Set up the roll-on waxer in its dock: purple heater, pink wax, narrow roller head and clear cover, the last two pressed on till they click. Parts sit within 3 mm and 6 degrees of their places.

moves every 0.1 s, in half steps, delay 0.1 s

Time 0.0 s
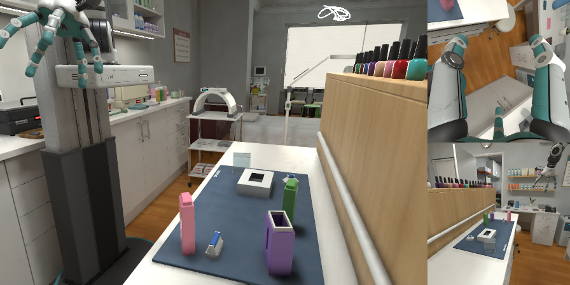C517 R413502393495585448401489491158t500410647i585472647m553573647r447573647l415472647e389388502

hold
R520504494500498500500t500504500i496501500m498497500r502497500l504501500
R554512486503494500500t500507500i493502500m496494500r504494500l507502500
R581518479504488501500t500510500i491503500m494492500r506492500l509503500
R594520475506482500500t500510500i490503500m494492500r506492500l510503500
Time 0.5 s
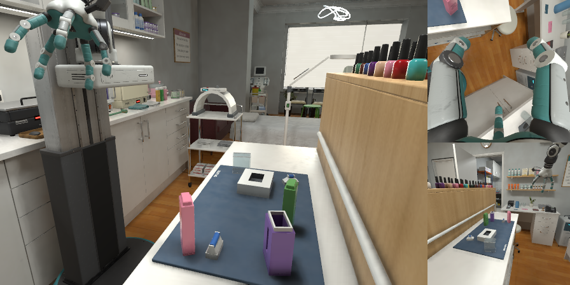C517 R421504391497586449401489488153t500416647i580474647m550568647r450568647l420474647e391388498

R594520475506476500500t500509500i490503500m494492500r506492500l510503500
R588520478506470500500t500506500i490504500m494491500r506491500l510504500
R586518479507466499500t500505500i490504500m494491500r506491500l510504500
R586518479506464497500t500505500i496501500m498497500r502497500l504501500
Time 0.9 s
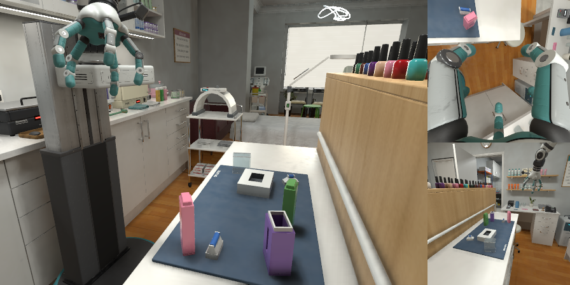C517 R442509385505588453406489469129t500426647i568478647m542558647r458558647l432478647e398391487

R588518478504464499500t500506500i496501500m498497500r502497500l504501500
R588518478503464500500t500499500
R591520478501466499500t500508501i481506499m488484499r512484499l519506499
R592520479500466497500t500499500i500500499m499500500r501500500l500500499
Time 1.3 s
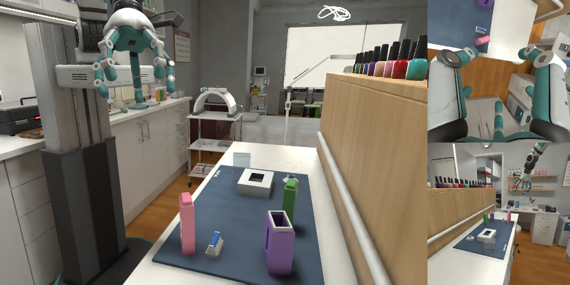C517 R462513381517590459418490444119t500430647i563479647m539554647r461554647l437480647e406396477

R591518478500464497500t500503500i502500500m501501500r499501500l498500500
R591518478499464496500t500501499
R589518479497466497500i503499500l497499500
R586518479497466497500
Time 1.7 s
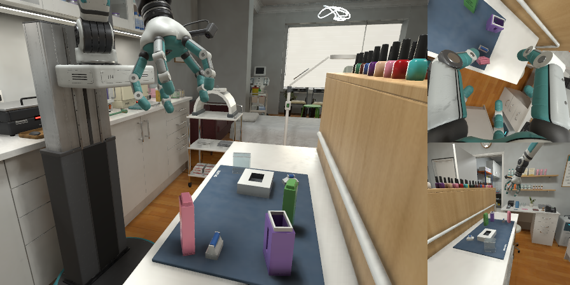C517 R483518376528589465435491425114t500434647i561480647m538552647r462552647l439480647e415403467

R588518478497466494500
R588518478496466493500
R588518478496470496500
R589518479496478496500
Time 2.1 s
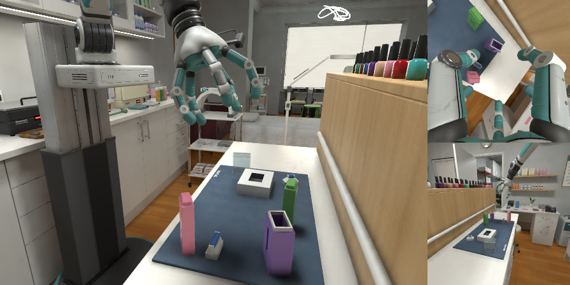C517 R503522371538588472456491411113t500435647i562480647m538552647r462552647l438480647e424413459

R582516481496486496500
R569514485497492497500
R544508490
R517502497
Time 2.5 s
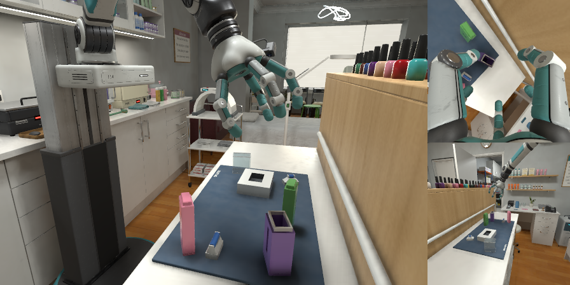C517 R521526367542587474464490407113t500435647i562480647m538552647r462552647l438480647e434425453

hold
hold
hold
hold
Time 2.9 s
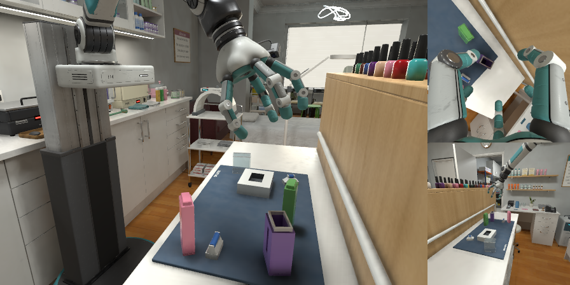C517 R522526366543587474464490407113t500435647i562480647m538552647r462552647l438480647e435427452

hold
R496496501
hold
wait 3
R499506501e501512499
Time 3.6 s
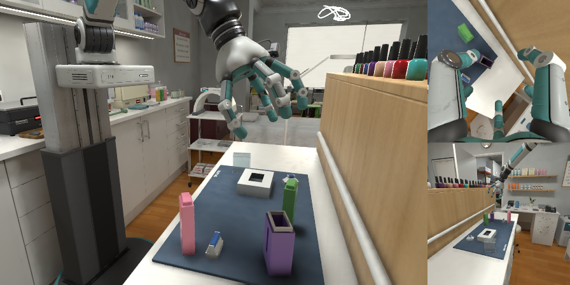C517 R522526366543587474464490407113t500435647i562480647m538552647r462552647l438480647e435427452

R499518501e501526499
R497532503e501538499
R499542501e501546499
R499552501e504552496
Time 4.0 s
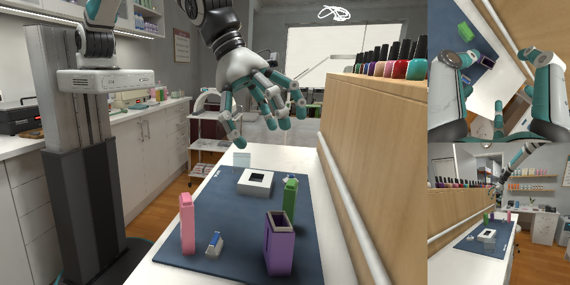C517 R522532366543587474464490407113t500435647i562480647m538552647r462552647l438480647e435431452

R499552501e503550497
R497542503e501546499
R497540503e501546499
R499540501e501546499
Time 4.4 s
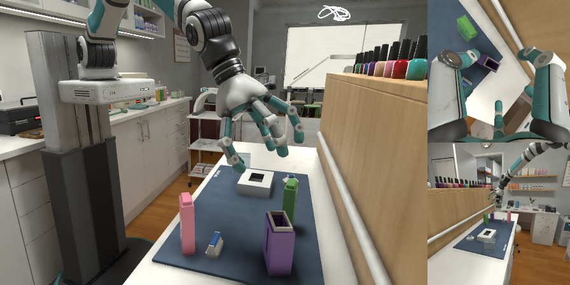C517 R522543366543587474464490407113t500435647i562480647m538552647r462552647l438480647e435442452

R499538501e501544499
R499536501e501544499
R497540503e501546499
R499540501e501546499
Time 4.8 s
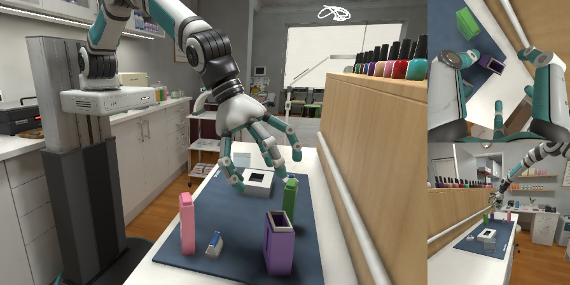C517 R522552366543587474464490407113t500435647i562480647m538552647r462552647l438480647e435451452

R499532501e500542500
R499518501e499530501
hold
hold
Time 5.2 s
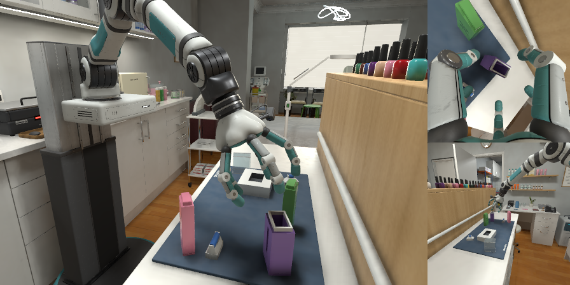C517 R522558366543587474464490407113t500435647i562480647m538552647r462552647l438480647e435459452

hold
hold
hold
R504522493500498500500t500503500i498501500m499499500r501499500l502501500
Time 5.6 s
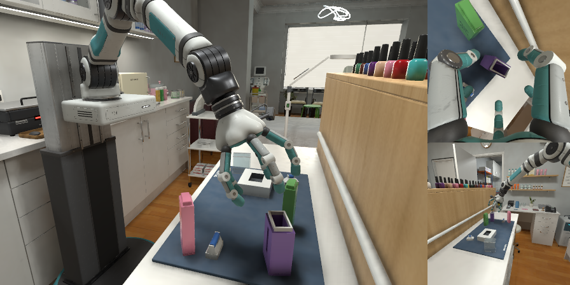C517 R522558366543587474464490407113t500435647i562480647m538552647r462552647l438480647e435459452

R513546485t500506500i495501500m497497500r503497500l505501500
R517562480t500505500
R519562479499498499500i495501500m497497500r503497500l505501500
R514558483t500502500i495502500m498496500r502496500l505502500
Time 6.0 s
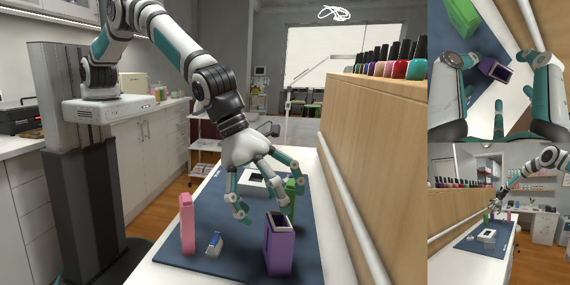C517 R525569363543587475465490407106t500440647i558481647m536550647r464550647l442481647e438467449

R511550489t500504500m498496500r502496500
R510540493499498501500t500504500i495502500m498496500r502496500l505502500
R507532496t500505500i495502500m497496500r503496500l505502500
R504520499t500505500i495502500m497496500r503496500l505502500
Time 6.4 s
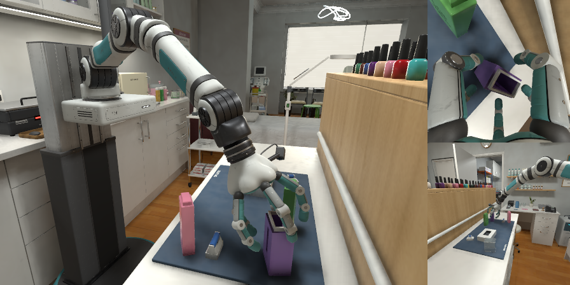C517 R528580360543587475467489406096t500445647i552483647m533545647r467545647l448483647e441480445

R501512501t500505500i495502500m497496500r503496500l505502500
R501504501t500505500i495502500m497496500r503496500l505502500
Rt500505500i495501500m497496500r503496500l505501500
Rt500505500i495501500m496496500r504496500l505501500
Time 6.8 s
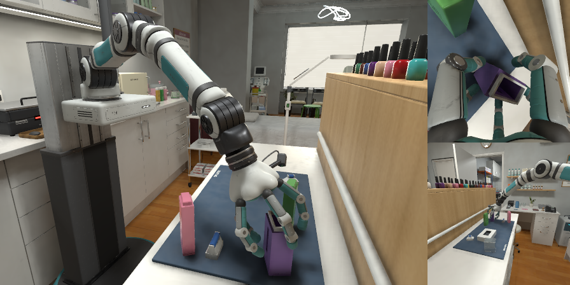C517 R529582360543587475467489406084t500451647i546485647m530541647r470541647l454485647e442482444

Rt500505500i495501500m496496500r504496500l505501500
Rt500505500i495502500m496496500r504496500l505502500
Rt500505500i495502500m497495500r503495500l505502500
Rt500505500i495502500m497495500r503495500l505502500
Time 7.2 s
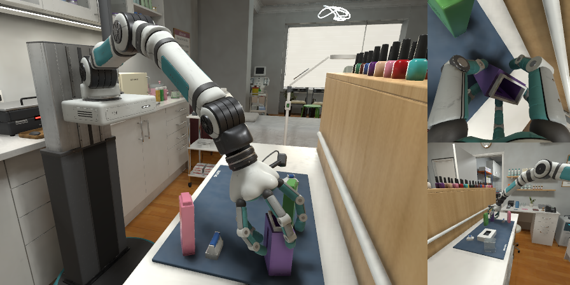C517 R529582360543587475467489406074t500456647i541486647m526537647r474537647l459486647e442482444

Rt500505500i495502500m500499500r503495500l505502500
Rt500500499i495502500r504495500l505502500
Ri495502500m500500499r504495500l505502500
Rt500499500i495502500r504495500l500500499
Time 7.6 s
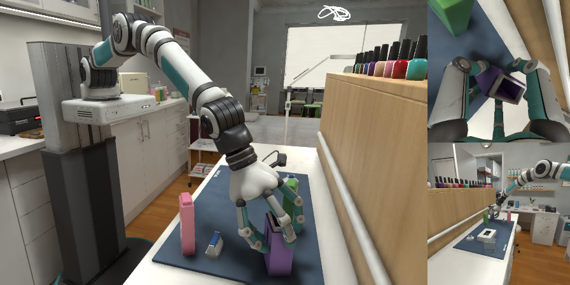C517 R529582360543587475467489406068t500458647i536489647m527537647r478531647l463489647e442482444

Ri495501499r504495499
Ri495501500r501499500l499499500
Ri495501500
Rt500503499i497501499m498497499r502496498l503501499
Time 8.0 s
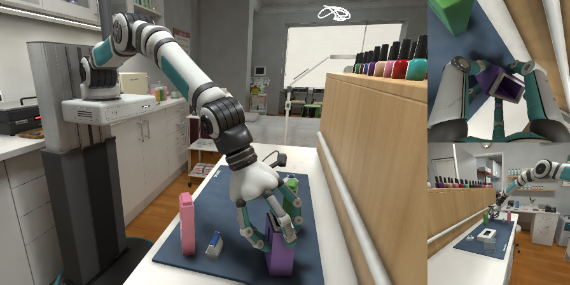C517 R529582360543587475467489406065t500457647i531490647m526537647r480528647l463488646e442482444

Rt500507498i493502497m495492498r506492497l508502498
Rt500510497i490503495m492489497r509488495l512504496
Ri490503495
R497494503m492490497r507492496l509502497
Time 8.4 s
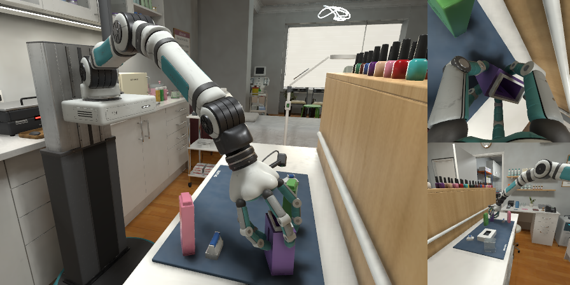C517 R528582360543587475467489406061t500459646i529491646m526535646r481524646l467491646e442482444

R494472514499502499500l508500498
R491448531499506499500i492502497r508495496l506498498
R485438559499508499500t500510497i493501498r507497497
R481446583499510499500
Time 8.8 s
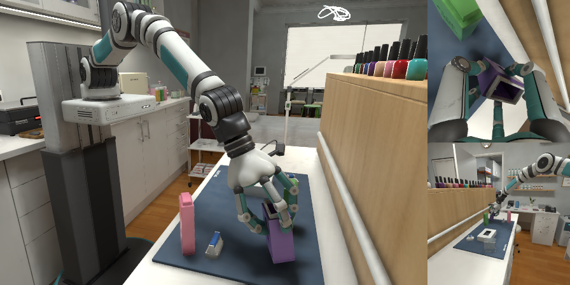C517 R527575364542587473464489407059t500459646i527492645m525535646r482522645l470492645e441475447

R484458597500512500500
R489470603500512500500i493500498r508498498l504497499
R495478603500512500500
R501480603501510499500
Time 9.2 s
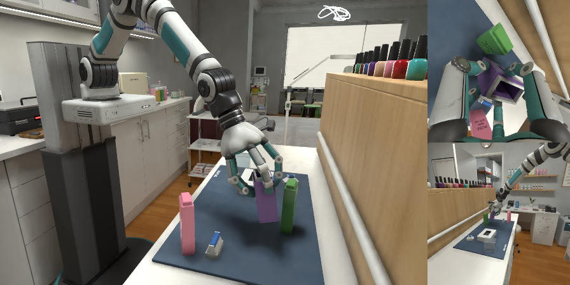C517 R524568385540586469456488411059t500459646i527492645m525535646r482522645l470491645e438456459

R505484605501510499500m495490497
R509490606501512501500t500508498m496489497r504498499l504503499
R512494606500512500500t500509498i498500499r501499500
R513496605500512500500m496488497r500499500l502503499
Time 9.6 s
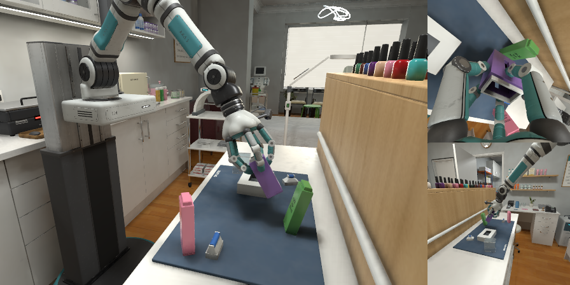C517 R526565408538586466449489415055t500460646i523493644m523534646r487522645l474490644e438446472

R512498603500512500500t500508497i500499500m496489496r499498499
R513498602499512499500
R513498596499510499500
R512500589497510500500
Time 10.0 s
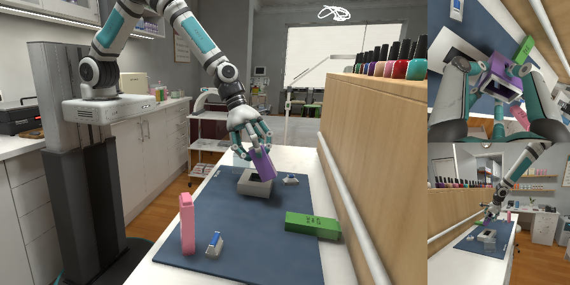C517 R529565431535585462442488420055t500460646i524492644m523533646r485520644l475492643e439442484

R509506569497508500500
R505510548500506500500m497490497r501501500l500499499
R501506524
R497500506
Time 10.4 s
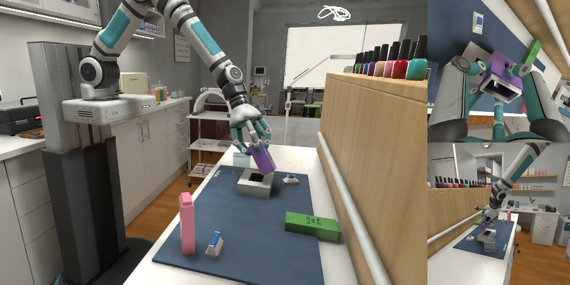C517 R532567445533585459438487423055t500459646i524492644m524533645r485521644l475492643e442441491

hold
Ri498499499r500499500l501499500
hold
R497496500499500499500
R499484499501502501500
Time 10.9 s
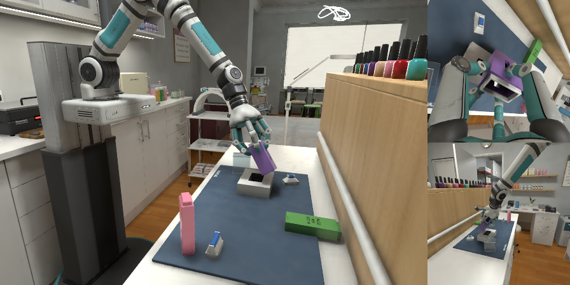C517 R532567445533585459438487423055t500459646i524492644m524533645r485521645l475492642e442441491

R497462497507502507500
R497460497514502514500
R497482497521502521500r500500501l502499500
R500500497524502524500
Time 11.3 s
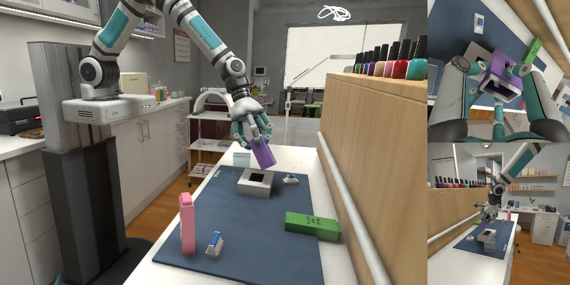C517 R531561445527589463437487423055t500459646i524492644m524533645r485521645l475491642e440440491

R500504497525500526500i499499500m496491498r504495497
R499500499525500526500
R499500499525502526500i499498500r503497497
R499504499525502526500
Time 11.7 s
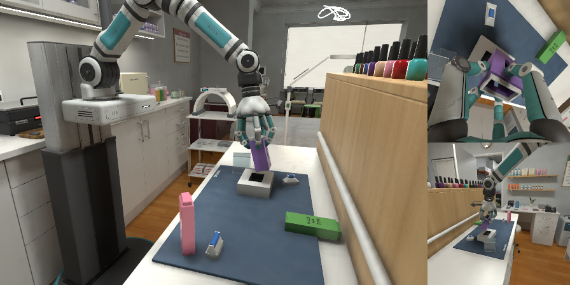C517 R531562445509598480439490421054t500459646i525491645m524533646r486519644l475491643e445445487

R500508497522502523500m496491497r501499499
R499506496515502516500
R496502499507502507500
hold
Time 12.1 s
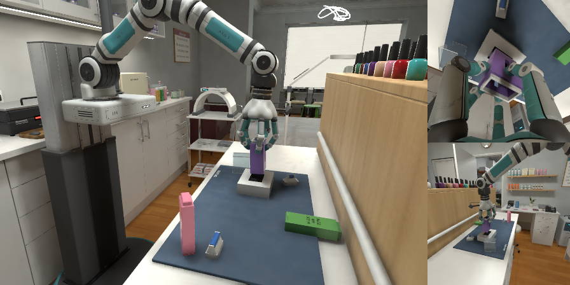C517 R531564445492600496439492421054t500459646i525491645m525532646r486519644l475491643e452455482

R497496500
hold
R497506500
R497524500499500499500
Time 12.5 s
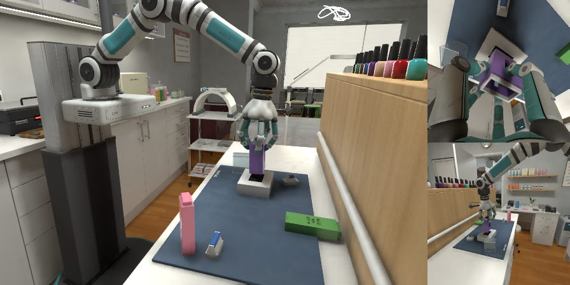C517 R531564445491600497439492421054t500459646i525491645m525532646r486519644l475491643e452455481

R496528501t500509498i499499500m495492498r500498500l502500499
R496520501499500499500
R496508501
R494502506t500510497m495492497r501499499
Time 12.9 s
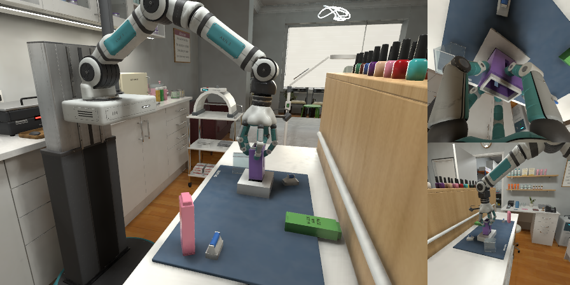C517 R531569446492600496439492421054t500459646i525491645m525533646r485519644l475491643e453457481

R496500504503500500500
R499502496506500503500
R501508490507500504500
R503514492508500506500
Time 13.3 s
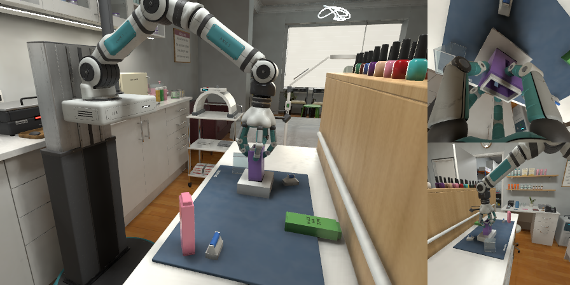C517 R530570446491600498439493421054t500460646i525492645m524533646r485519644l475491643e454458481

R501516493507500504500
R500516494
R497510497
R497502500
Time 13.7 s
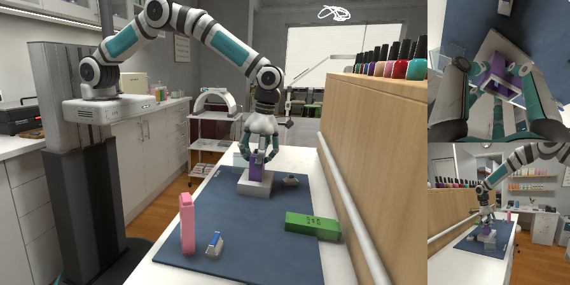C517 R531574445488599502439494421054t500460646i525491645m524533646r485519644l475491643e456463478

hold
hold
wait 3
R497498497
Rm494492497r502500500l502500499
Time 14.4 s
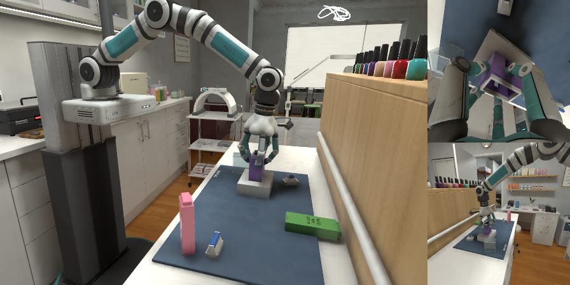C517 R531575445488599502439494421054t500460646i525492645m524533646r485519644l475492643e456463478

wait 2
R496498499t500505499i499499500m497496499r501500500l501500500
Rt500499500i500499500m500499500r500500499l500499500
Ri501500500m501500500r499500500l499500500
Rm501501500r499501500
Rt500499500i502500500l499500500
Rm501501500r499502500l498499500
Rt500495500i507498501m503504500r497505501l494498501
R499496499t500491500i517495501m505507500r492513501l485495502
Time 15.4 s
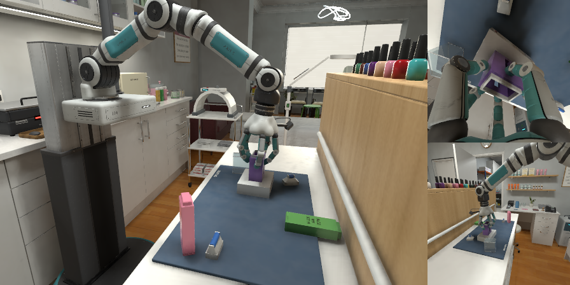C517 R531575445488599502439494421059t500457646i526491645m526535646r484520644l474491643e456463478

Rt500489500i528492501m507510501r488518502l481494503
R499494499t500490500i532491500m506509501r488518502l481494503
R499488499500500497500t500495500i531491499r491513501
R496482499499500496500t500499500i507498500m501502500l493498501
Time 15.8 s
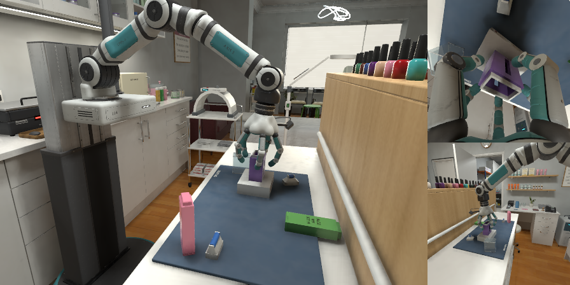C517 R531574444488599502439494421089t500445646i553483646m533544647r472538646l454485646e456463478

R487460496496496487500t500501500i495501501
R479442490492492480500t500502500i491503502m499499500
R469434483489490474500i494502501m499498500l499500500
R465440479486490472500m498498500
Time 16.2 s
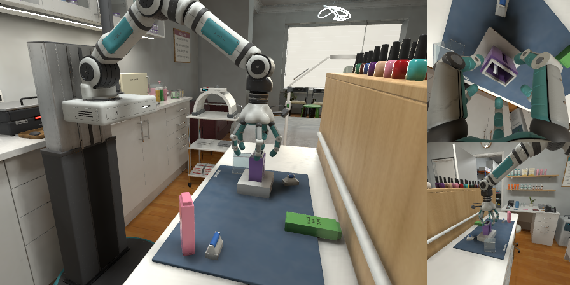C517 R529565443499600497442497419093t500445646i553483646m533545647r469543646l450484647e450453480

R459448473486490472500
R455456466485488473500m499499500
R449468452483486477500
R444478440482484481500
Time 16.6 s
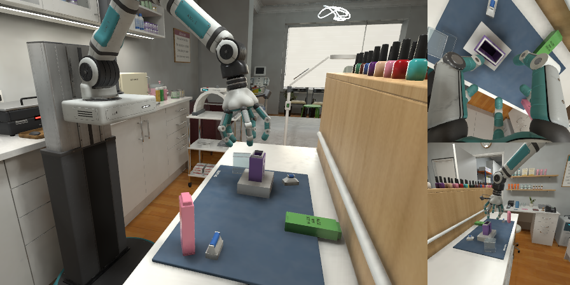C517 R521554436521597487449499414091t500446646i551483647m531544647r469543646l450484647e434438483

R441494429482484487500
R441506423484484493500
R444514420486486497500
R445518419487486501500
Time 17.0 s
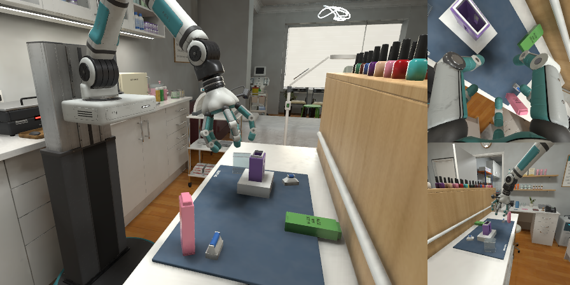C517 R507554418532592478461491408091t500446646i551483647m531544647r469543646l450484647e424433480

R445518419490486504500
R448516416491486506500
R451514416496484507500
R454512419499484507500
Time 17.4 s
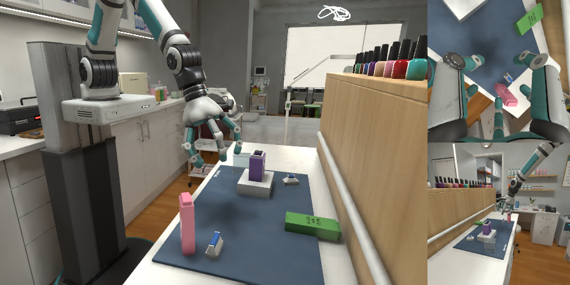C517 R498558402531592476470485406091t500446646i551483647m531544647r469543646l450484647e422435474

R458508429503486506500
R466504443506490506500
R480502469503494503500
hold
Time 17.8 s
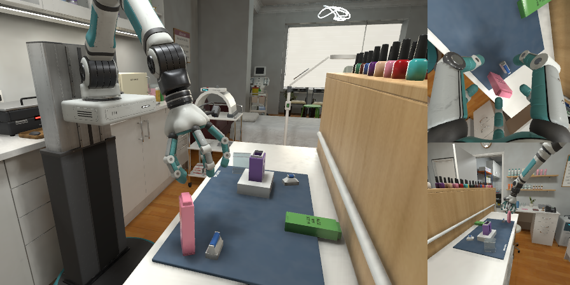C517 R490560387529594481480487403091t500446646i551483647m531544647r469543646l450484647e421440464

R499498501
hold
R497500497t500502500i498500500m499498500r501499500l502500500
R485506476503498503500t500505500i495501500m497496500r503496500l505502500
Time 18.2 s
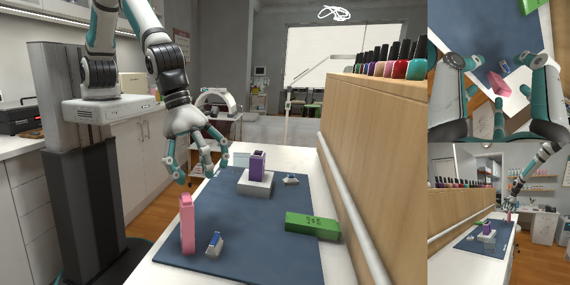C517 R489560387529594481481486403091t500446646i551483647m531543647r469543646l450484647e421440463

R475514452508494506500m497496500
R472522440513490507500t500505500i495502500m497496500r503496500l505502500
R475528443514488506500t500505500i495502500m497496500r503496500l505501500
R481528455513490504500t500505500i495502500m497496500l505501500
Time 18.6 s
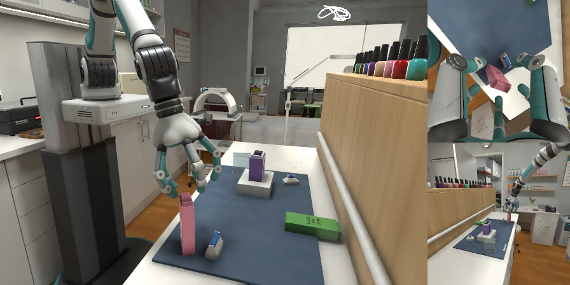C517 R485564377526596489486493401081t500452646i546485647m528539647r471539646l455485647e422446456

R486526469510494504500t500505500i495502500m497495500r503496500l505501500
R493522484t500505500i495502500m497495500r503496500l505502500
R499516496500498500500t500505500i495502500m497495500l505502500
Rt500505500i495502500m497496500r503496500l505502500
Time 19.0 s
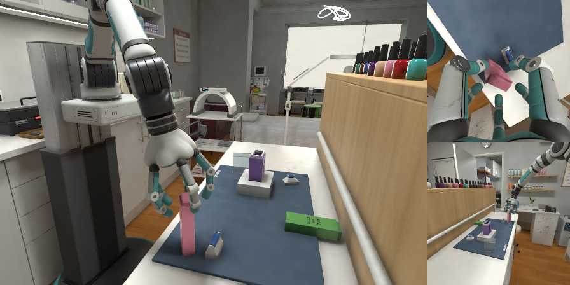C517 R483570371524597497491499400069t500458646i541487647m525534647r475535646l460487647e423455448

R499500501t500505500i495501500m496496500l505502500
R499498501t500505500i495501500m496496500r503497500l505502500
Rt500505500i495501500m497495500r503497500l505502500
Rt500505500i495502500m497495500r503497500l505501500
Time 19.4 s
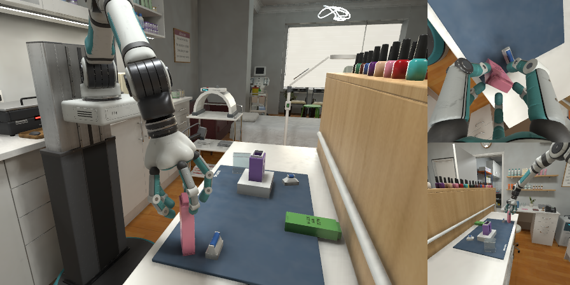C517 R483571371524597496491498400057t500464646i535488647m521529647r478531646l466489647e423456447

Rt500504500i495502500m497495500r502496500l505501500
Rt500499500i495502500m499499499r502496500l505501500
Rt500499500i495502500r502496500l505502500
Ri495502500r503497500l505502500
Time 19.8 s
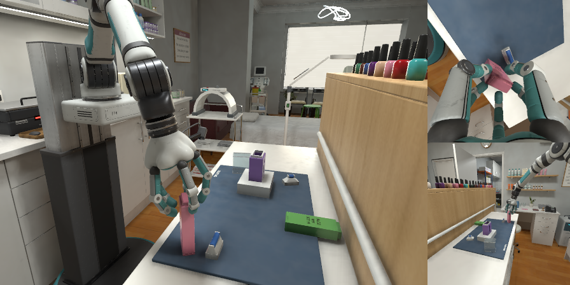C517 R483571371524597496491498400051t500466647i529490647m519527647r480527646l472491647e423456447

Ri495502500r503497500l505502500
Ri495502500r503497500l505502500
Ri495501500r502496500l505502500
Ri495501500r502496500l505502500
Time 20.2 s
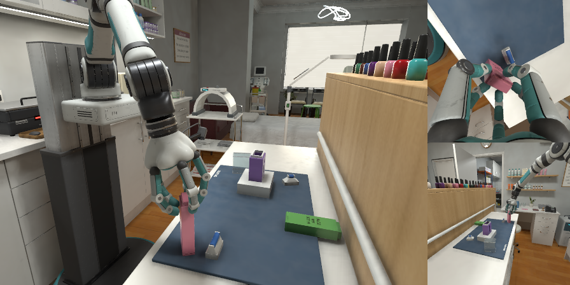C517 R483571371524597496491498400049t500465647i524493647m519527646r483523646l477493647e423456447

Ri495501500r502496500l501500499
Ri494502500r503496500l500500499
Ri499500499
Rr503496500
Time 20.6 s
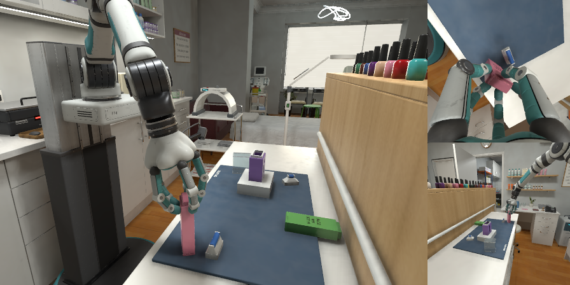C517 R483571371524597496491498400046t500466647i520493648m519528646r486519647l478493647e423456447

Rt500503499i494502497m498497499r502497498l505501498
Rt500507498i488504495m495493497r505494496l509503496
Ri487505495m495492497r505494496l510503496
Rr505494496
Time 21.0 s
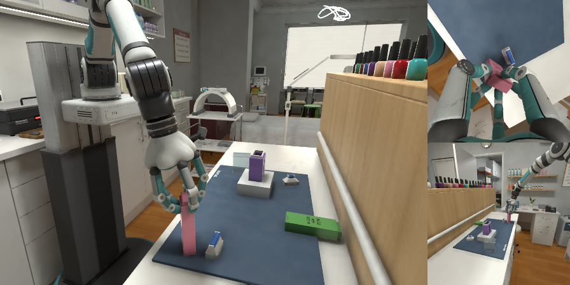C517 R483571371524597496491498400042t500467646i519494647m518527646r487518646l479494646e423456447

Rt500506498
R500496503i489503494l508501496
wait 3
R503470514499504501500r506496497
R508442528499506501500
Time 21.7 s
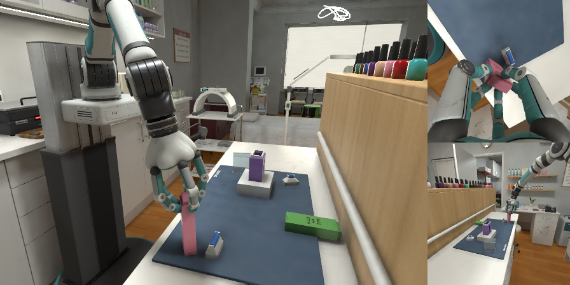C517 R483571371524597496491498400042t500467646i519494647m518527646r486517646l479494646e423456447

R519432551496510499500
R529436570494514497500
R536442579494516497500
R540448581496516499500
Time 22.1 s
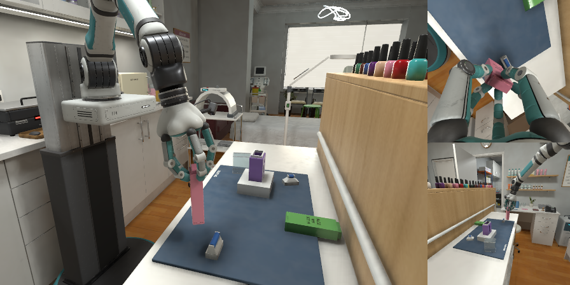C517 R488557383525596491482495402042t500467646i519494647m518527646r487517646l480494646e422445458

R546454581497514497500
R549456578499514496500
R552460578499514496500
R555462578499514496500
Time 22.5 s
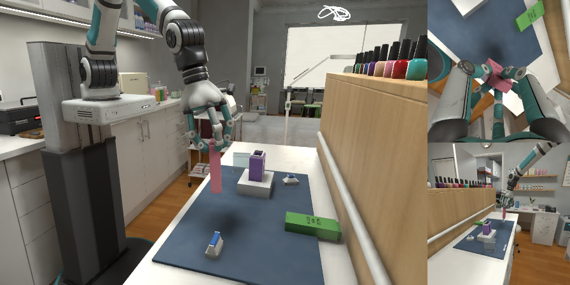C517 R499547400525596485471493405042t500467646i519494647m518527646r487517646l480494646e421436471

R555464578501514496500
R555466578503516497500i488504494m496492497r506497497l509500496
R553470580504516499500
R555472581503516500500
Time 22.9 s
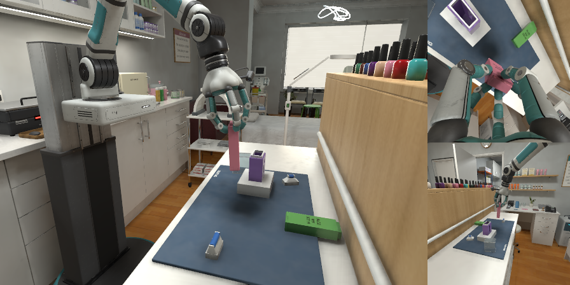C517 R511540417525595483460494409042t500467646i519494647m518527646r487517646l480494646e422433480

R555474581503516500500
R556476580504516499500
R553480574504514499500
R548486565503514500500
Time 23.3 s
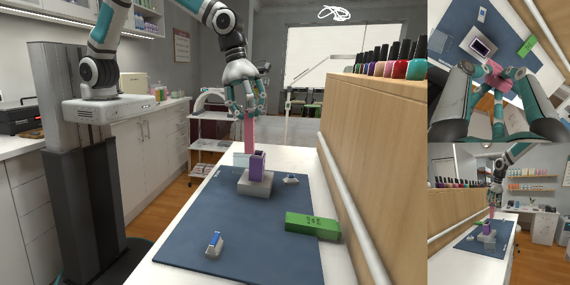C517 R524535435523596482449496414042t500467646i519494647m518527646r487517646l480494646e426432487

R536494554503512500500
R527502538503508500500
R513502518
hold
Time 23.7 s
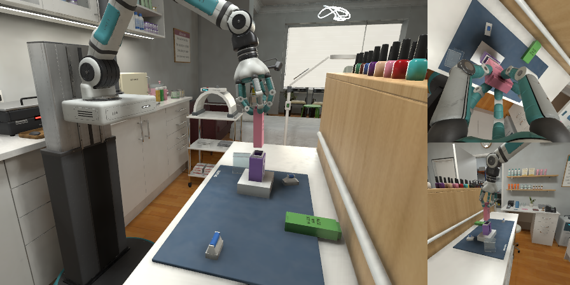C517 R532535446521596482442497418042t500467646i519494647m518527646r487517646l480494646e431434491

hold
hold
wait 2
R496498499
R496498496
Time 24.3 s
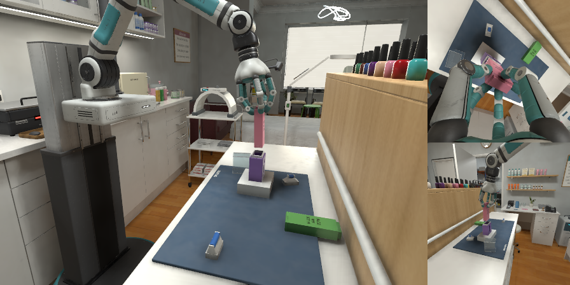C517 R532535446521596482443498418042t500467646i519494647m518527646r487517646l480494646e431434491

hold
hold
hold
R494514503497502500500
R493530504
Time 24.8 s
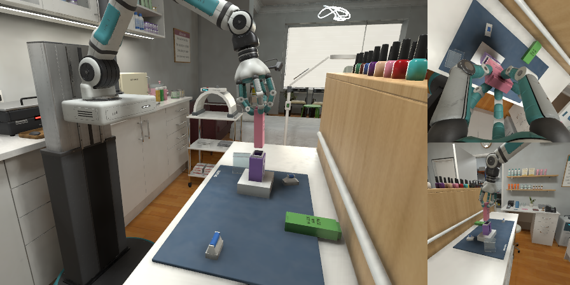C517 R532535445521596482443498418042t500467646i519494647m518527646r487517646l480494646e431434491

R496526504497500500500
R496512501
R493504504
R494500506
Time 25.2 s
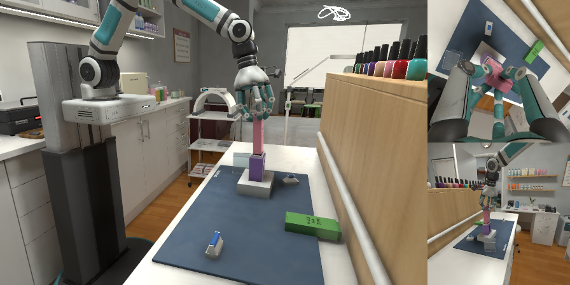C517 R531540446521596480442496419042t500467646i519494647m519527646r487517646l480494646e432435491

R499500499503500503500
R503504492508500506500
R506512486511500506500
R506518486508500506500
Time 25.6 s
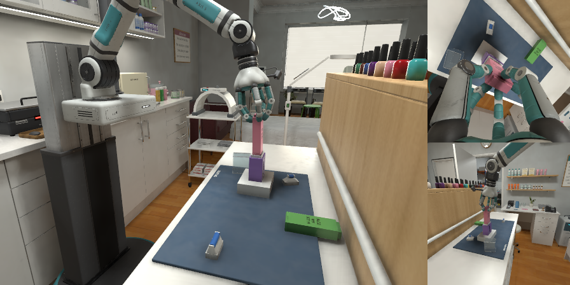C517 R531541446519597483442497419042t500468646i519494647m518527646r487517646l480494646e434436490

R500530492504500504500
R497544497
R497556500
R497560500
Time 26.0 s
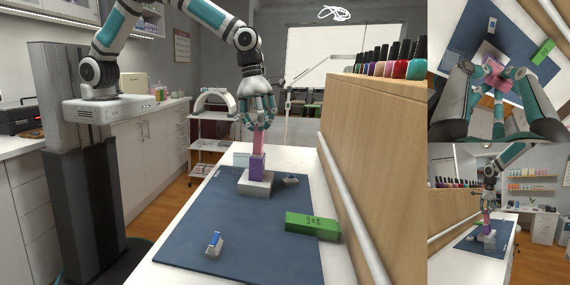C517 R532549444516598487442498418042t500468646i519494647m518527646r487517646l480494646e438440487

R497558500
R497550500
R497536500
R497522500
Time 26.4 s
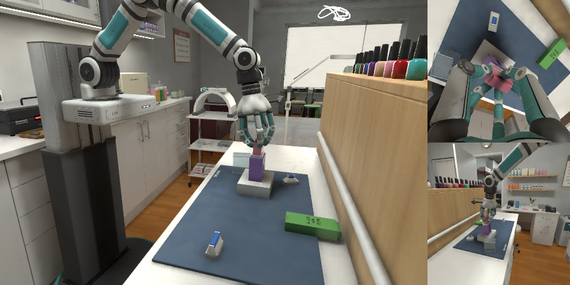C517 R533561444516598487442498418042t500468646i519494647m518527646r487517646l480494646e443444485

R496508499
hold
hold
hold
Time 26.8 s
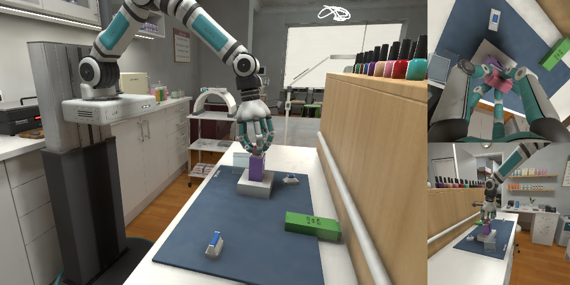C517 R532565444516598486442498418042t500468646i519494647m518527646r487517646l480494646e444446485

Rt500503499i493502497m498496498r503499499l505500498
R499496499t500499500i499500500m500499500r500499500l501500500
Ri501500500m500501500r500501500l499500500
Rt500499500r500501500
R497496500t500499500i501500500m501501500r500501500l499499500
R497494500t500499500r499501500l499499500
R497488500t500495500i505498499m503504500r497505500l495498500
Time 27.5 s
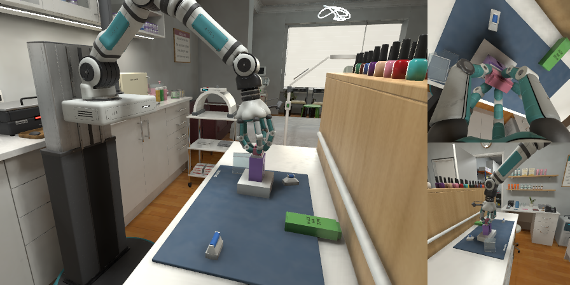C517 R532564444516598486442498418045t500466647i521493648m519528646r486518646l478494646e444446485

R496480496499498499500t500492500i511496499m505506500r493511500l489496500
R494464480497490497500t500489500i516495499m507509500r490514500l483494500
R495454460496482496500t500489500i519494500m508510500r490514500l483494500
R496464434493474493500t500489500i517494500m508510500r491513500l484494500
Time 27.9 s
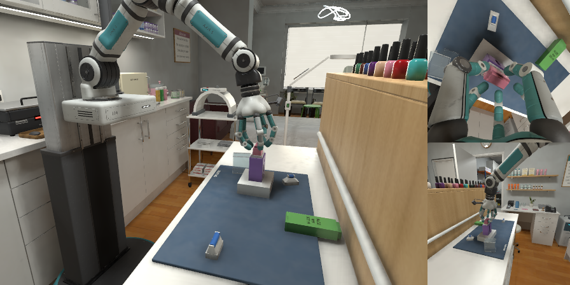C517 R532559441518597486446498416066t500456647i533489647m525535646r478529646l466490646e441443484

R499482414492468494500t500489500i515495500m508510500r492511500l487495500
R501502401493466499500t500489500i512496500m507510500r493510500l488496500
R504518398494468503500t500489500i512496500m507510500r493510500l488496500
R505536400497468508500t500489500i511496500m507509500r493510500l488496500
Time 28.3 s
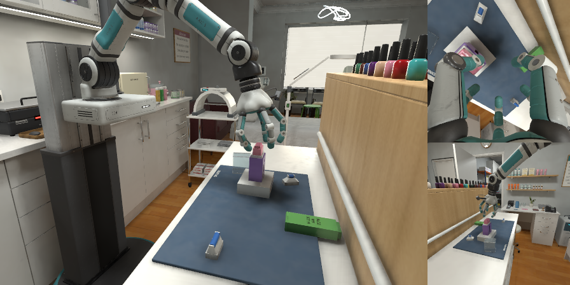C517 R533556425524596486465495407093t500444647i549484647m533545647r470541646l452484647e440445478

R503546407501470513500t500488500i512496500m507509500r493510500l488496500
R503554415504472516500t500488500i511496500m507509500r493510500l489496500
R506556424506474517500i509497500m505507500l492497500
R508558436507480516500t500497500m503503500r497505500l495498500
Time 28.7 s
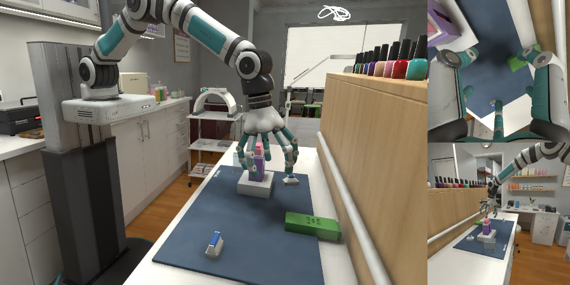C517 R534566405517598492488494401121t500430647i562480647m541557647r462553646l438480647e447462464

R507556451507484513500t500501500m500501500
R503536472504490507500t500502500m499499500r499501500
Rt500502500m499498500
Rm499498500
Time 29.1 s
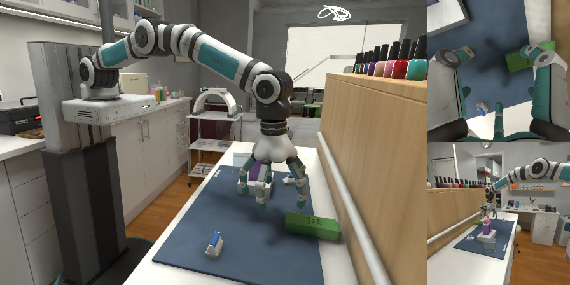C517 R535578394508600499501499400128t500428647i567478647m543560647r459557647l433478647e453484455

hold
Rm499499500
hold
hold
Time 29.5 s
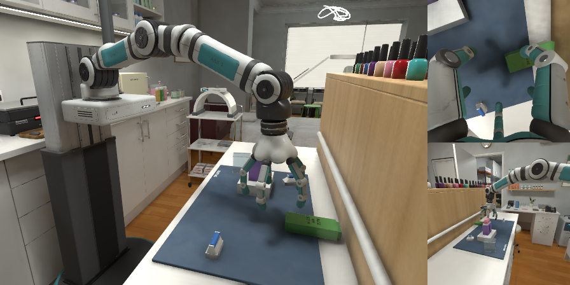C517 R535577394508600498501498400126t500429647i567478647m542558647r459557647l433478647e453484455

R500498503
hold
hold
hold
B502500500
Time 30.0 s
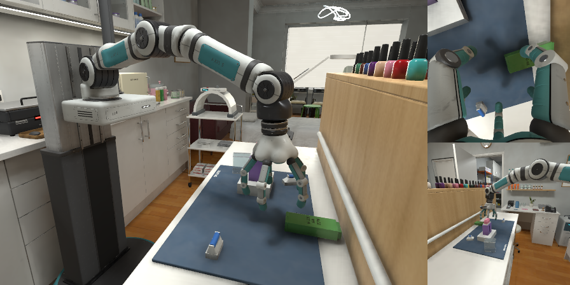C517 R536577394508600498501498400126t500429647i567478647m542558647r459557647l433478647e454484455

B510501500
B520502500
B526503500
B524503500
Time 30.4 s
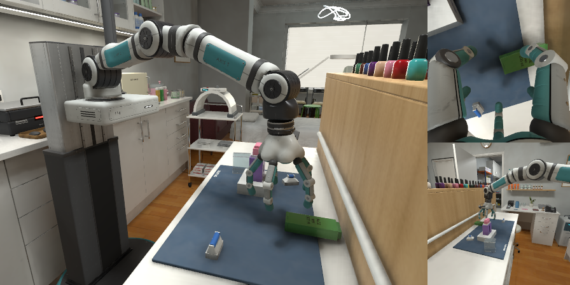C517 R541577393509600498501498400126t500429647i567478647m542558647r459557647l433478647e458485454

B515502500
R491492503
R489490503499500499500
R493496501
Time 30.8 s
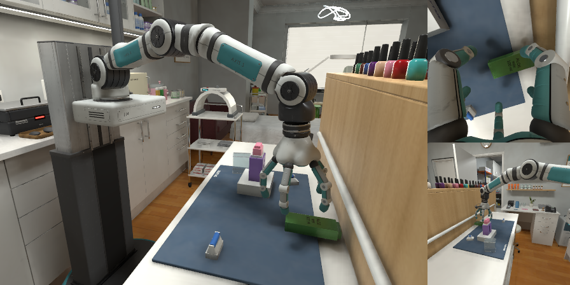C517 R547577391508600498501498400126t500429647i567478647m542558647r459557647l433478647e464483452

hold
hold
hold
hold
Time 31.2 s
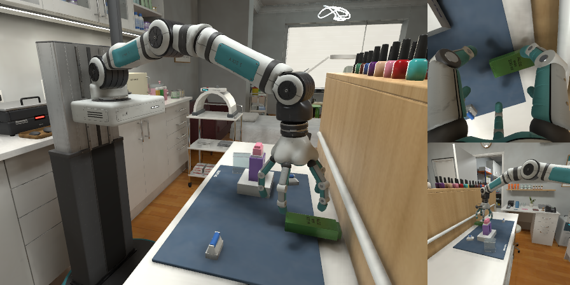C517 R546578391508600498501498400126t500429647i567478647m542558647r459557647l433478647e464484452

hold
R499520501t500504500i498501500m498498500r502497500l503501500
R500544500t500505500i496501500m497496500r503496500l504501500
R501554499r503496500
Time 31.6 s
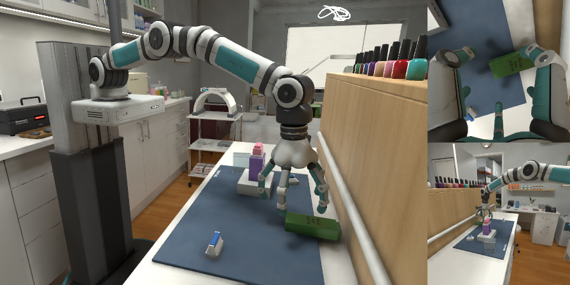C517 R546581391508600498501498400123t500430647i567478647m541557647r459556646l434478647e464485452

R500548497t500503500i496501500m497496500r503496500l504501500
R499542499499502499500i496502500m497496500l504502500
R500532500t500502500i496502500m498497500
R499522501t500502500l502501500
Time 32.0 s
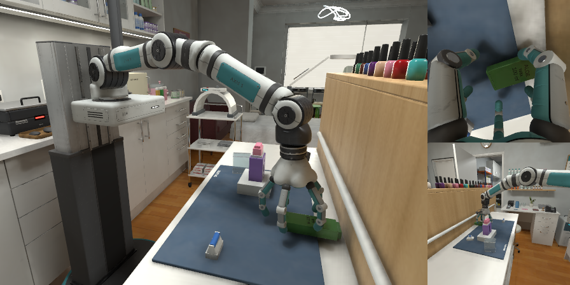C517 R547591390509600497500497400113t500434647i562480647m538552647r462552646l439480647e466493451

R499514501t500501500i498501500m498497500r502497500l503501500
Rt500504500i492502500m495493500r506492500l508502500
Rt500501500i500500499m501500500r500500501l500499500
Rt500501500i501499500m502502500r498502500l498499500
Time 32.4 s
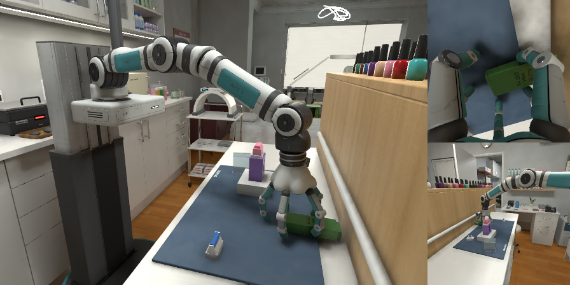C517 R547594390509600497500497400104t500437647i557482647m535548647r466547647l443482647e466495451

Rr497504500
Rm501502500
Ri501500500
R496498501
hold
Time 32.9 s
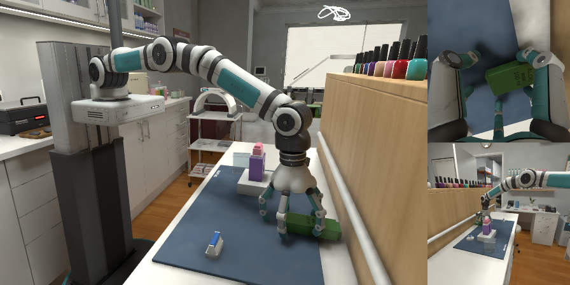C517 R547594390509600497500497400110t500437647i559480647m537551647r463551647l440480647e466495451

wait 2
Rt500503500i497501500m498498500r502497500l503501500
Rt500505500i496502500m497496500r503496500l504502500
Ri496502500l504502500
Rt500504500i495501500m497496500r503496500l505502500
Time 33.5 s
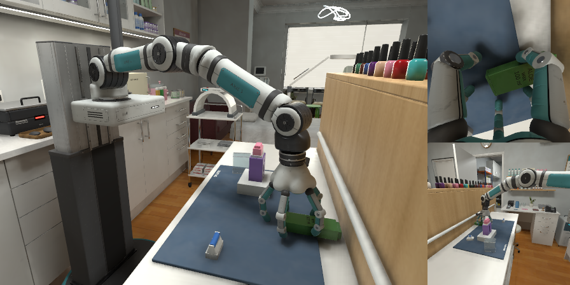C517 R547594390509600497500497400104t500440647i557482647m535549647r465548647l443481647e466495451

Rt500505500i495501500m497496500r503496500l505501500
Ri495501500m497496500r503496500l505501500
Rt500505500i495502500m497496500r503496500l505501500
Rt500505500i495502500m497496500r503496500l505502500
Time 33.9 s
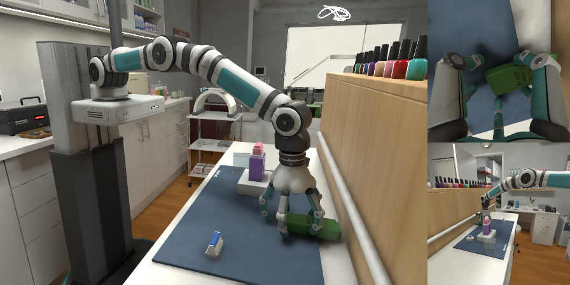C517 R547594390509600497500497400093t500446647i552483647m532545647r468544647l448483647e466495451

Rt500505500i500501500m500499500r503496500l505502500
Rt500505500i501500500m501500500r503496500l505502500
Rt500505500r503496500l505502500
Rt500505500r503496500l505502500
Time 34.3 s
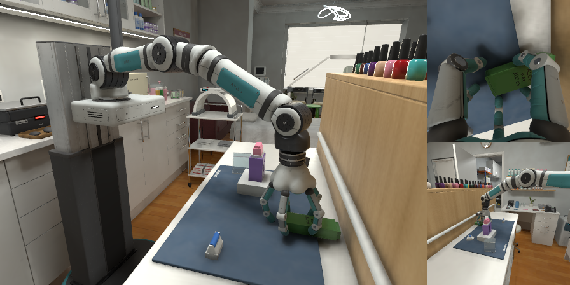C517 R547594390509600497500497400085t500452647i551483647m531544647r471540647l454485647e466495451

Rt500506500r503496500l505502500
Rt500506500r503496500l505502500
Rt500506500r503496500l505502500
Rt500506500r503496500l505501500
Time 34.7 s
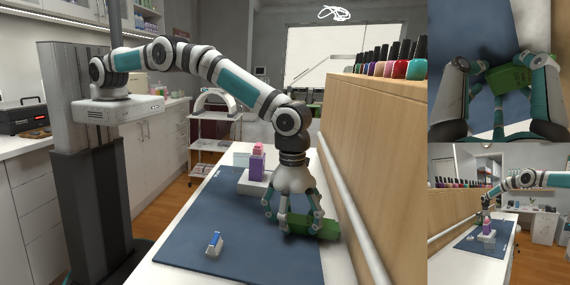C517 R547594390509600497500497400077t500459647i552483647m532544647r474535647l459487647e466495451

Rt500506500r503496500l505501500
Rt500506500r503496500l505501500
Rt500506500r503496500l505502500
Rt500506500r503496500l505502500
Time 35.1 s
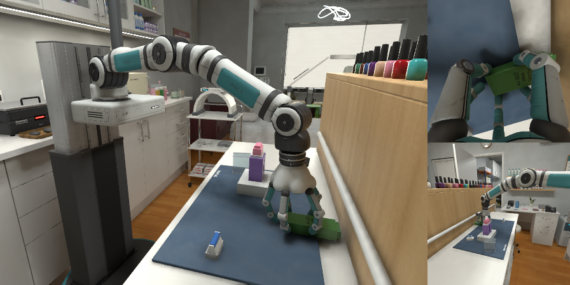C517 R547594390509600497500497400068t500466647i552483647m532544647r478530647l465488647e466495451

Rt500503500r503496500l505502500
Rt500500499r501499500l505502500
Rl505502500
Rl505502500
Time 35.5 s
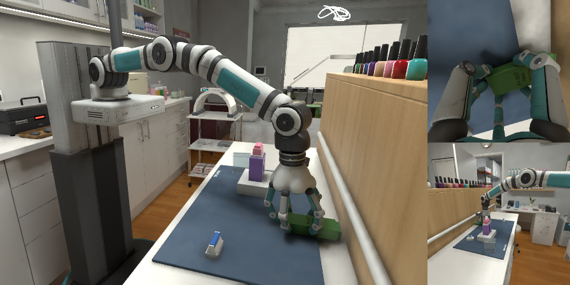C517 R547594390509600497500497400066t500468647i552483647m532545647r479529647l471491647e466495451

Rl506502500
Rl506501500
Rl506501500
Rt500500501l503501500
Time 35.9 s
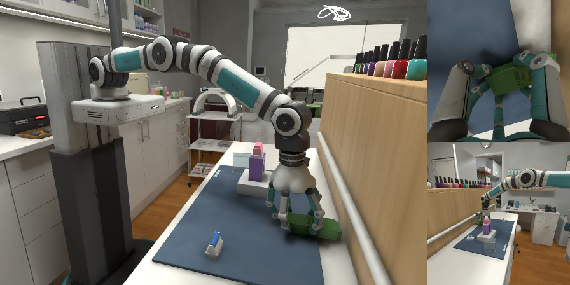C517 R547594390509600497500497400066t500467646i552483647m532545647r480529647l477492647e466495451

Rt500504499i493503499m496495499r504494498l506502497
Rt500508497i487505498m492489498r508489495l511504494
Rt500511495i483506497m490485497r510485493l515505492
Ri486506497m493487497
Rt500510496i489507498r507485494l512504493
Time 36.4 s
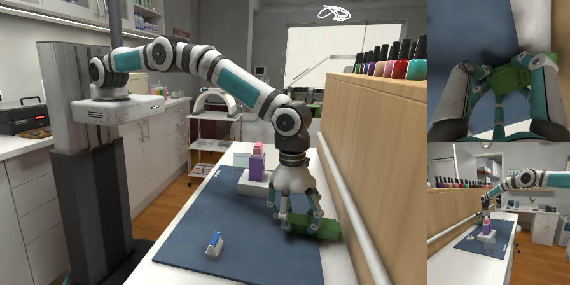C517 R547594390509600497500497400060t500469646i547483646m528542646r482528646l479494646e466495451

Rm497489498
Ri491508498
Rr505484494
hold
R484490504
R463476511500498500500i491509498m498489498r505484494l512503494
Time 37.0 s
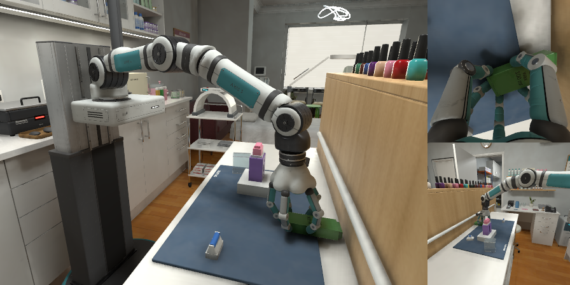C517 R547594391509600497500497400059t500469646i546482646m527541646r482527646l480494646e466495451

R439470518499496499500
R421480525499496499500i491510498r504483494
R411490526499494499500
R409496528
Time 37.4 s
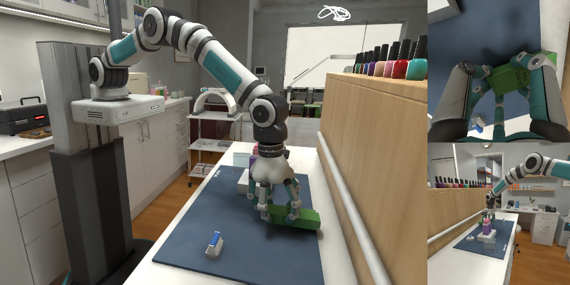C517 R533590395510599497503496400059t500469646i546483646m527541646r482527646l480493646e461476452

R414500526500496500500m499488498r503483494
R432504519500496500500
R455508514
R477506508m500487498r503483494l511504494
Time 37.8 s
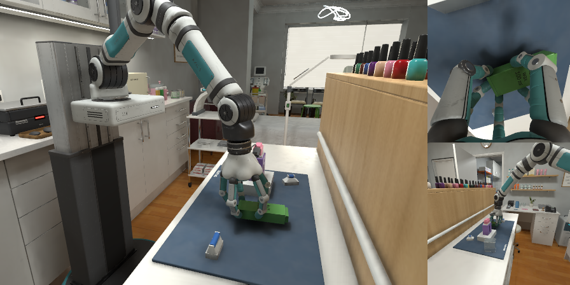C517 R516591399510599496506496400059t500469646i546483646m527541646r481527646l480493646e453463454

hold
hold
Ri492511498m501487498r502482494
R497502500
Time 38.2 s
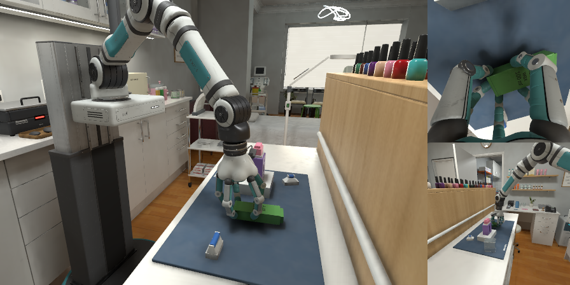C517 R515592400510599497506496400059t500469646i546483646m527541646r481527646l480493646e452461454

R499508499501500501500
R500510500503500500500
R499508501503500500500
R497504500m502486498
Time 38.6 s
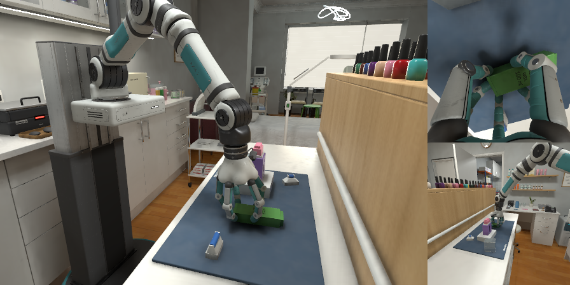C517 R515594400510600498506497400059t500469646i546483646m527541646r481527646l480493646e453463453

hold
hold
R499498501
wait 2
Rt500505498i495505499m500494499r502492497l506502497
R499496501t500499500i499500500m500500501r500499500l501500500
Ri501500500m501500500r499500500l499500500
Rm501500500r499500500
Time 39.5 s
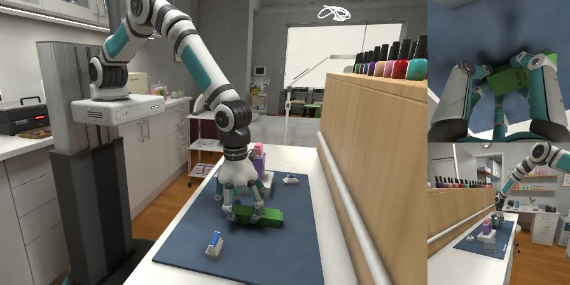C517 R515594400509600498506498400060t500468646i546482646m527541646r481527646l479493646e453464453

R497496500t500499500i501501500m501500500r499500500l499500500
R497494500i502501500m502501500r499501500
R500488500t500495500i506500500m504504500r496504500l495498500
R503482500500502500500t500488500i510499500m508507500r493509500l488496500
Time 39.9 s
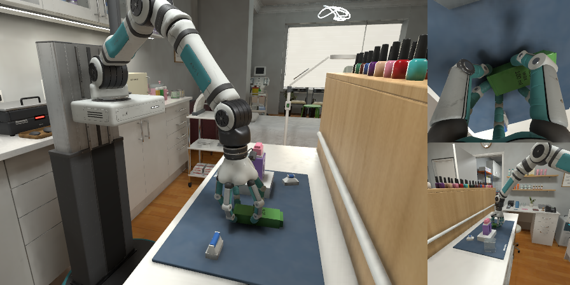C517 R515594400509600498506498400064t500466646i548482646m528543646r480529647l477493646e453463453

R517470497500510500500t500486500i515498500m509509500r492510500l482494500
R535460493500518503500t500486500m508509500r492511500l478493500
R554462489501528504500t500488500i510497500m507508500r493510500l479493500
R564470488503534506500t500488500i509497500m507508500r493510500l482494500
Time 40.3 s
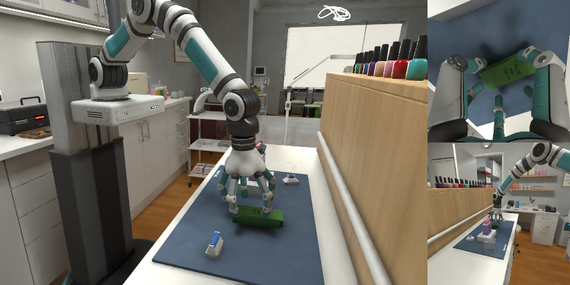C517 R521587399508600498496498400093t500451646i562480647m537552647r471540647l458486647e454463454

R559474486503534509500t500488500i510497500m507509500r493510500l485495500
R550474488504534510500t500488500i511497500m507509500r493510500l487496500
R533478493503534511500t500489500i511497500m507509500r493509500l488496500
R521484496503534511500t500491500m505507500r494507500l491497500
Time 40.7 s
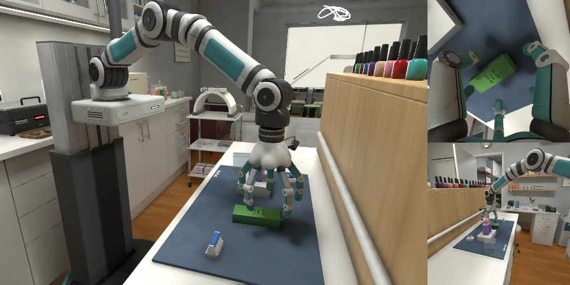C517 R533581396499600499467499406124t500434647i576476647m547564647r462553647l438480647e461475454

R514492497503532511500t500495500i503499500m502503500
R507500499503528511500
R503502500501516507500i498500500m498498500
Ri497501500m498498500
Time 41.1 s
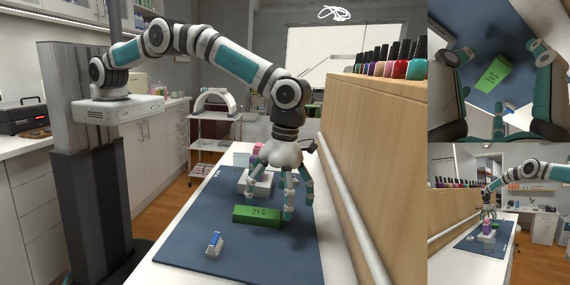C517 R536581395491600502449497414133t500429647i579475647m549567647r458557647l433478647e464484453

Ri497501500m498498500
Ri497501500m499498500
Rm499498500
Ri498501500m498498500
Ri497501500m498497500
hold
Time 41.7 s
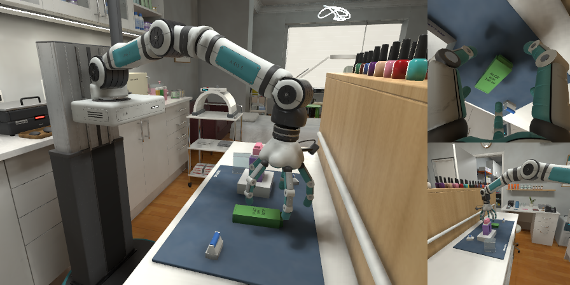C517 R536581395491600502449497414129t500429647i572477647m545561647r458557647l433478647e464484453

Ri497501500m498497500
Ri497501500
Ri497501500m498498500
R497506500i499500500m500499500r501499500l502501500
R497530500t500503500i496501500m498497500r502497500l504501500
R496550499i493502500m496494500
R499550499499502499500t500503500i491503500m494492500r502497500l504501500
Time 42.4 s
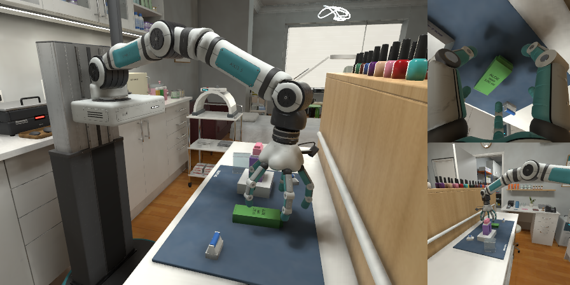C517 R535584395491600502449497414126t500430647i570477647m543559647r459556647l434479647e465486452

R499542499t500502500i496501500m497497500r502497500l504502500
R497530500t500502500i496501500m497497500r502497500
R496518501t500502500i497501500m498498500r502497500l502501500
Rt500503500
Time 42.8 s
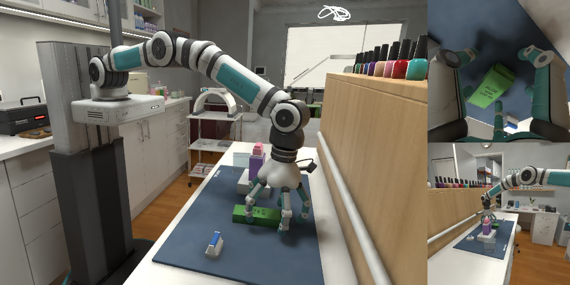C517 R535593395492600502449497414116t500433647i563480647m539554647r461553647l439480647e466492451

R499500501t500500501m500499500r501500500l502500500
Rt500504500i493502500m496494500r504495500l508502500
Rt500501500i499500500m500499500r500500499l501500500
Rt500505500i499501500m499498500r501498500l501500500
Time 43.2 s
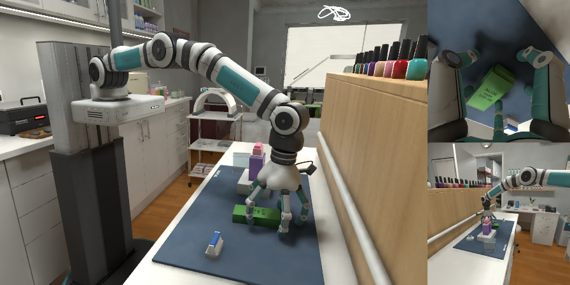C517 R535594395492600502449497414111t500435647i559481647m537551647r463551647l441481647e466492451

Rt500504500i497501500m498497500r502497500l502501500
Ri495502500r503496500l505502500
Rt500504500m497496500r503496500
Rt500504500i495501500m497496500r503496500l505501500
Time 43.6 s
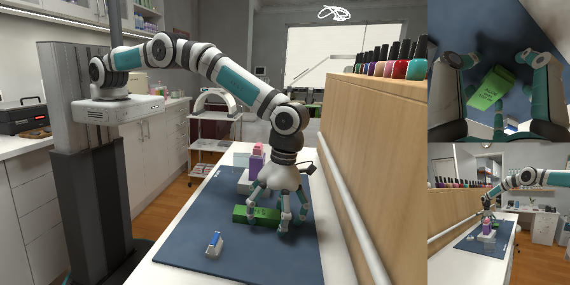C517 R536594395492600502449497414101t500440647i554482647m534547647r466547647l446482647e466492451

Rt500505500i495501500m497496500r503496500l505501500
Rt500505500i495502500m497496500r503496500l505502500
Rt500505500i495502500m497496500r503496500l499500500
Rt500505500i495502500m497496500r500500499l499500500
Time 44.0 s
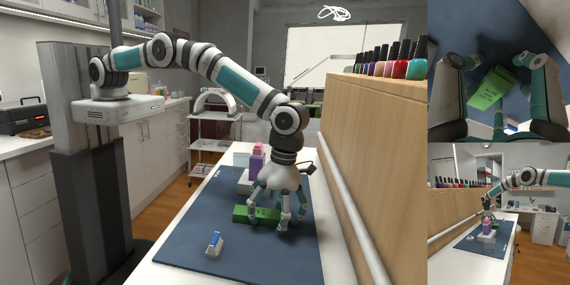C517 R535594395492600502449497414092t500445647i550484647m531543647r469544647l449483647e466492451

Rt500505500i495502500m497496500r499500500
Rt500505500i495502500m497496500
Rt500505500i495502500m497496500
Rt500505500i495501500m497495500
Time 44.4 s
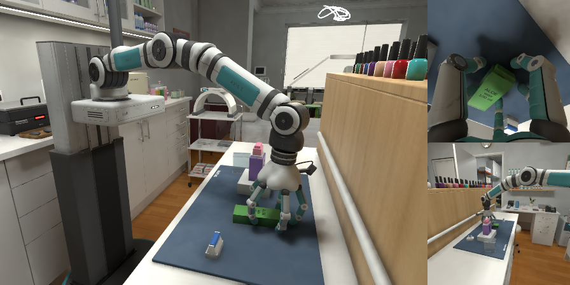C517 R536594395492600502449497414084t500451647i544486647m528539647r469544647l448482647e466492451

Rt500506500i495501500m497495500
Rt500506500i495501500m497495500
Rt500506500i495502500m496496500
Rt500506500i495502500m496496500
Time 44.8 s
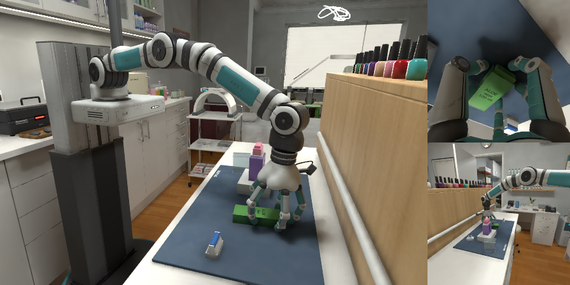C517 R536594395492600502449497414076t500458647i539487647m525533647r468544647l448482647e466492451

Rt500506500i495502500m496495500
Rt500506500i495502500m497495500
Rt500506500i495502500m497495500
Rt500506500i495502500m497495500
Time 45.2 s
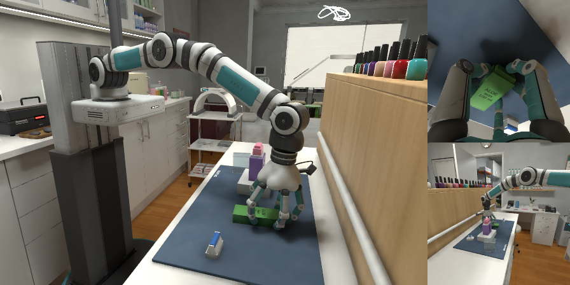C517 R536594395492600502449497414066t500466647i533489647m520528647r468544647l448482647e466492451

Rt500500499i497501500m499499500
Rt500505498i494501498m496494497r504494499l506503499
Rt500509496i489503495m493488494r508489498l513505498
Rt500513495i485505493m491485492r510486497l517506497
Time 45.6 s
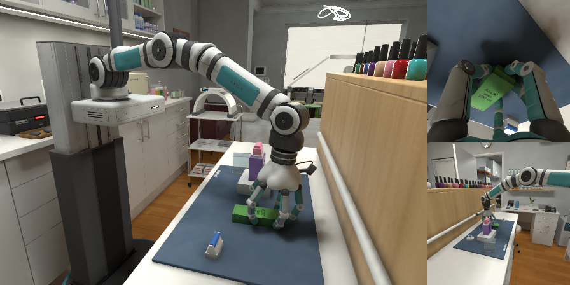C517 R536594395492600502449497414062t500467647i530490647m518527647r470543647l449483647e466492451

Rr507488497
Ri486504494m492485493r504489498l511507498
Rm494485493l509508498
Rm495484494
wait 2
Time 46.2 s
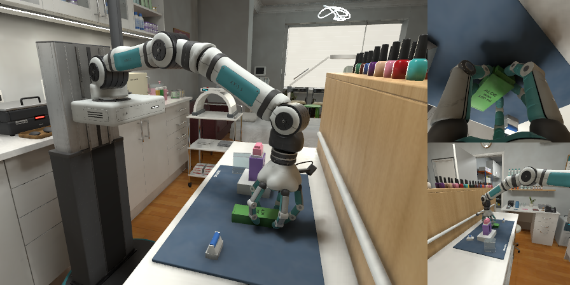C517 R535595395492600502449497414058t500469646i529491646m517527646r473540646l454482646e466492451

R497468500499500493500i487503494m496483493r502489498l508509498
R497440500497500483500
R497434497495500472500
R497448497493500467500
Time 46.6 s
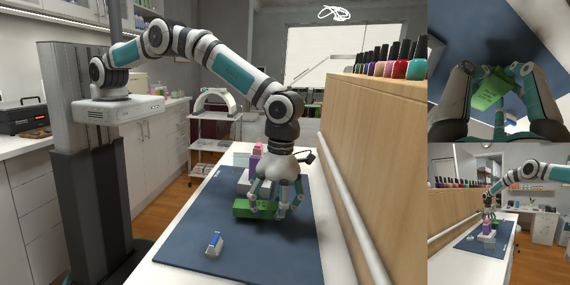C517 R536587394501600500449500414058t500469646i529491646m518527646r473540646l454482646e464483452

R499458496492500466500m497482494r501488498l508509498
R500466497492500466500
R500472497493500465500
R499474496493500465500m498482493l508510498
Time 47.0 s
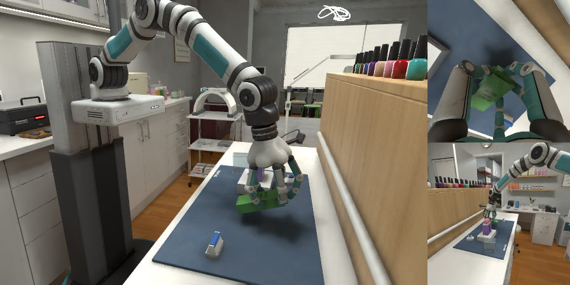C517 R537579394527596494450509414058t500469646i529491646m518526647r473540646l454482646e456466454

R497476497492500466500
R499476499492500466500
R499482496493500470500
R500486497495498475500m498481493r500487498l508511498
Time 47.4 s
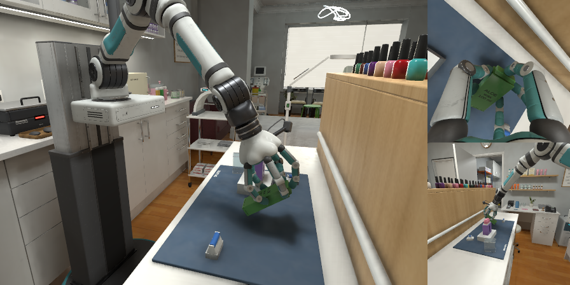C517 R538574392550586488453516413058t500469646i529491646m518526646r473540646l454483646e449457455

R499490499496498476500
R499490499493500476500
R499492499493500476500
R500494497496500476500
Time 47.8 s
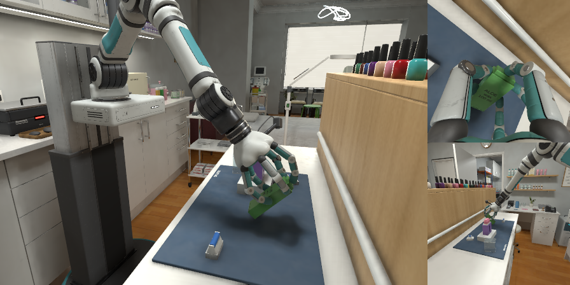C517 R538572392565575485456520412058t500469646i529491646m518526646r473540646l454483646e446455454

R501496496495500472500t501511496r499487498
R501496496492500469500
R501496496490500465500
R501496496490500465500
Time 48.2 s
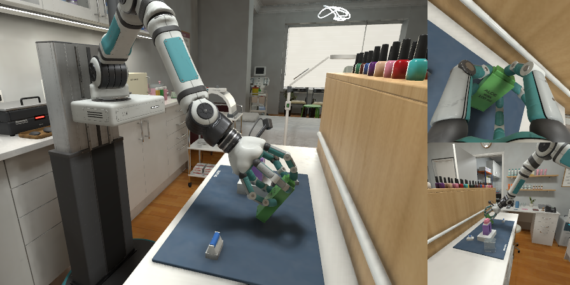C517 R539571391579558482461525411058t500468646i529491646m518526646r473540646l454483646e445456452

R500498497490500465500t501511496i487504495r498486498
R501496499490500465500
R501496499490502465500
R501496499490502465500
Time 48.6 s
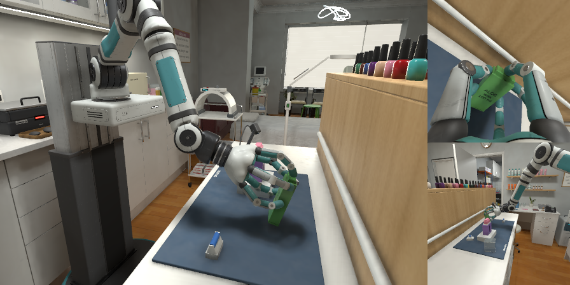C517 R540570390592534478468528409058t500468647i529491646m518526646r473540646l454483646e446463447

R501500499489502466500
R500506500492502469500t501511496r497486498l508512498
R499506501494500480500t501511496
R499502501497500491500t501511496
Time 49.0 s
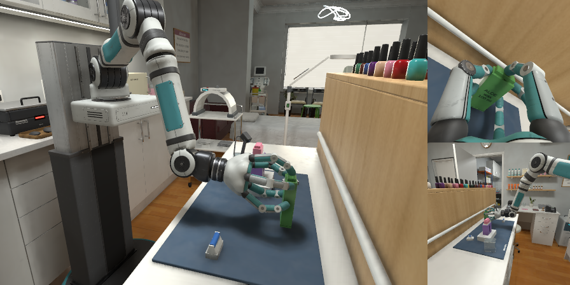C517 R541570389597509476474529408058t500468647i528491646m518526646r473540646l453483646e449475442

Rt501511495
Rt501511495i488504495l508513497
Rt501511495m498482493
Rt501511496
R499500501
R499504501
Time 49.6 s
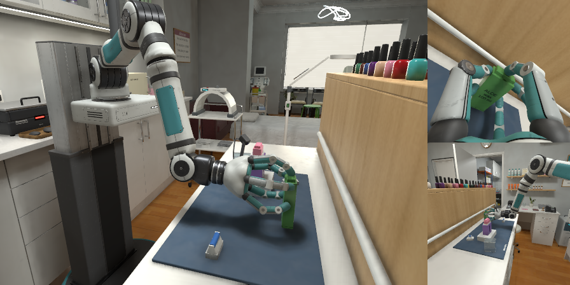C517 R541570389597508475474529408059t500468646i529491646m518526646r473540646l453483646e449475442

R499508501501498501500
R499510501
R500510500
R500510500500498500500
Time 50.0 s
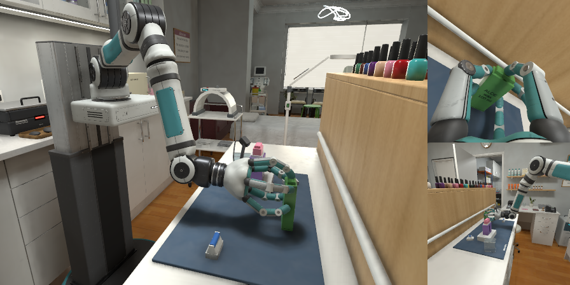C517 R541572389597509476475529408059t500468646i529491646m518526646r473540646l453483646e450477441

R500506500
R499502501
R497500503501500501500
hold
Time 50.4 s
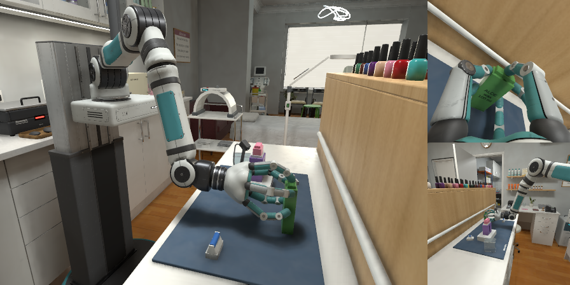C517 R541574389597509477475529408059t500468646i529491646m518526646r473540646l453483646e450478440

hold
R499498501
Rt501510496i489503495m497485494r499488498l507511498
Rt500504498i495501498m499493498r500495499l503504499
R497498503t500499500i501500500m501500500r499500500l499500500
R496498501r499500500
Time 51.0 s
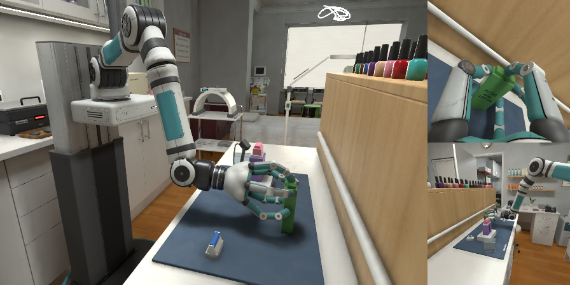C517 R541574389597510477475530408059t500468646i529491646m518527647r473541646l453482646e450478440

Rt500499500m501500500r499500500
Ri501500500m501500500r498501500l499501500
Rt500498500i502499500m502502500r497502500l497500500
R496498501t500493500i507498500m505506500r494505500l493500500
R494498503t500486500i513496500m509511499r491508500l488499500
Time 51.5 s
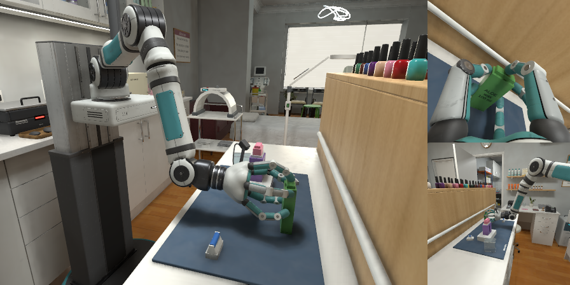C517 R541574389597510477475530408065t500465647i532490646m520529647r472543646l451481646e450478440

R489496503t500485500i516495500m509512500r491509500l487498500
R484492504t500486500i515495500m509511500r493508500l489498500
R473488507t500489500i513495500m508510500r494508500l490497500
R460484511t500489500i512496500m507510500r494508500l490497500
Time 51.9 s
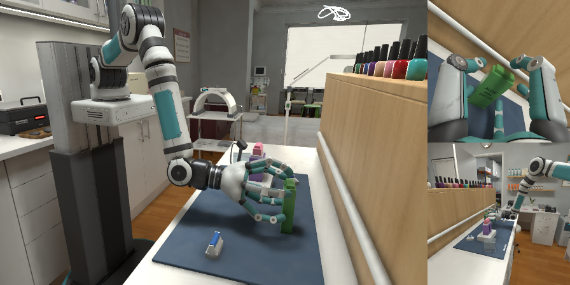C517 R539574390597510477475530408092t500450647i546485647m529540647r463551646l439480646e449477440

R452474511t500492500i509497500m505508500
R450462512l497499500
R456452512r499500500
R466448508r501499500l502501500
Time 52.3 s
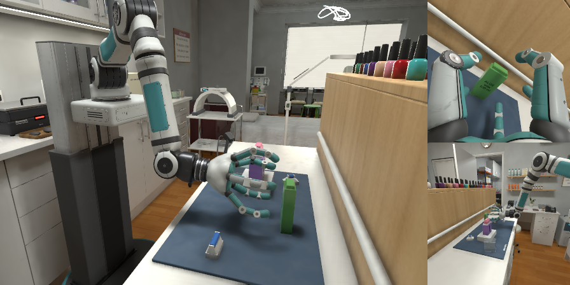C517 R529569392597510477475530408114t500439647i557481647m536549647r458559646l430477646e444470440

R480464506r501498500
Rr502497500l503501500
R499498501l503501500
Rr502497500l503501500
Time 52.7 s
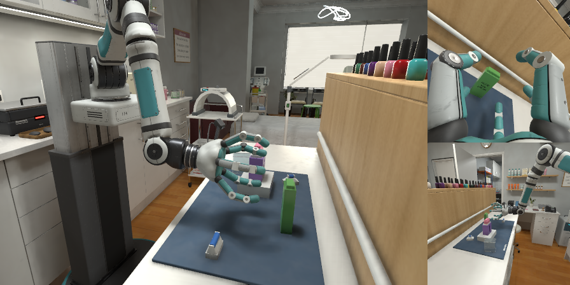C517 R524562393597510477475530408113t500438647i558481647m536550647r458557646l432478646e440463442

Rl503501500
Rr502497500l503501500
Rl503501500
R499498501499500501500t500498500i498501500m499498500
R501498504500500514500t500502500i495502500m497496500r503496500l504502500
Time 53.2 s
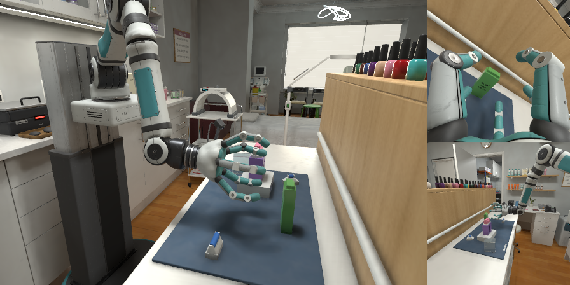C517 R525562393597510477475530408110t500438647i558481647m536550647r461553646l436479646e440463442

R503498509501498527500t500506500i492503500m495493500r505494500l507502500
R501492507503498534500t500510500i495501500m494492500r506492500l510503500
R500488500503500537500t500510500i495501500m497496500r507491500l511503500
R503484500500500537500t500504500i495501500m498496500r503496500l510503500
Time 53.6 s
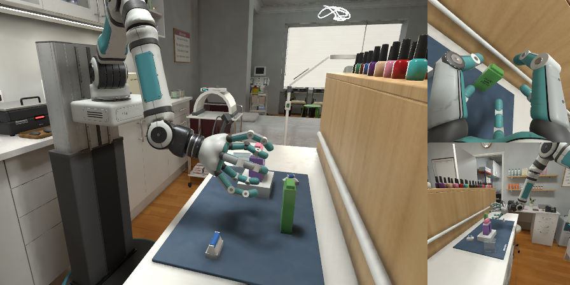C517 R525562394593529478470525408095t500445647i552483647m531543647r466547646l444482646e438456447

R510480504500500537500t500503500r503496500l505502500
R521476513501500538500t500501500i499501500m500499500r500499500l501500500
R531474520501500538500t500505499i495502499m496495499r504494500l504502500
R538474527501502533500t500501500i499500500m499499500r501499500l501501500
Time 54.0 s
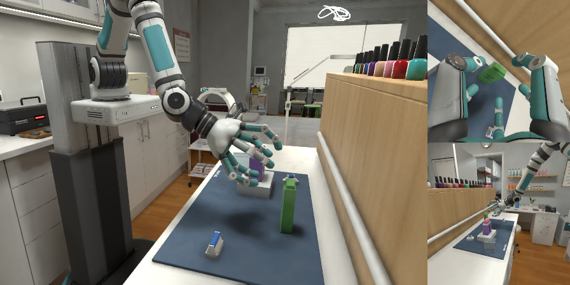C517 R528558396581554479465516408087t500449647i548484647m530541647r469543646l450484646e436446456

R544476533500502528500t500502500i498501500m498498500r501498500l502501500
R542480534500500525500t500499500i501500500m501502500
R537482529500500520500t500499500i501500500
R531484526500500514500
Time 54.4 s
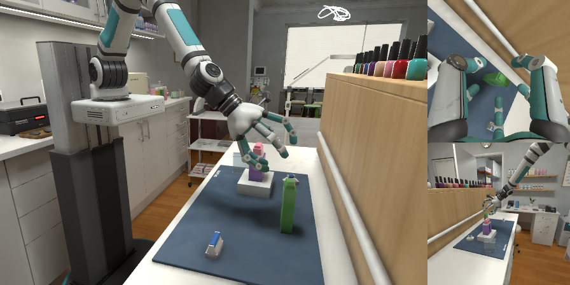C517 R537554402568570478462508408083t500451646i546485646m529540646r470540646l452485646e439441465

R528488526501500513500
R527492527501498513500
R528492528501498513500
R529492533498498513500
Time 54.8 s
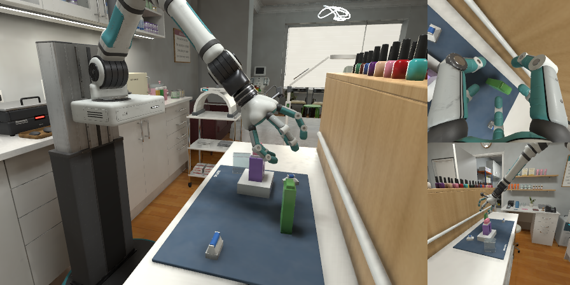C517 R544552408561576479462505408084t500450646i547485646m529541646r470540646l452485646e442441469

R532492536498498513500
R536494540500496514500
R545500554501494518500
R555508573500490523500
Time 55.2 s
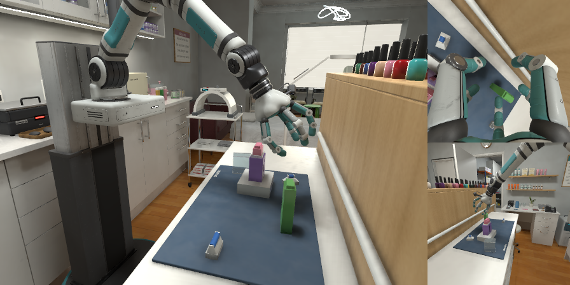C517 R552551416553582480464500407084t500450646i547485646m529541646r470540646l452485646e446442473

R556520582501490524500
R549532584504490524500
R536548577510496524500
R524564569514502526500
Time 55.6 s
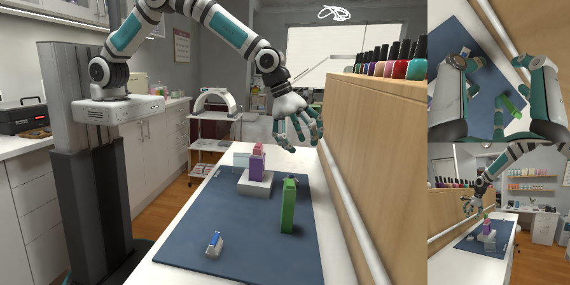C517 R564557434538591485471496404084t500450646i547485646m529541646r470540646l452485646e456449478

R511574557515508527500
R501576544515514527500
R497570531514518526500
R494562523511516520500
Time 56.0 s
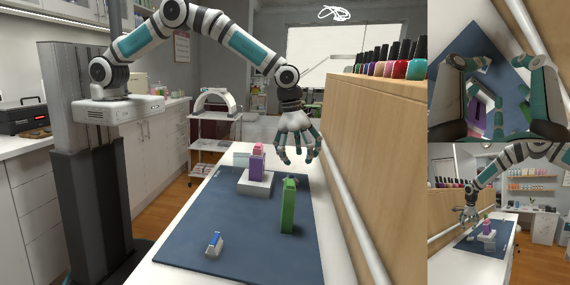C517 R566574446517598493464500407084t500450646i547485646m529541646r470540646l452485646e468462480

R493538513508510511500
hold
R496498499
hold
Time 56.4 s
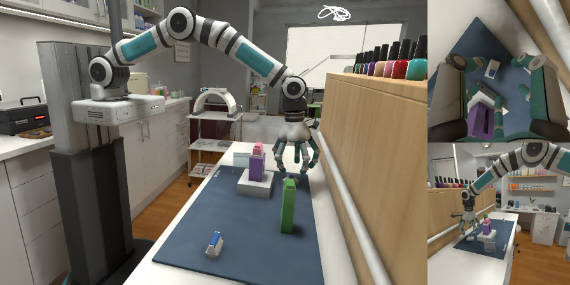C517 R565581449509600497458501409084t500450646i547485646m529541646r470540646l452485646e473471479

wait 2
R499498499
hold
R497498497
hold
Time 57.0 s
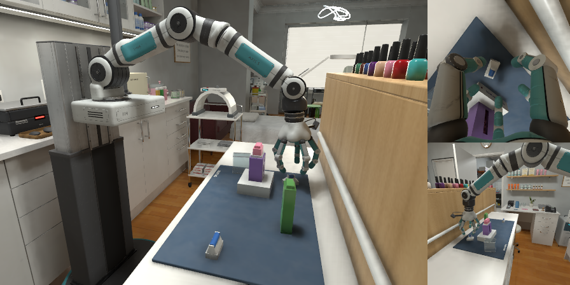C517 R565581448510599497458501409084t500450646i547485646m529541646r470540646l452485646e473471479

hold
hold
R496524504501506504500t500503500i497501500m499497500r502498500l503501500
R494550508504510510500t500505500i496501500m497496500r503496500l505501500
R493556510504512513500i496501500
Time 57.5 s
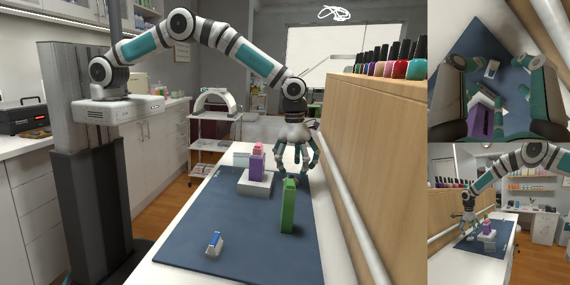C517 R565583449508600497456501410083t500451646i547485646m529540646r470540646l453485646e474473479

R494546506504510510500t500505500i496501500m497496500r503496500l505501500
R494534503503506506500t500505500i496501500m497496500r503496500l505502500
R496522501t500505500i496501500m497496500r503496500
R497508500500502500500t500505500i496501500m497496500r503496500l504502500
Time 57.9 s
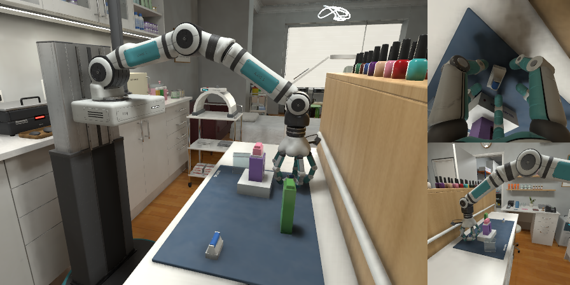C517 R564594450500600500450500413071t500457647i542486646m526536646r474536646l459486646e478483478

Rt500505500i496502500m497496500r503496500l504501500
Rt500505500i496502500m497496500r503497500l504501500
Rt500505500i496502500m497496500r503496500l504501500
Rt500505500i496501500m497496500r503496500l504501500
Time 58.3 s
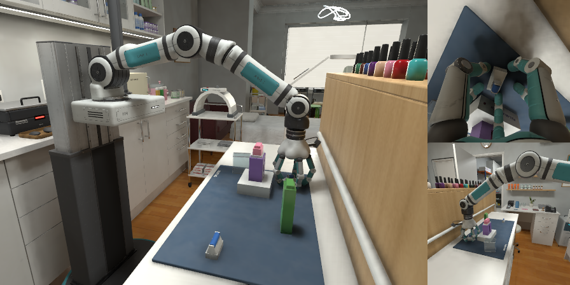C517 R564596450500600500449500414060t500463647i537488646m522531646r477531646l463488646e478484478

Rt500505500i496501500m497496500l504501500
Rt500505500i496501500m497496500r503496500l504501500
Rt500505500i496501500m497496500r503496500l504502500
Rt500505500i496501500m497496500l504502500
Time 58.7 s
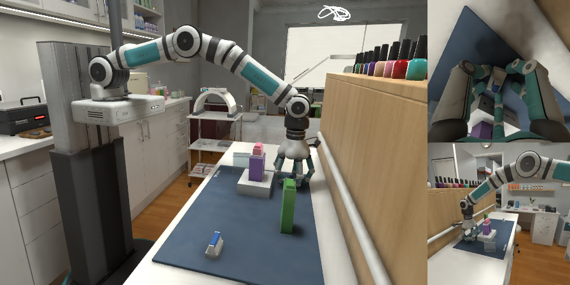C517 R564596450500600500449500414049t500469647i533489646m519527646r480527646l468489646e478484478

Rt500499500i500499500m497496500r500501500l504502500
Rt500499500i501500500m497496500l505501500
Rm497496500l500499500
Rm497496500l499499500
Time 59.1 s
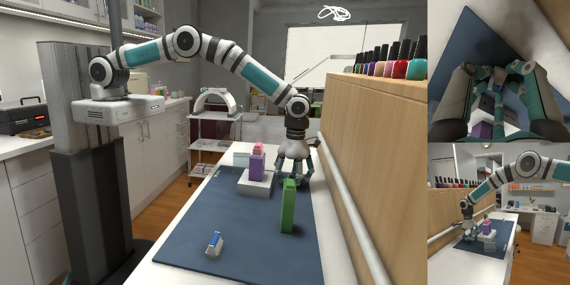C517 R564596450500600500449500414044t500470647i533489647m516522647r481527647l471491647e478484478

Ri499500500m497496500r500499500
Rm497496500l499500500
Rm497496500
Rm497496500
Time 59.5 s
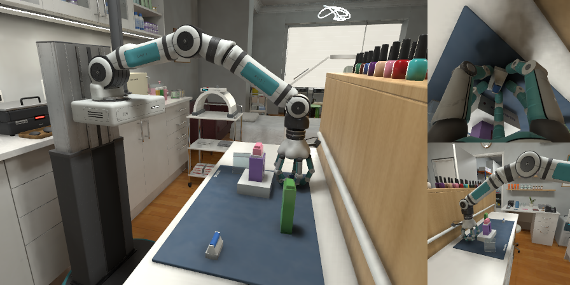C517 R564596450500600500449500414041t500470647i533489647m513518647r480527647l470490647e478484478

Rm497496500
Rm497495500
Rm497495500
Rm498497500
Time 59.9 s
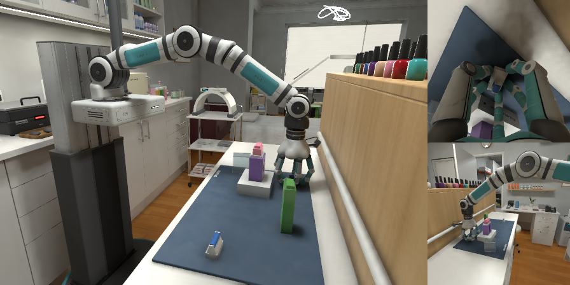C517 R564596450500600500449500414037t500470647i533489647m509513647r480527647l470490647e478484478

Rt500507498i491503497m495493495r505493497l508503497
Rt500513495i483505493m491487490r510486493l516506493
Rt500517492i478507490m487483485r514482490l522508489
R497492500500498500500t500510495i486505494m492488491r509488494l514506494
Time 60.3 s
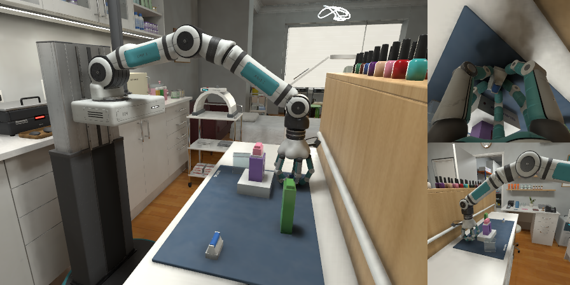C517 R564596450500600500449500414033t500472647i531490646m508511647r481525646l472490646e478484478

R494464500499492499500l512507494
R490434499499486496500m492487491
R483414497497476494500t500510496i485505494r509487494l513508494
R475414497496468493500t500511495i483505493m490485489r511485492l515508493
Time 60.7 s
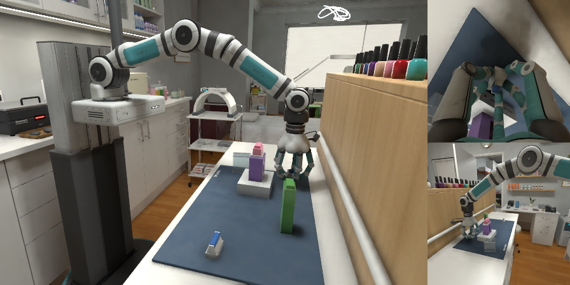C517 R563587450502600499456500410032t500473646i530490646m508512646r482525646l474490646e474473479

R472414497494464494500t500513494i481506491m489483487r512483491l517509491
R469416494496462496500i480506491l517510491
R466420491496462499500
R462424490496464501500m489482487
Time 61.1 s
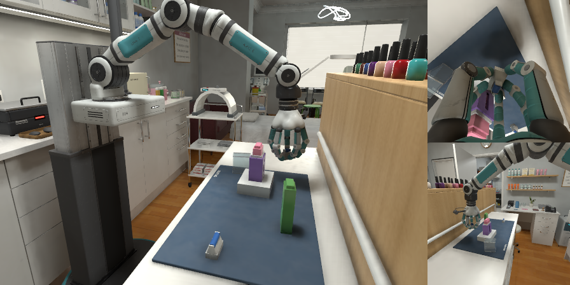C517 R558570450507600497479498402032t500473646i530490646m508511646r482525646l474490646e467460481

R459430490497464503500
R459440490497464503500
R458456488497462503500
R456470490496462501500
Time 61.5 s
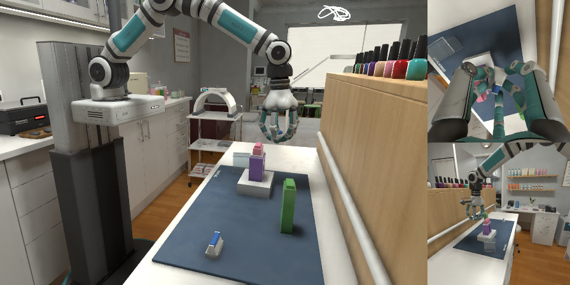C517 R550555448507600496507495400032t500473646i530490646m508511646r482525646l474490646e458449482

R458480491496464501500
R458486491497464503500i481507491r512482490l517511491
R459492493497464503500
R462494493496464501500
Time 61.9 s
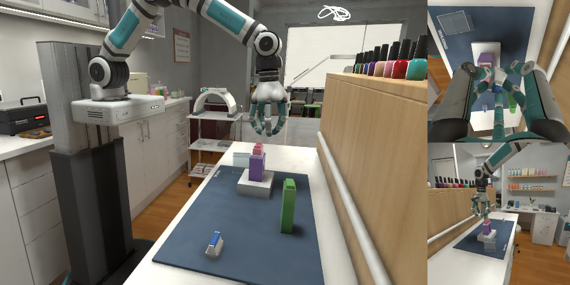C517 R541551446507600495535493407032t500473646i530490646m508511646r482525646l474490646e451442483

R466500494494466503500
R470506496496470501500
R482506498497482500500i481508491l516512491
hold
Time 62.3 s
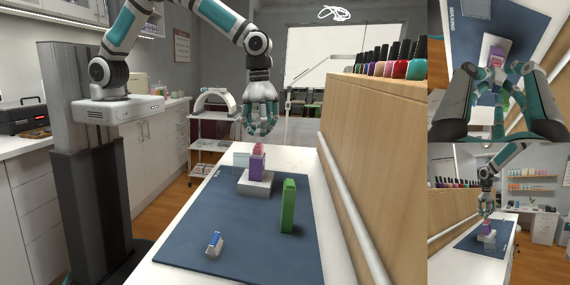C517 R534551445508599493558490419032t500473646i530490646m508511646r482525646l474490646e447439484

hold
Rt500509496i487506494m493487491r508487494l510510494
R499500499
R497516497496500499500
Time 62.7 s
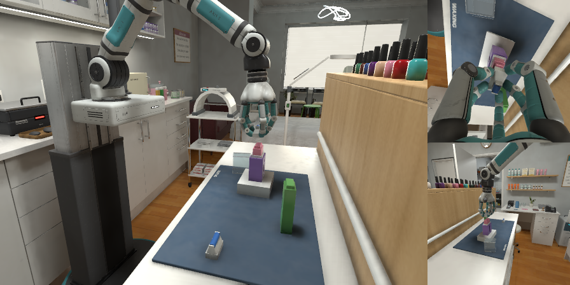C517 R533552445508599493560490421032t500473646i530490646m508512646r482526646l473491646e447438484

R496530499492498497500t500510495i484507493m491485489r510485492l512510493
R497528500t500511495i482507492m489483488r511483491l514511492
R499516499t500513494i480508490m488482486r512481490l516511491
R500506494
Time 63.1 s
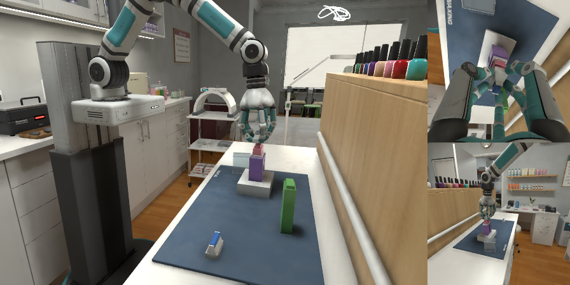C517 R533557444509599489561486422032t500474646i531490646m509512646r482526646l474492645e448439484

R500502492
R500502494506500503500
R500504497510500507500
R500510497511500509500
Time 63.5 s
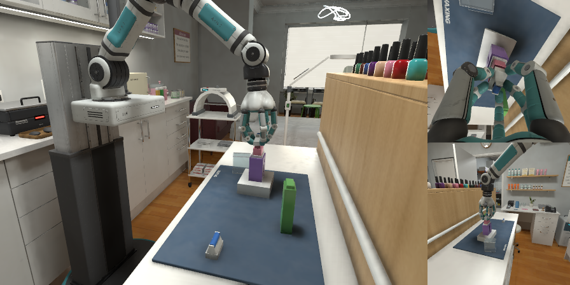C517 R534558444508599491561488422032t500474646i530491646m508512646r482526646l474491645e449441483

R497516500510500507500
R497522500i481508491m489483487l516512491
R497526500
R494530500i480506491m488483487r512482490l518506491
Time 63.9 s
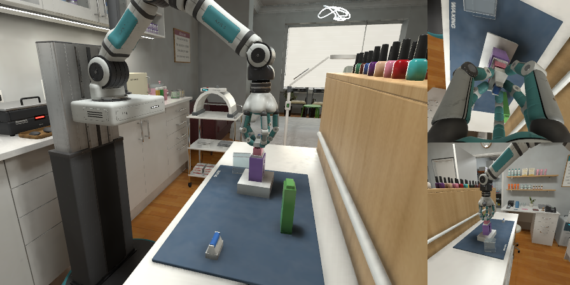C517 R534559443504600497561496421032t500474645i530491645m508512646r482526646l474491645e452444480

R494532500
R496532501500500503500
R497522500
R494510500
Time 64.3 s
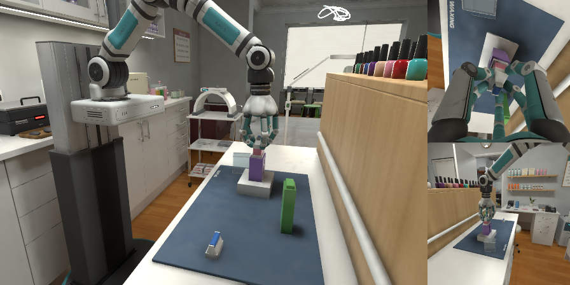C517 R534561443504600497561495421031t500474645i530491645m508512646r483526646l475490644e453444480

R494500500
R497500500
hold
R494500500
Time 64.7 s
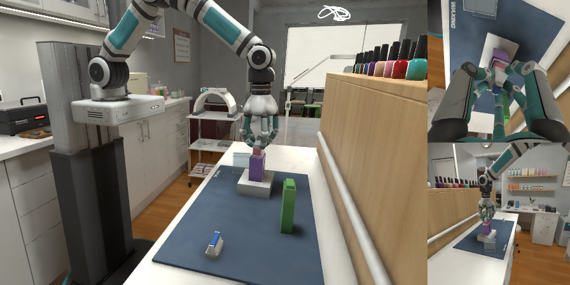C517 R534560443503600497561496421031t500474645i530491645m508512646r483526646l475490645e453444480

hold
Rt500510496i485504494m491487491r509487494l513506494
R497500500t500503498i495502498m497495497r503495498l505502498
R497498500t500499500i500500501m500501500r500501500l499500500
Ri501500500
Rt500499500m500500499r500501500
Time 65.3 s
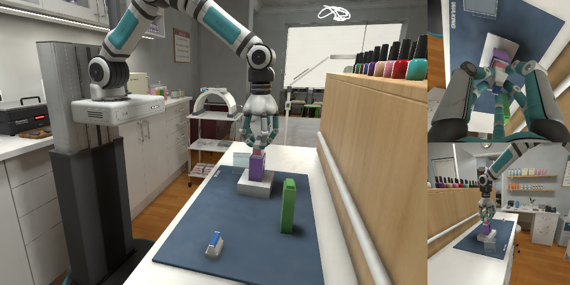C517 R534560443503600497561496421035t500472646i532491646m509514646r481527646l473489645e452444480

R497498500m500500499l499500500
R497494500t500497500i502499500m502502500r499502500l497499500
R497488500t500492500i507497500m506507500r496505500l492498500
R496482501500498497500t500489501i511495500m510513500r493508500l489498501
R491468511494492491500t500488501i512495501m513517501r492509500l487498501
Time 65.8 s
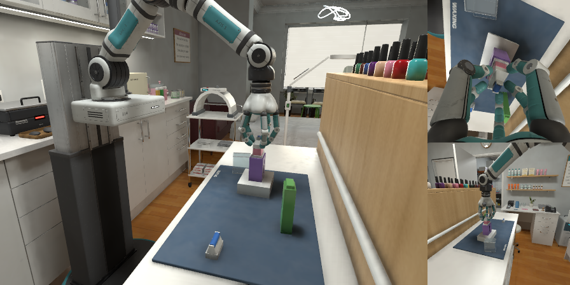C517 R534559444503600497561496421045t500467646i536489646m512517646r479530646l469488645e452443481

R486456523489486486500t500488501i512496501m514519501r492510500l487497501
R479462535485480484500t500488500i512496500m512516500r493510500l487497500
R474476545485476484500t500488500i512496500m510513500r493510500l487497500
R473490561485476484500t500488500i512496500m508511500r493510500l488497500
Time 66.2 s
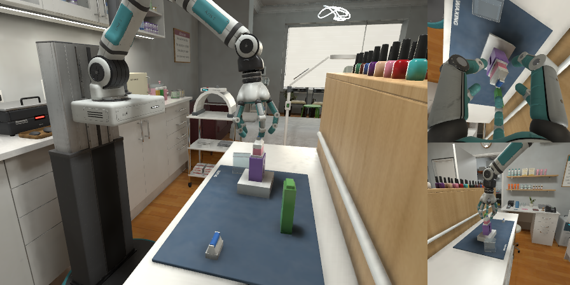C517 R531551449514598489569483430081t500452647i550484647m527538647r470542646l454485646e444436486

R470502575483476486500t500489500i511497500m507510500r493509500l489497500
R471524579483476491500t500493500i506498500r496505500l494498500
R477546573484480498500i502499500r498502500
R484566561484484504500i499500500r500499500
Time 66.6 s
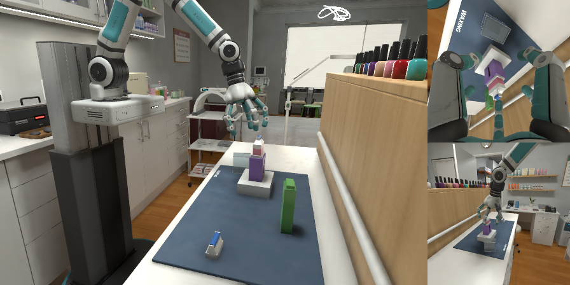C517 R525554465525595480579469447105t500440647i561480647m534548647r463551647l443482646e434429495

R488578551486486506500i498501500r501498500
R490574538489490506500i497501500
R491560525490492504500i497501500
R494532511
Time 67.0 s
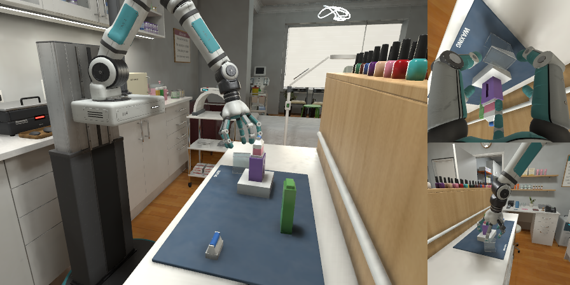C517 R523570475523593473584467458105t500440647i559481647m535549647r464549647l442482646e443433499

hold
hold
hold
hold
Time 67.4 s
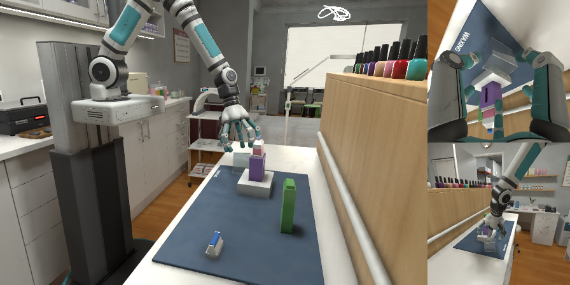C517 R523573476523593472585467459105t500440647i558481647m535549647r464549647l442482646e446435500

R499520504499498501500t500503500i497501500m498497500r502497500l504501500
R499544510494496503500t500505500i495502500m497496500r503496500l505501500
R499552510494496503500m497496500r503496500
R499548507494496503500t500505500i495502500m497496500r503496500l505502500
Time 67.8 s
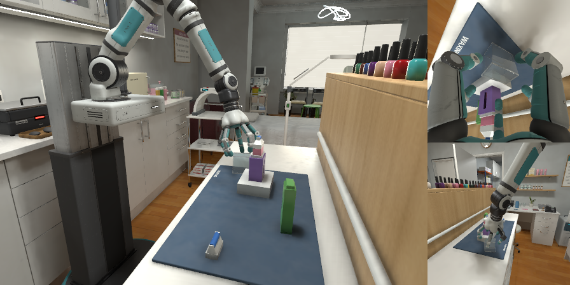C517 R523579478522593470586467462099t500443647i555482647m533546647r466547647l446482646e449437501

R497540503t500505500i495501500m497496500r503496500l505502500
R499532501497498500500t500505500i495501500m497496500r503496500l505502500
R499522499497498500500t500505500i495501500m497496500r503496500l505501500
R499514499t500505500i495502500m497496500r503496500l505501500
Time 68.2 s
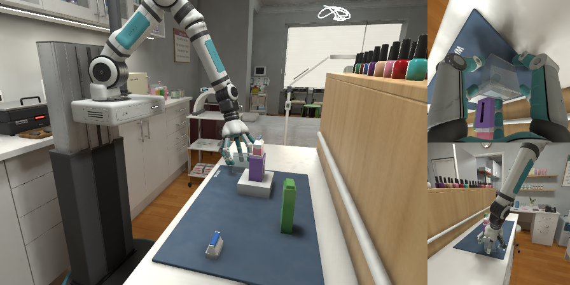C517 R524589478521592467588467465086t500449647i549484647m530541647r470542647l452484646e457444502

Rt500505500i495502500m497496500r503496500l505501500
R497500497t500505500i495502500m497496500r503496500l504502500
Rt500505500i495502500m497496500r503496500l504502500
Rt500505500i495502500m497496500r503496500l504502500
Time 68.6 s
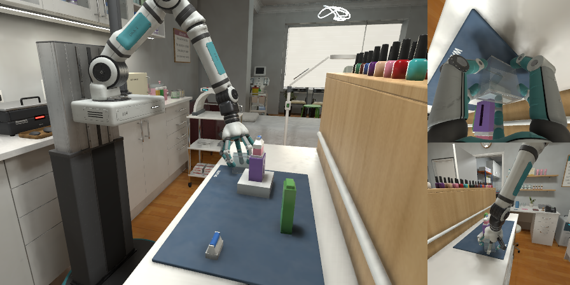C517 R524589478521592467588467465076t500455647i544486647m527538647r472538647l456486647e458444501

Rt500505500i495502500m497496500r503496500l505501500
Rt500501500i495502500m500499500r503496500l505501500
Ri495501500r503496500l505501500
Ri495501500r503496500l504502500
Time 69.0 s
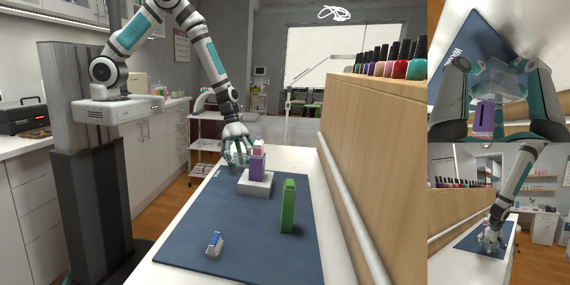C517 R524589478521592467588467465069t500458647i538488647m525536647r476533647l461487646e458444501

Ri495501500r503496500l504502500
Ri495502500r503496500l504502500
Ri495502500r503496500l504501500
Ri495502500r501498500l505501500
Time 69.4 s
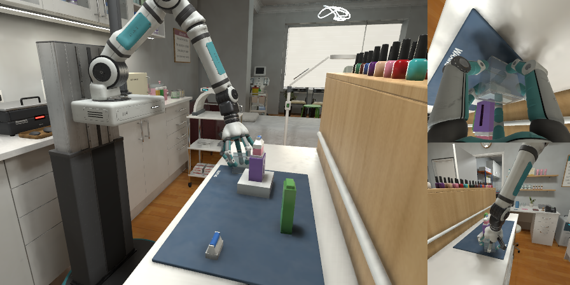C517 R524589478521592467588467465066t500457647i533489647m526536647r479529647l466489646e458444501

Ri495502500r500500499l505501500
Ri495502500r500501500l505501500
Rt500503499i497501499m498497499r502497499l502501499
Rt500507498i492502496m494492497r506492497l508502496
Rt500511497i486504494m490487496r510487495l514504494
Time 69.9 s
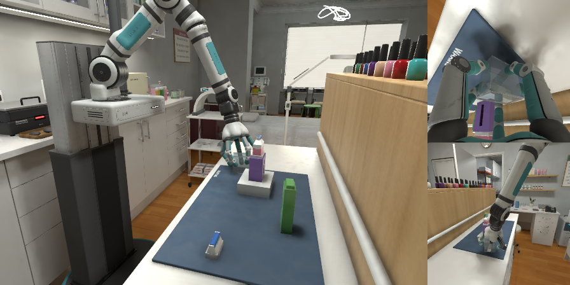C517 R524589478521592467588467465066t500457647i529491647m526536647r479529647l469490647e458444501

Rt500512497i484505493m490486495r510487494l516504494
R499494499
R499468496501494501500i485505493l514504495
R499438490501486501500r509490495
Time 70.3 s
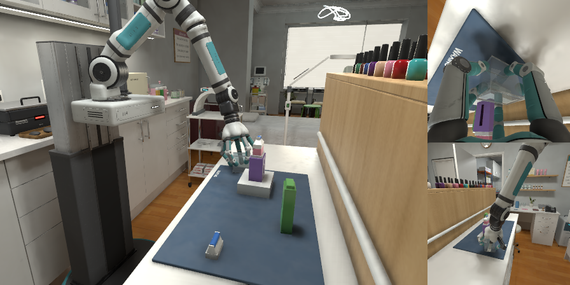C517 R524589478521592467588467465061t500459646i528491647m525534646r481526646l471491646e458444501

R500418480501478501500l513503494
R503414475503472503500
R506418469503468503500
R506422466503466503500
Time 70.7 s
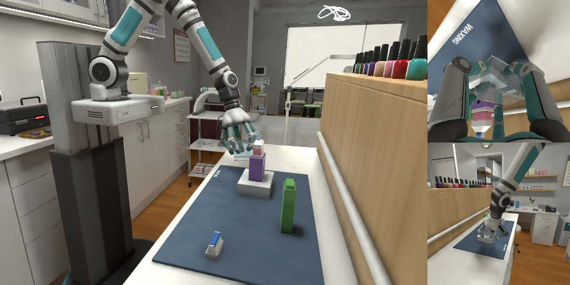C517 R524574475524593472593469478061t500459647i528491646m525534646r481526646l471491646e446435499

R506428466503464503500
R506432469500464503500
R506438469499464501500
R504442468499464501500t500511496l513502495
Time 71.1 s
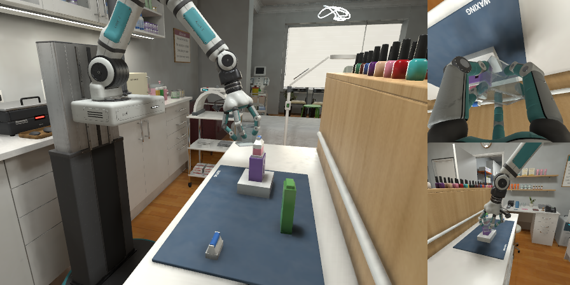C517 R526558468529594481596471502061t500459647i528491646m525534646r481526646l471491646e436429496

R509448466499464501500
R509454466499464501500
R509460466497464500500
R509466466499464499500
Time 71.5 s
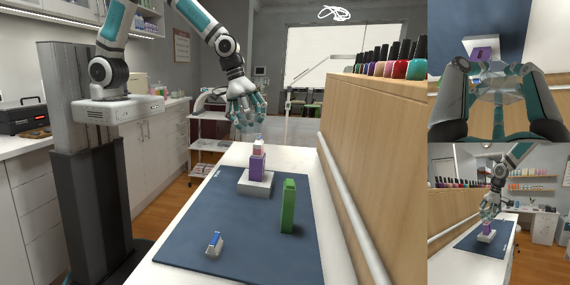C517 R529547461532594488592472528061t500459646i528491646m525534646r481526646l471491646e430427494

R509472466499464499500
R509480466497466497500m491486495l513501495
R506490466497466497500
R503496466497464497500
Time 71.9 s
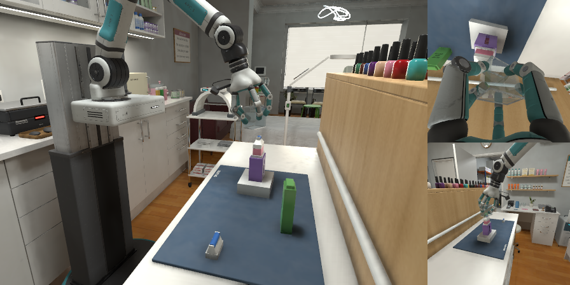C517 R531541454535593496581472552061t500459646i528491646m525534646r481526646l471491646e430428491

R500502469497464497500
R497510472497466497500
R495520475497468494500
R492526477499472496500
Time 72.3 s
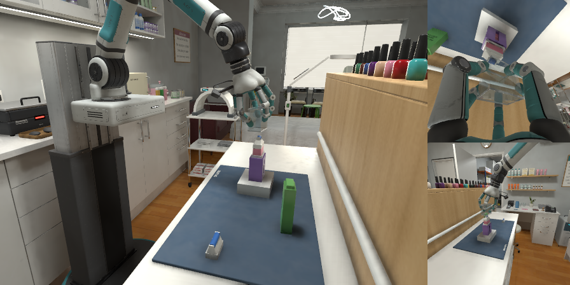C517 R532542448537593504564471571061t500459646i528491646m525534646r481526646l471490646e432430486

R494516486500484497500
R497504494499494499500
hold
Ri484504493r509491496l513501496
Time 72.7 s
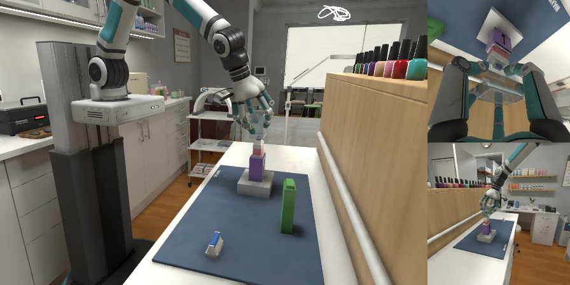C517 R532546444538592509553471580061t500459646i528491646m525534646r481526646l471490646e434431483

hold
hold
R500522500
R501546499499502501500
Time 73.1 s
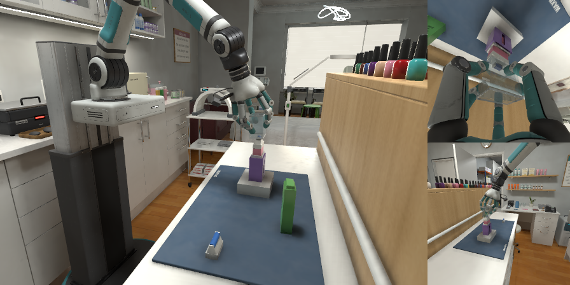C517 R532545445538592508553471580061t500459646i528491646m525534646r481526646l470490646e434431483

R500554500
R497546503
R496532501
R497516500
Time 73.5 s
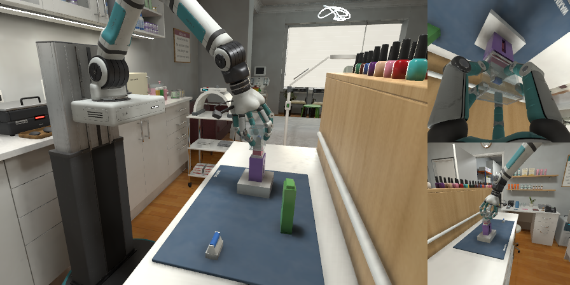C517 R532556445538592507554472579061t500459646i528491646m525534646r481526646l470490646e439435480

R497506497
R499500496
R501498493
R501498490
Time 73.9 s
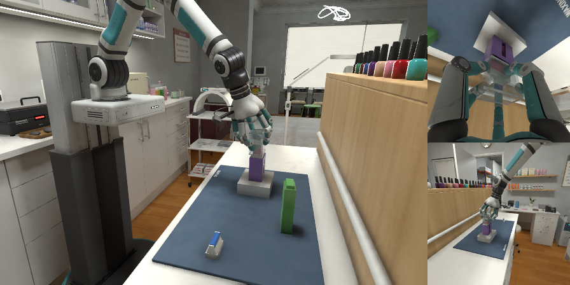C517 R532559444538592507554472579061t500459646i528491646m525534646r481526646l470490646e441436479

R501500490504500504500
R501500493508500506500
R501504496508500506500t500512496i485505493m492486495r509492495l513500495
R499508499507500504500
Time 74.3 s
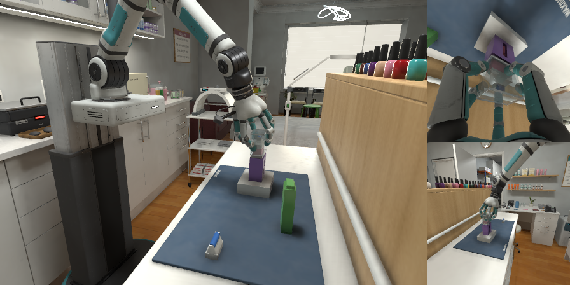C517 R533559443535593510554471579061t500459646i528491646m525534646r481526646l470490646e442437478

R496510501
R496512501
R496512501
R496518501
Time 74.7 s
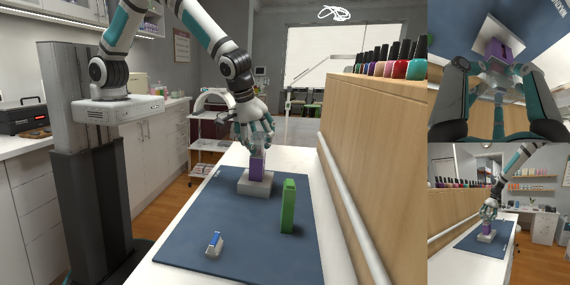C517 R533561443534593513555469578061t500459646i528491646m526534646r481526645l471490646e444439476

R497524500
R499526501t500510498m490487496r509488495l513504495
R497526503
R497522503
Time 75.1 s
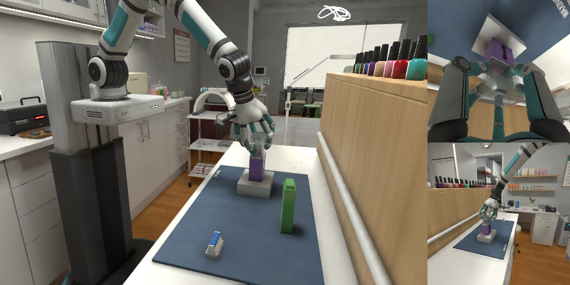C517 R533562443534593513555469578061t500461645i528493645m525535645r481527645l471492645e444439476

R499512501
R500500503501500501500
R500498503
R499500501
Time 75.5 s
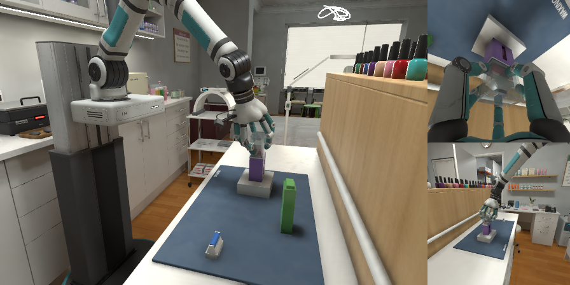C517 R533561443533593513555470578061t500461646i528493645m525536646r480526646l471493646e444439476

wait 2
Rt500505499i493502498m495493499r504495498l507501498
R499498501t500501500i499500500m500500501r501500500l501500500
Rt500499500i501500500m500501500r500501500l499500500
hold
Rt500499499i500500499m500500499r500501499l499500499
R499496501t500499500i501500500m501501500r499501500
R497490500t500495500i505498500m503504500r497504500l495498500
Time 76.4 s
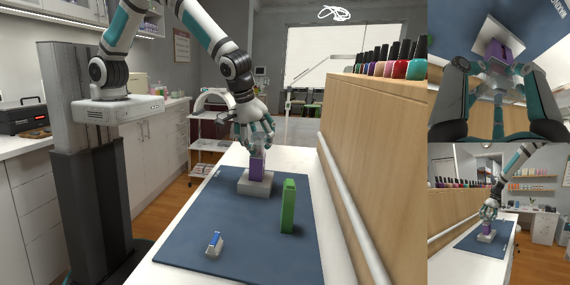C517 R533561443533593513555469578064t500459646i530492646m526537646r479527646l469492646e444439476

R494480500496500499500t500490500i513495500m505507500r492512500l488495500
R490456501487502496500t500488500i519493500m507509500r491513500l484493501
R483430506480502494500t500489500i518493500m508509500r491513500l484493500
R462416510482502496500t500494500m505506500l489495500
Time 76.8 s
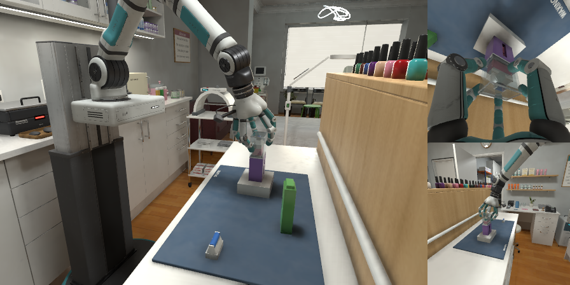C517 R532556443534593509555472579083t500449646i540488646m530543646r473536646l459488646e441436479

R441416511486504497500t500498500m502502500l494497500
R445428507t500501500
R459442501503500500500m499499500
R477468497m499498500
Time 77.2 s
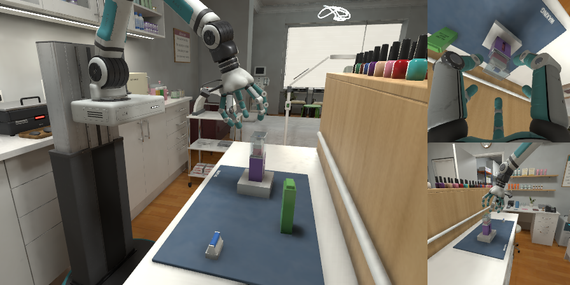C517 R522539445537593498556479580097t500444646i552483646m535548646r468543646l449483646e425426489

Rm498497500
hold
hold
hold
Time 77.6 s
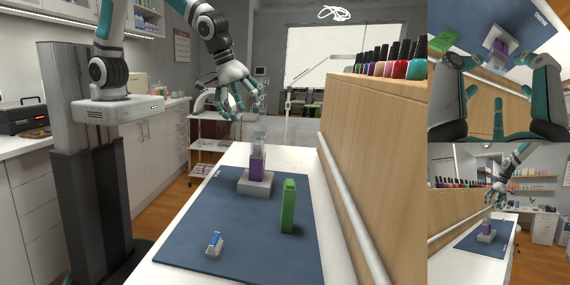C517 R520535445537593500556478580094t500445646i552483646m533545646r468544646l449483646e422425490

hold
hold
R497498500
hold
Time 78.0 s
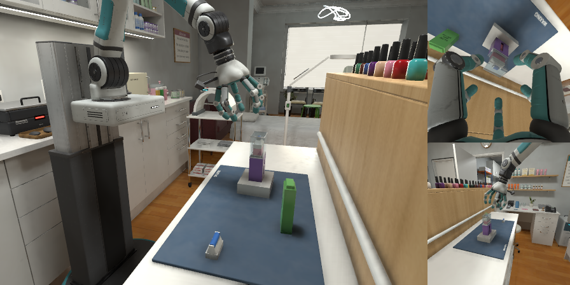C517 R520535445537593500556478580094t500445646i552483646m533545646r468544646l449483646e422425490

hold
hold
hold
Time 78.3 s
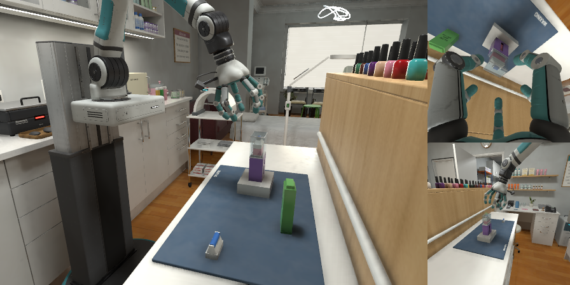C517 R520535445537593500556478580094t500445646i552483646m533545646r468544646l449483646e422425490

hold
hold
hold
hold
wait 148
done
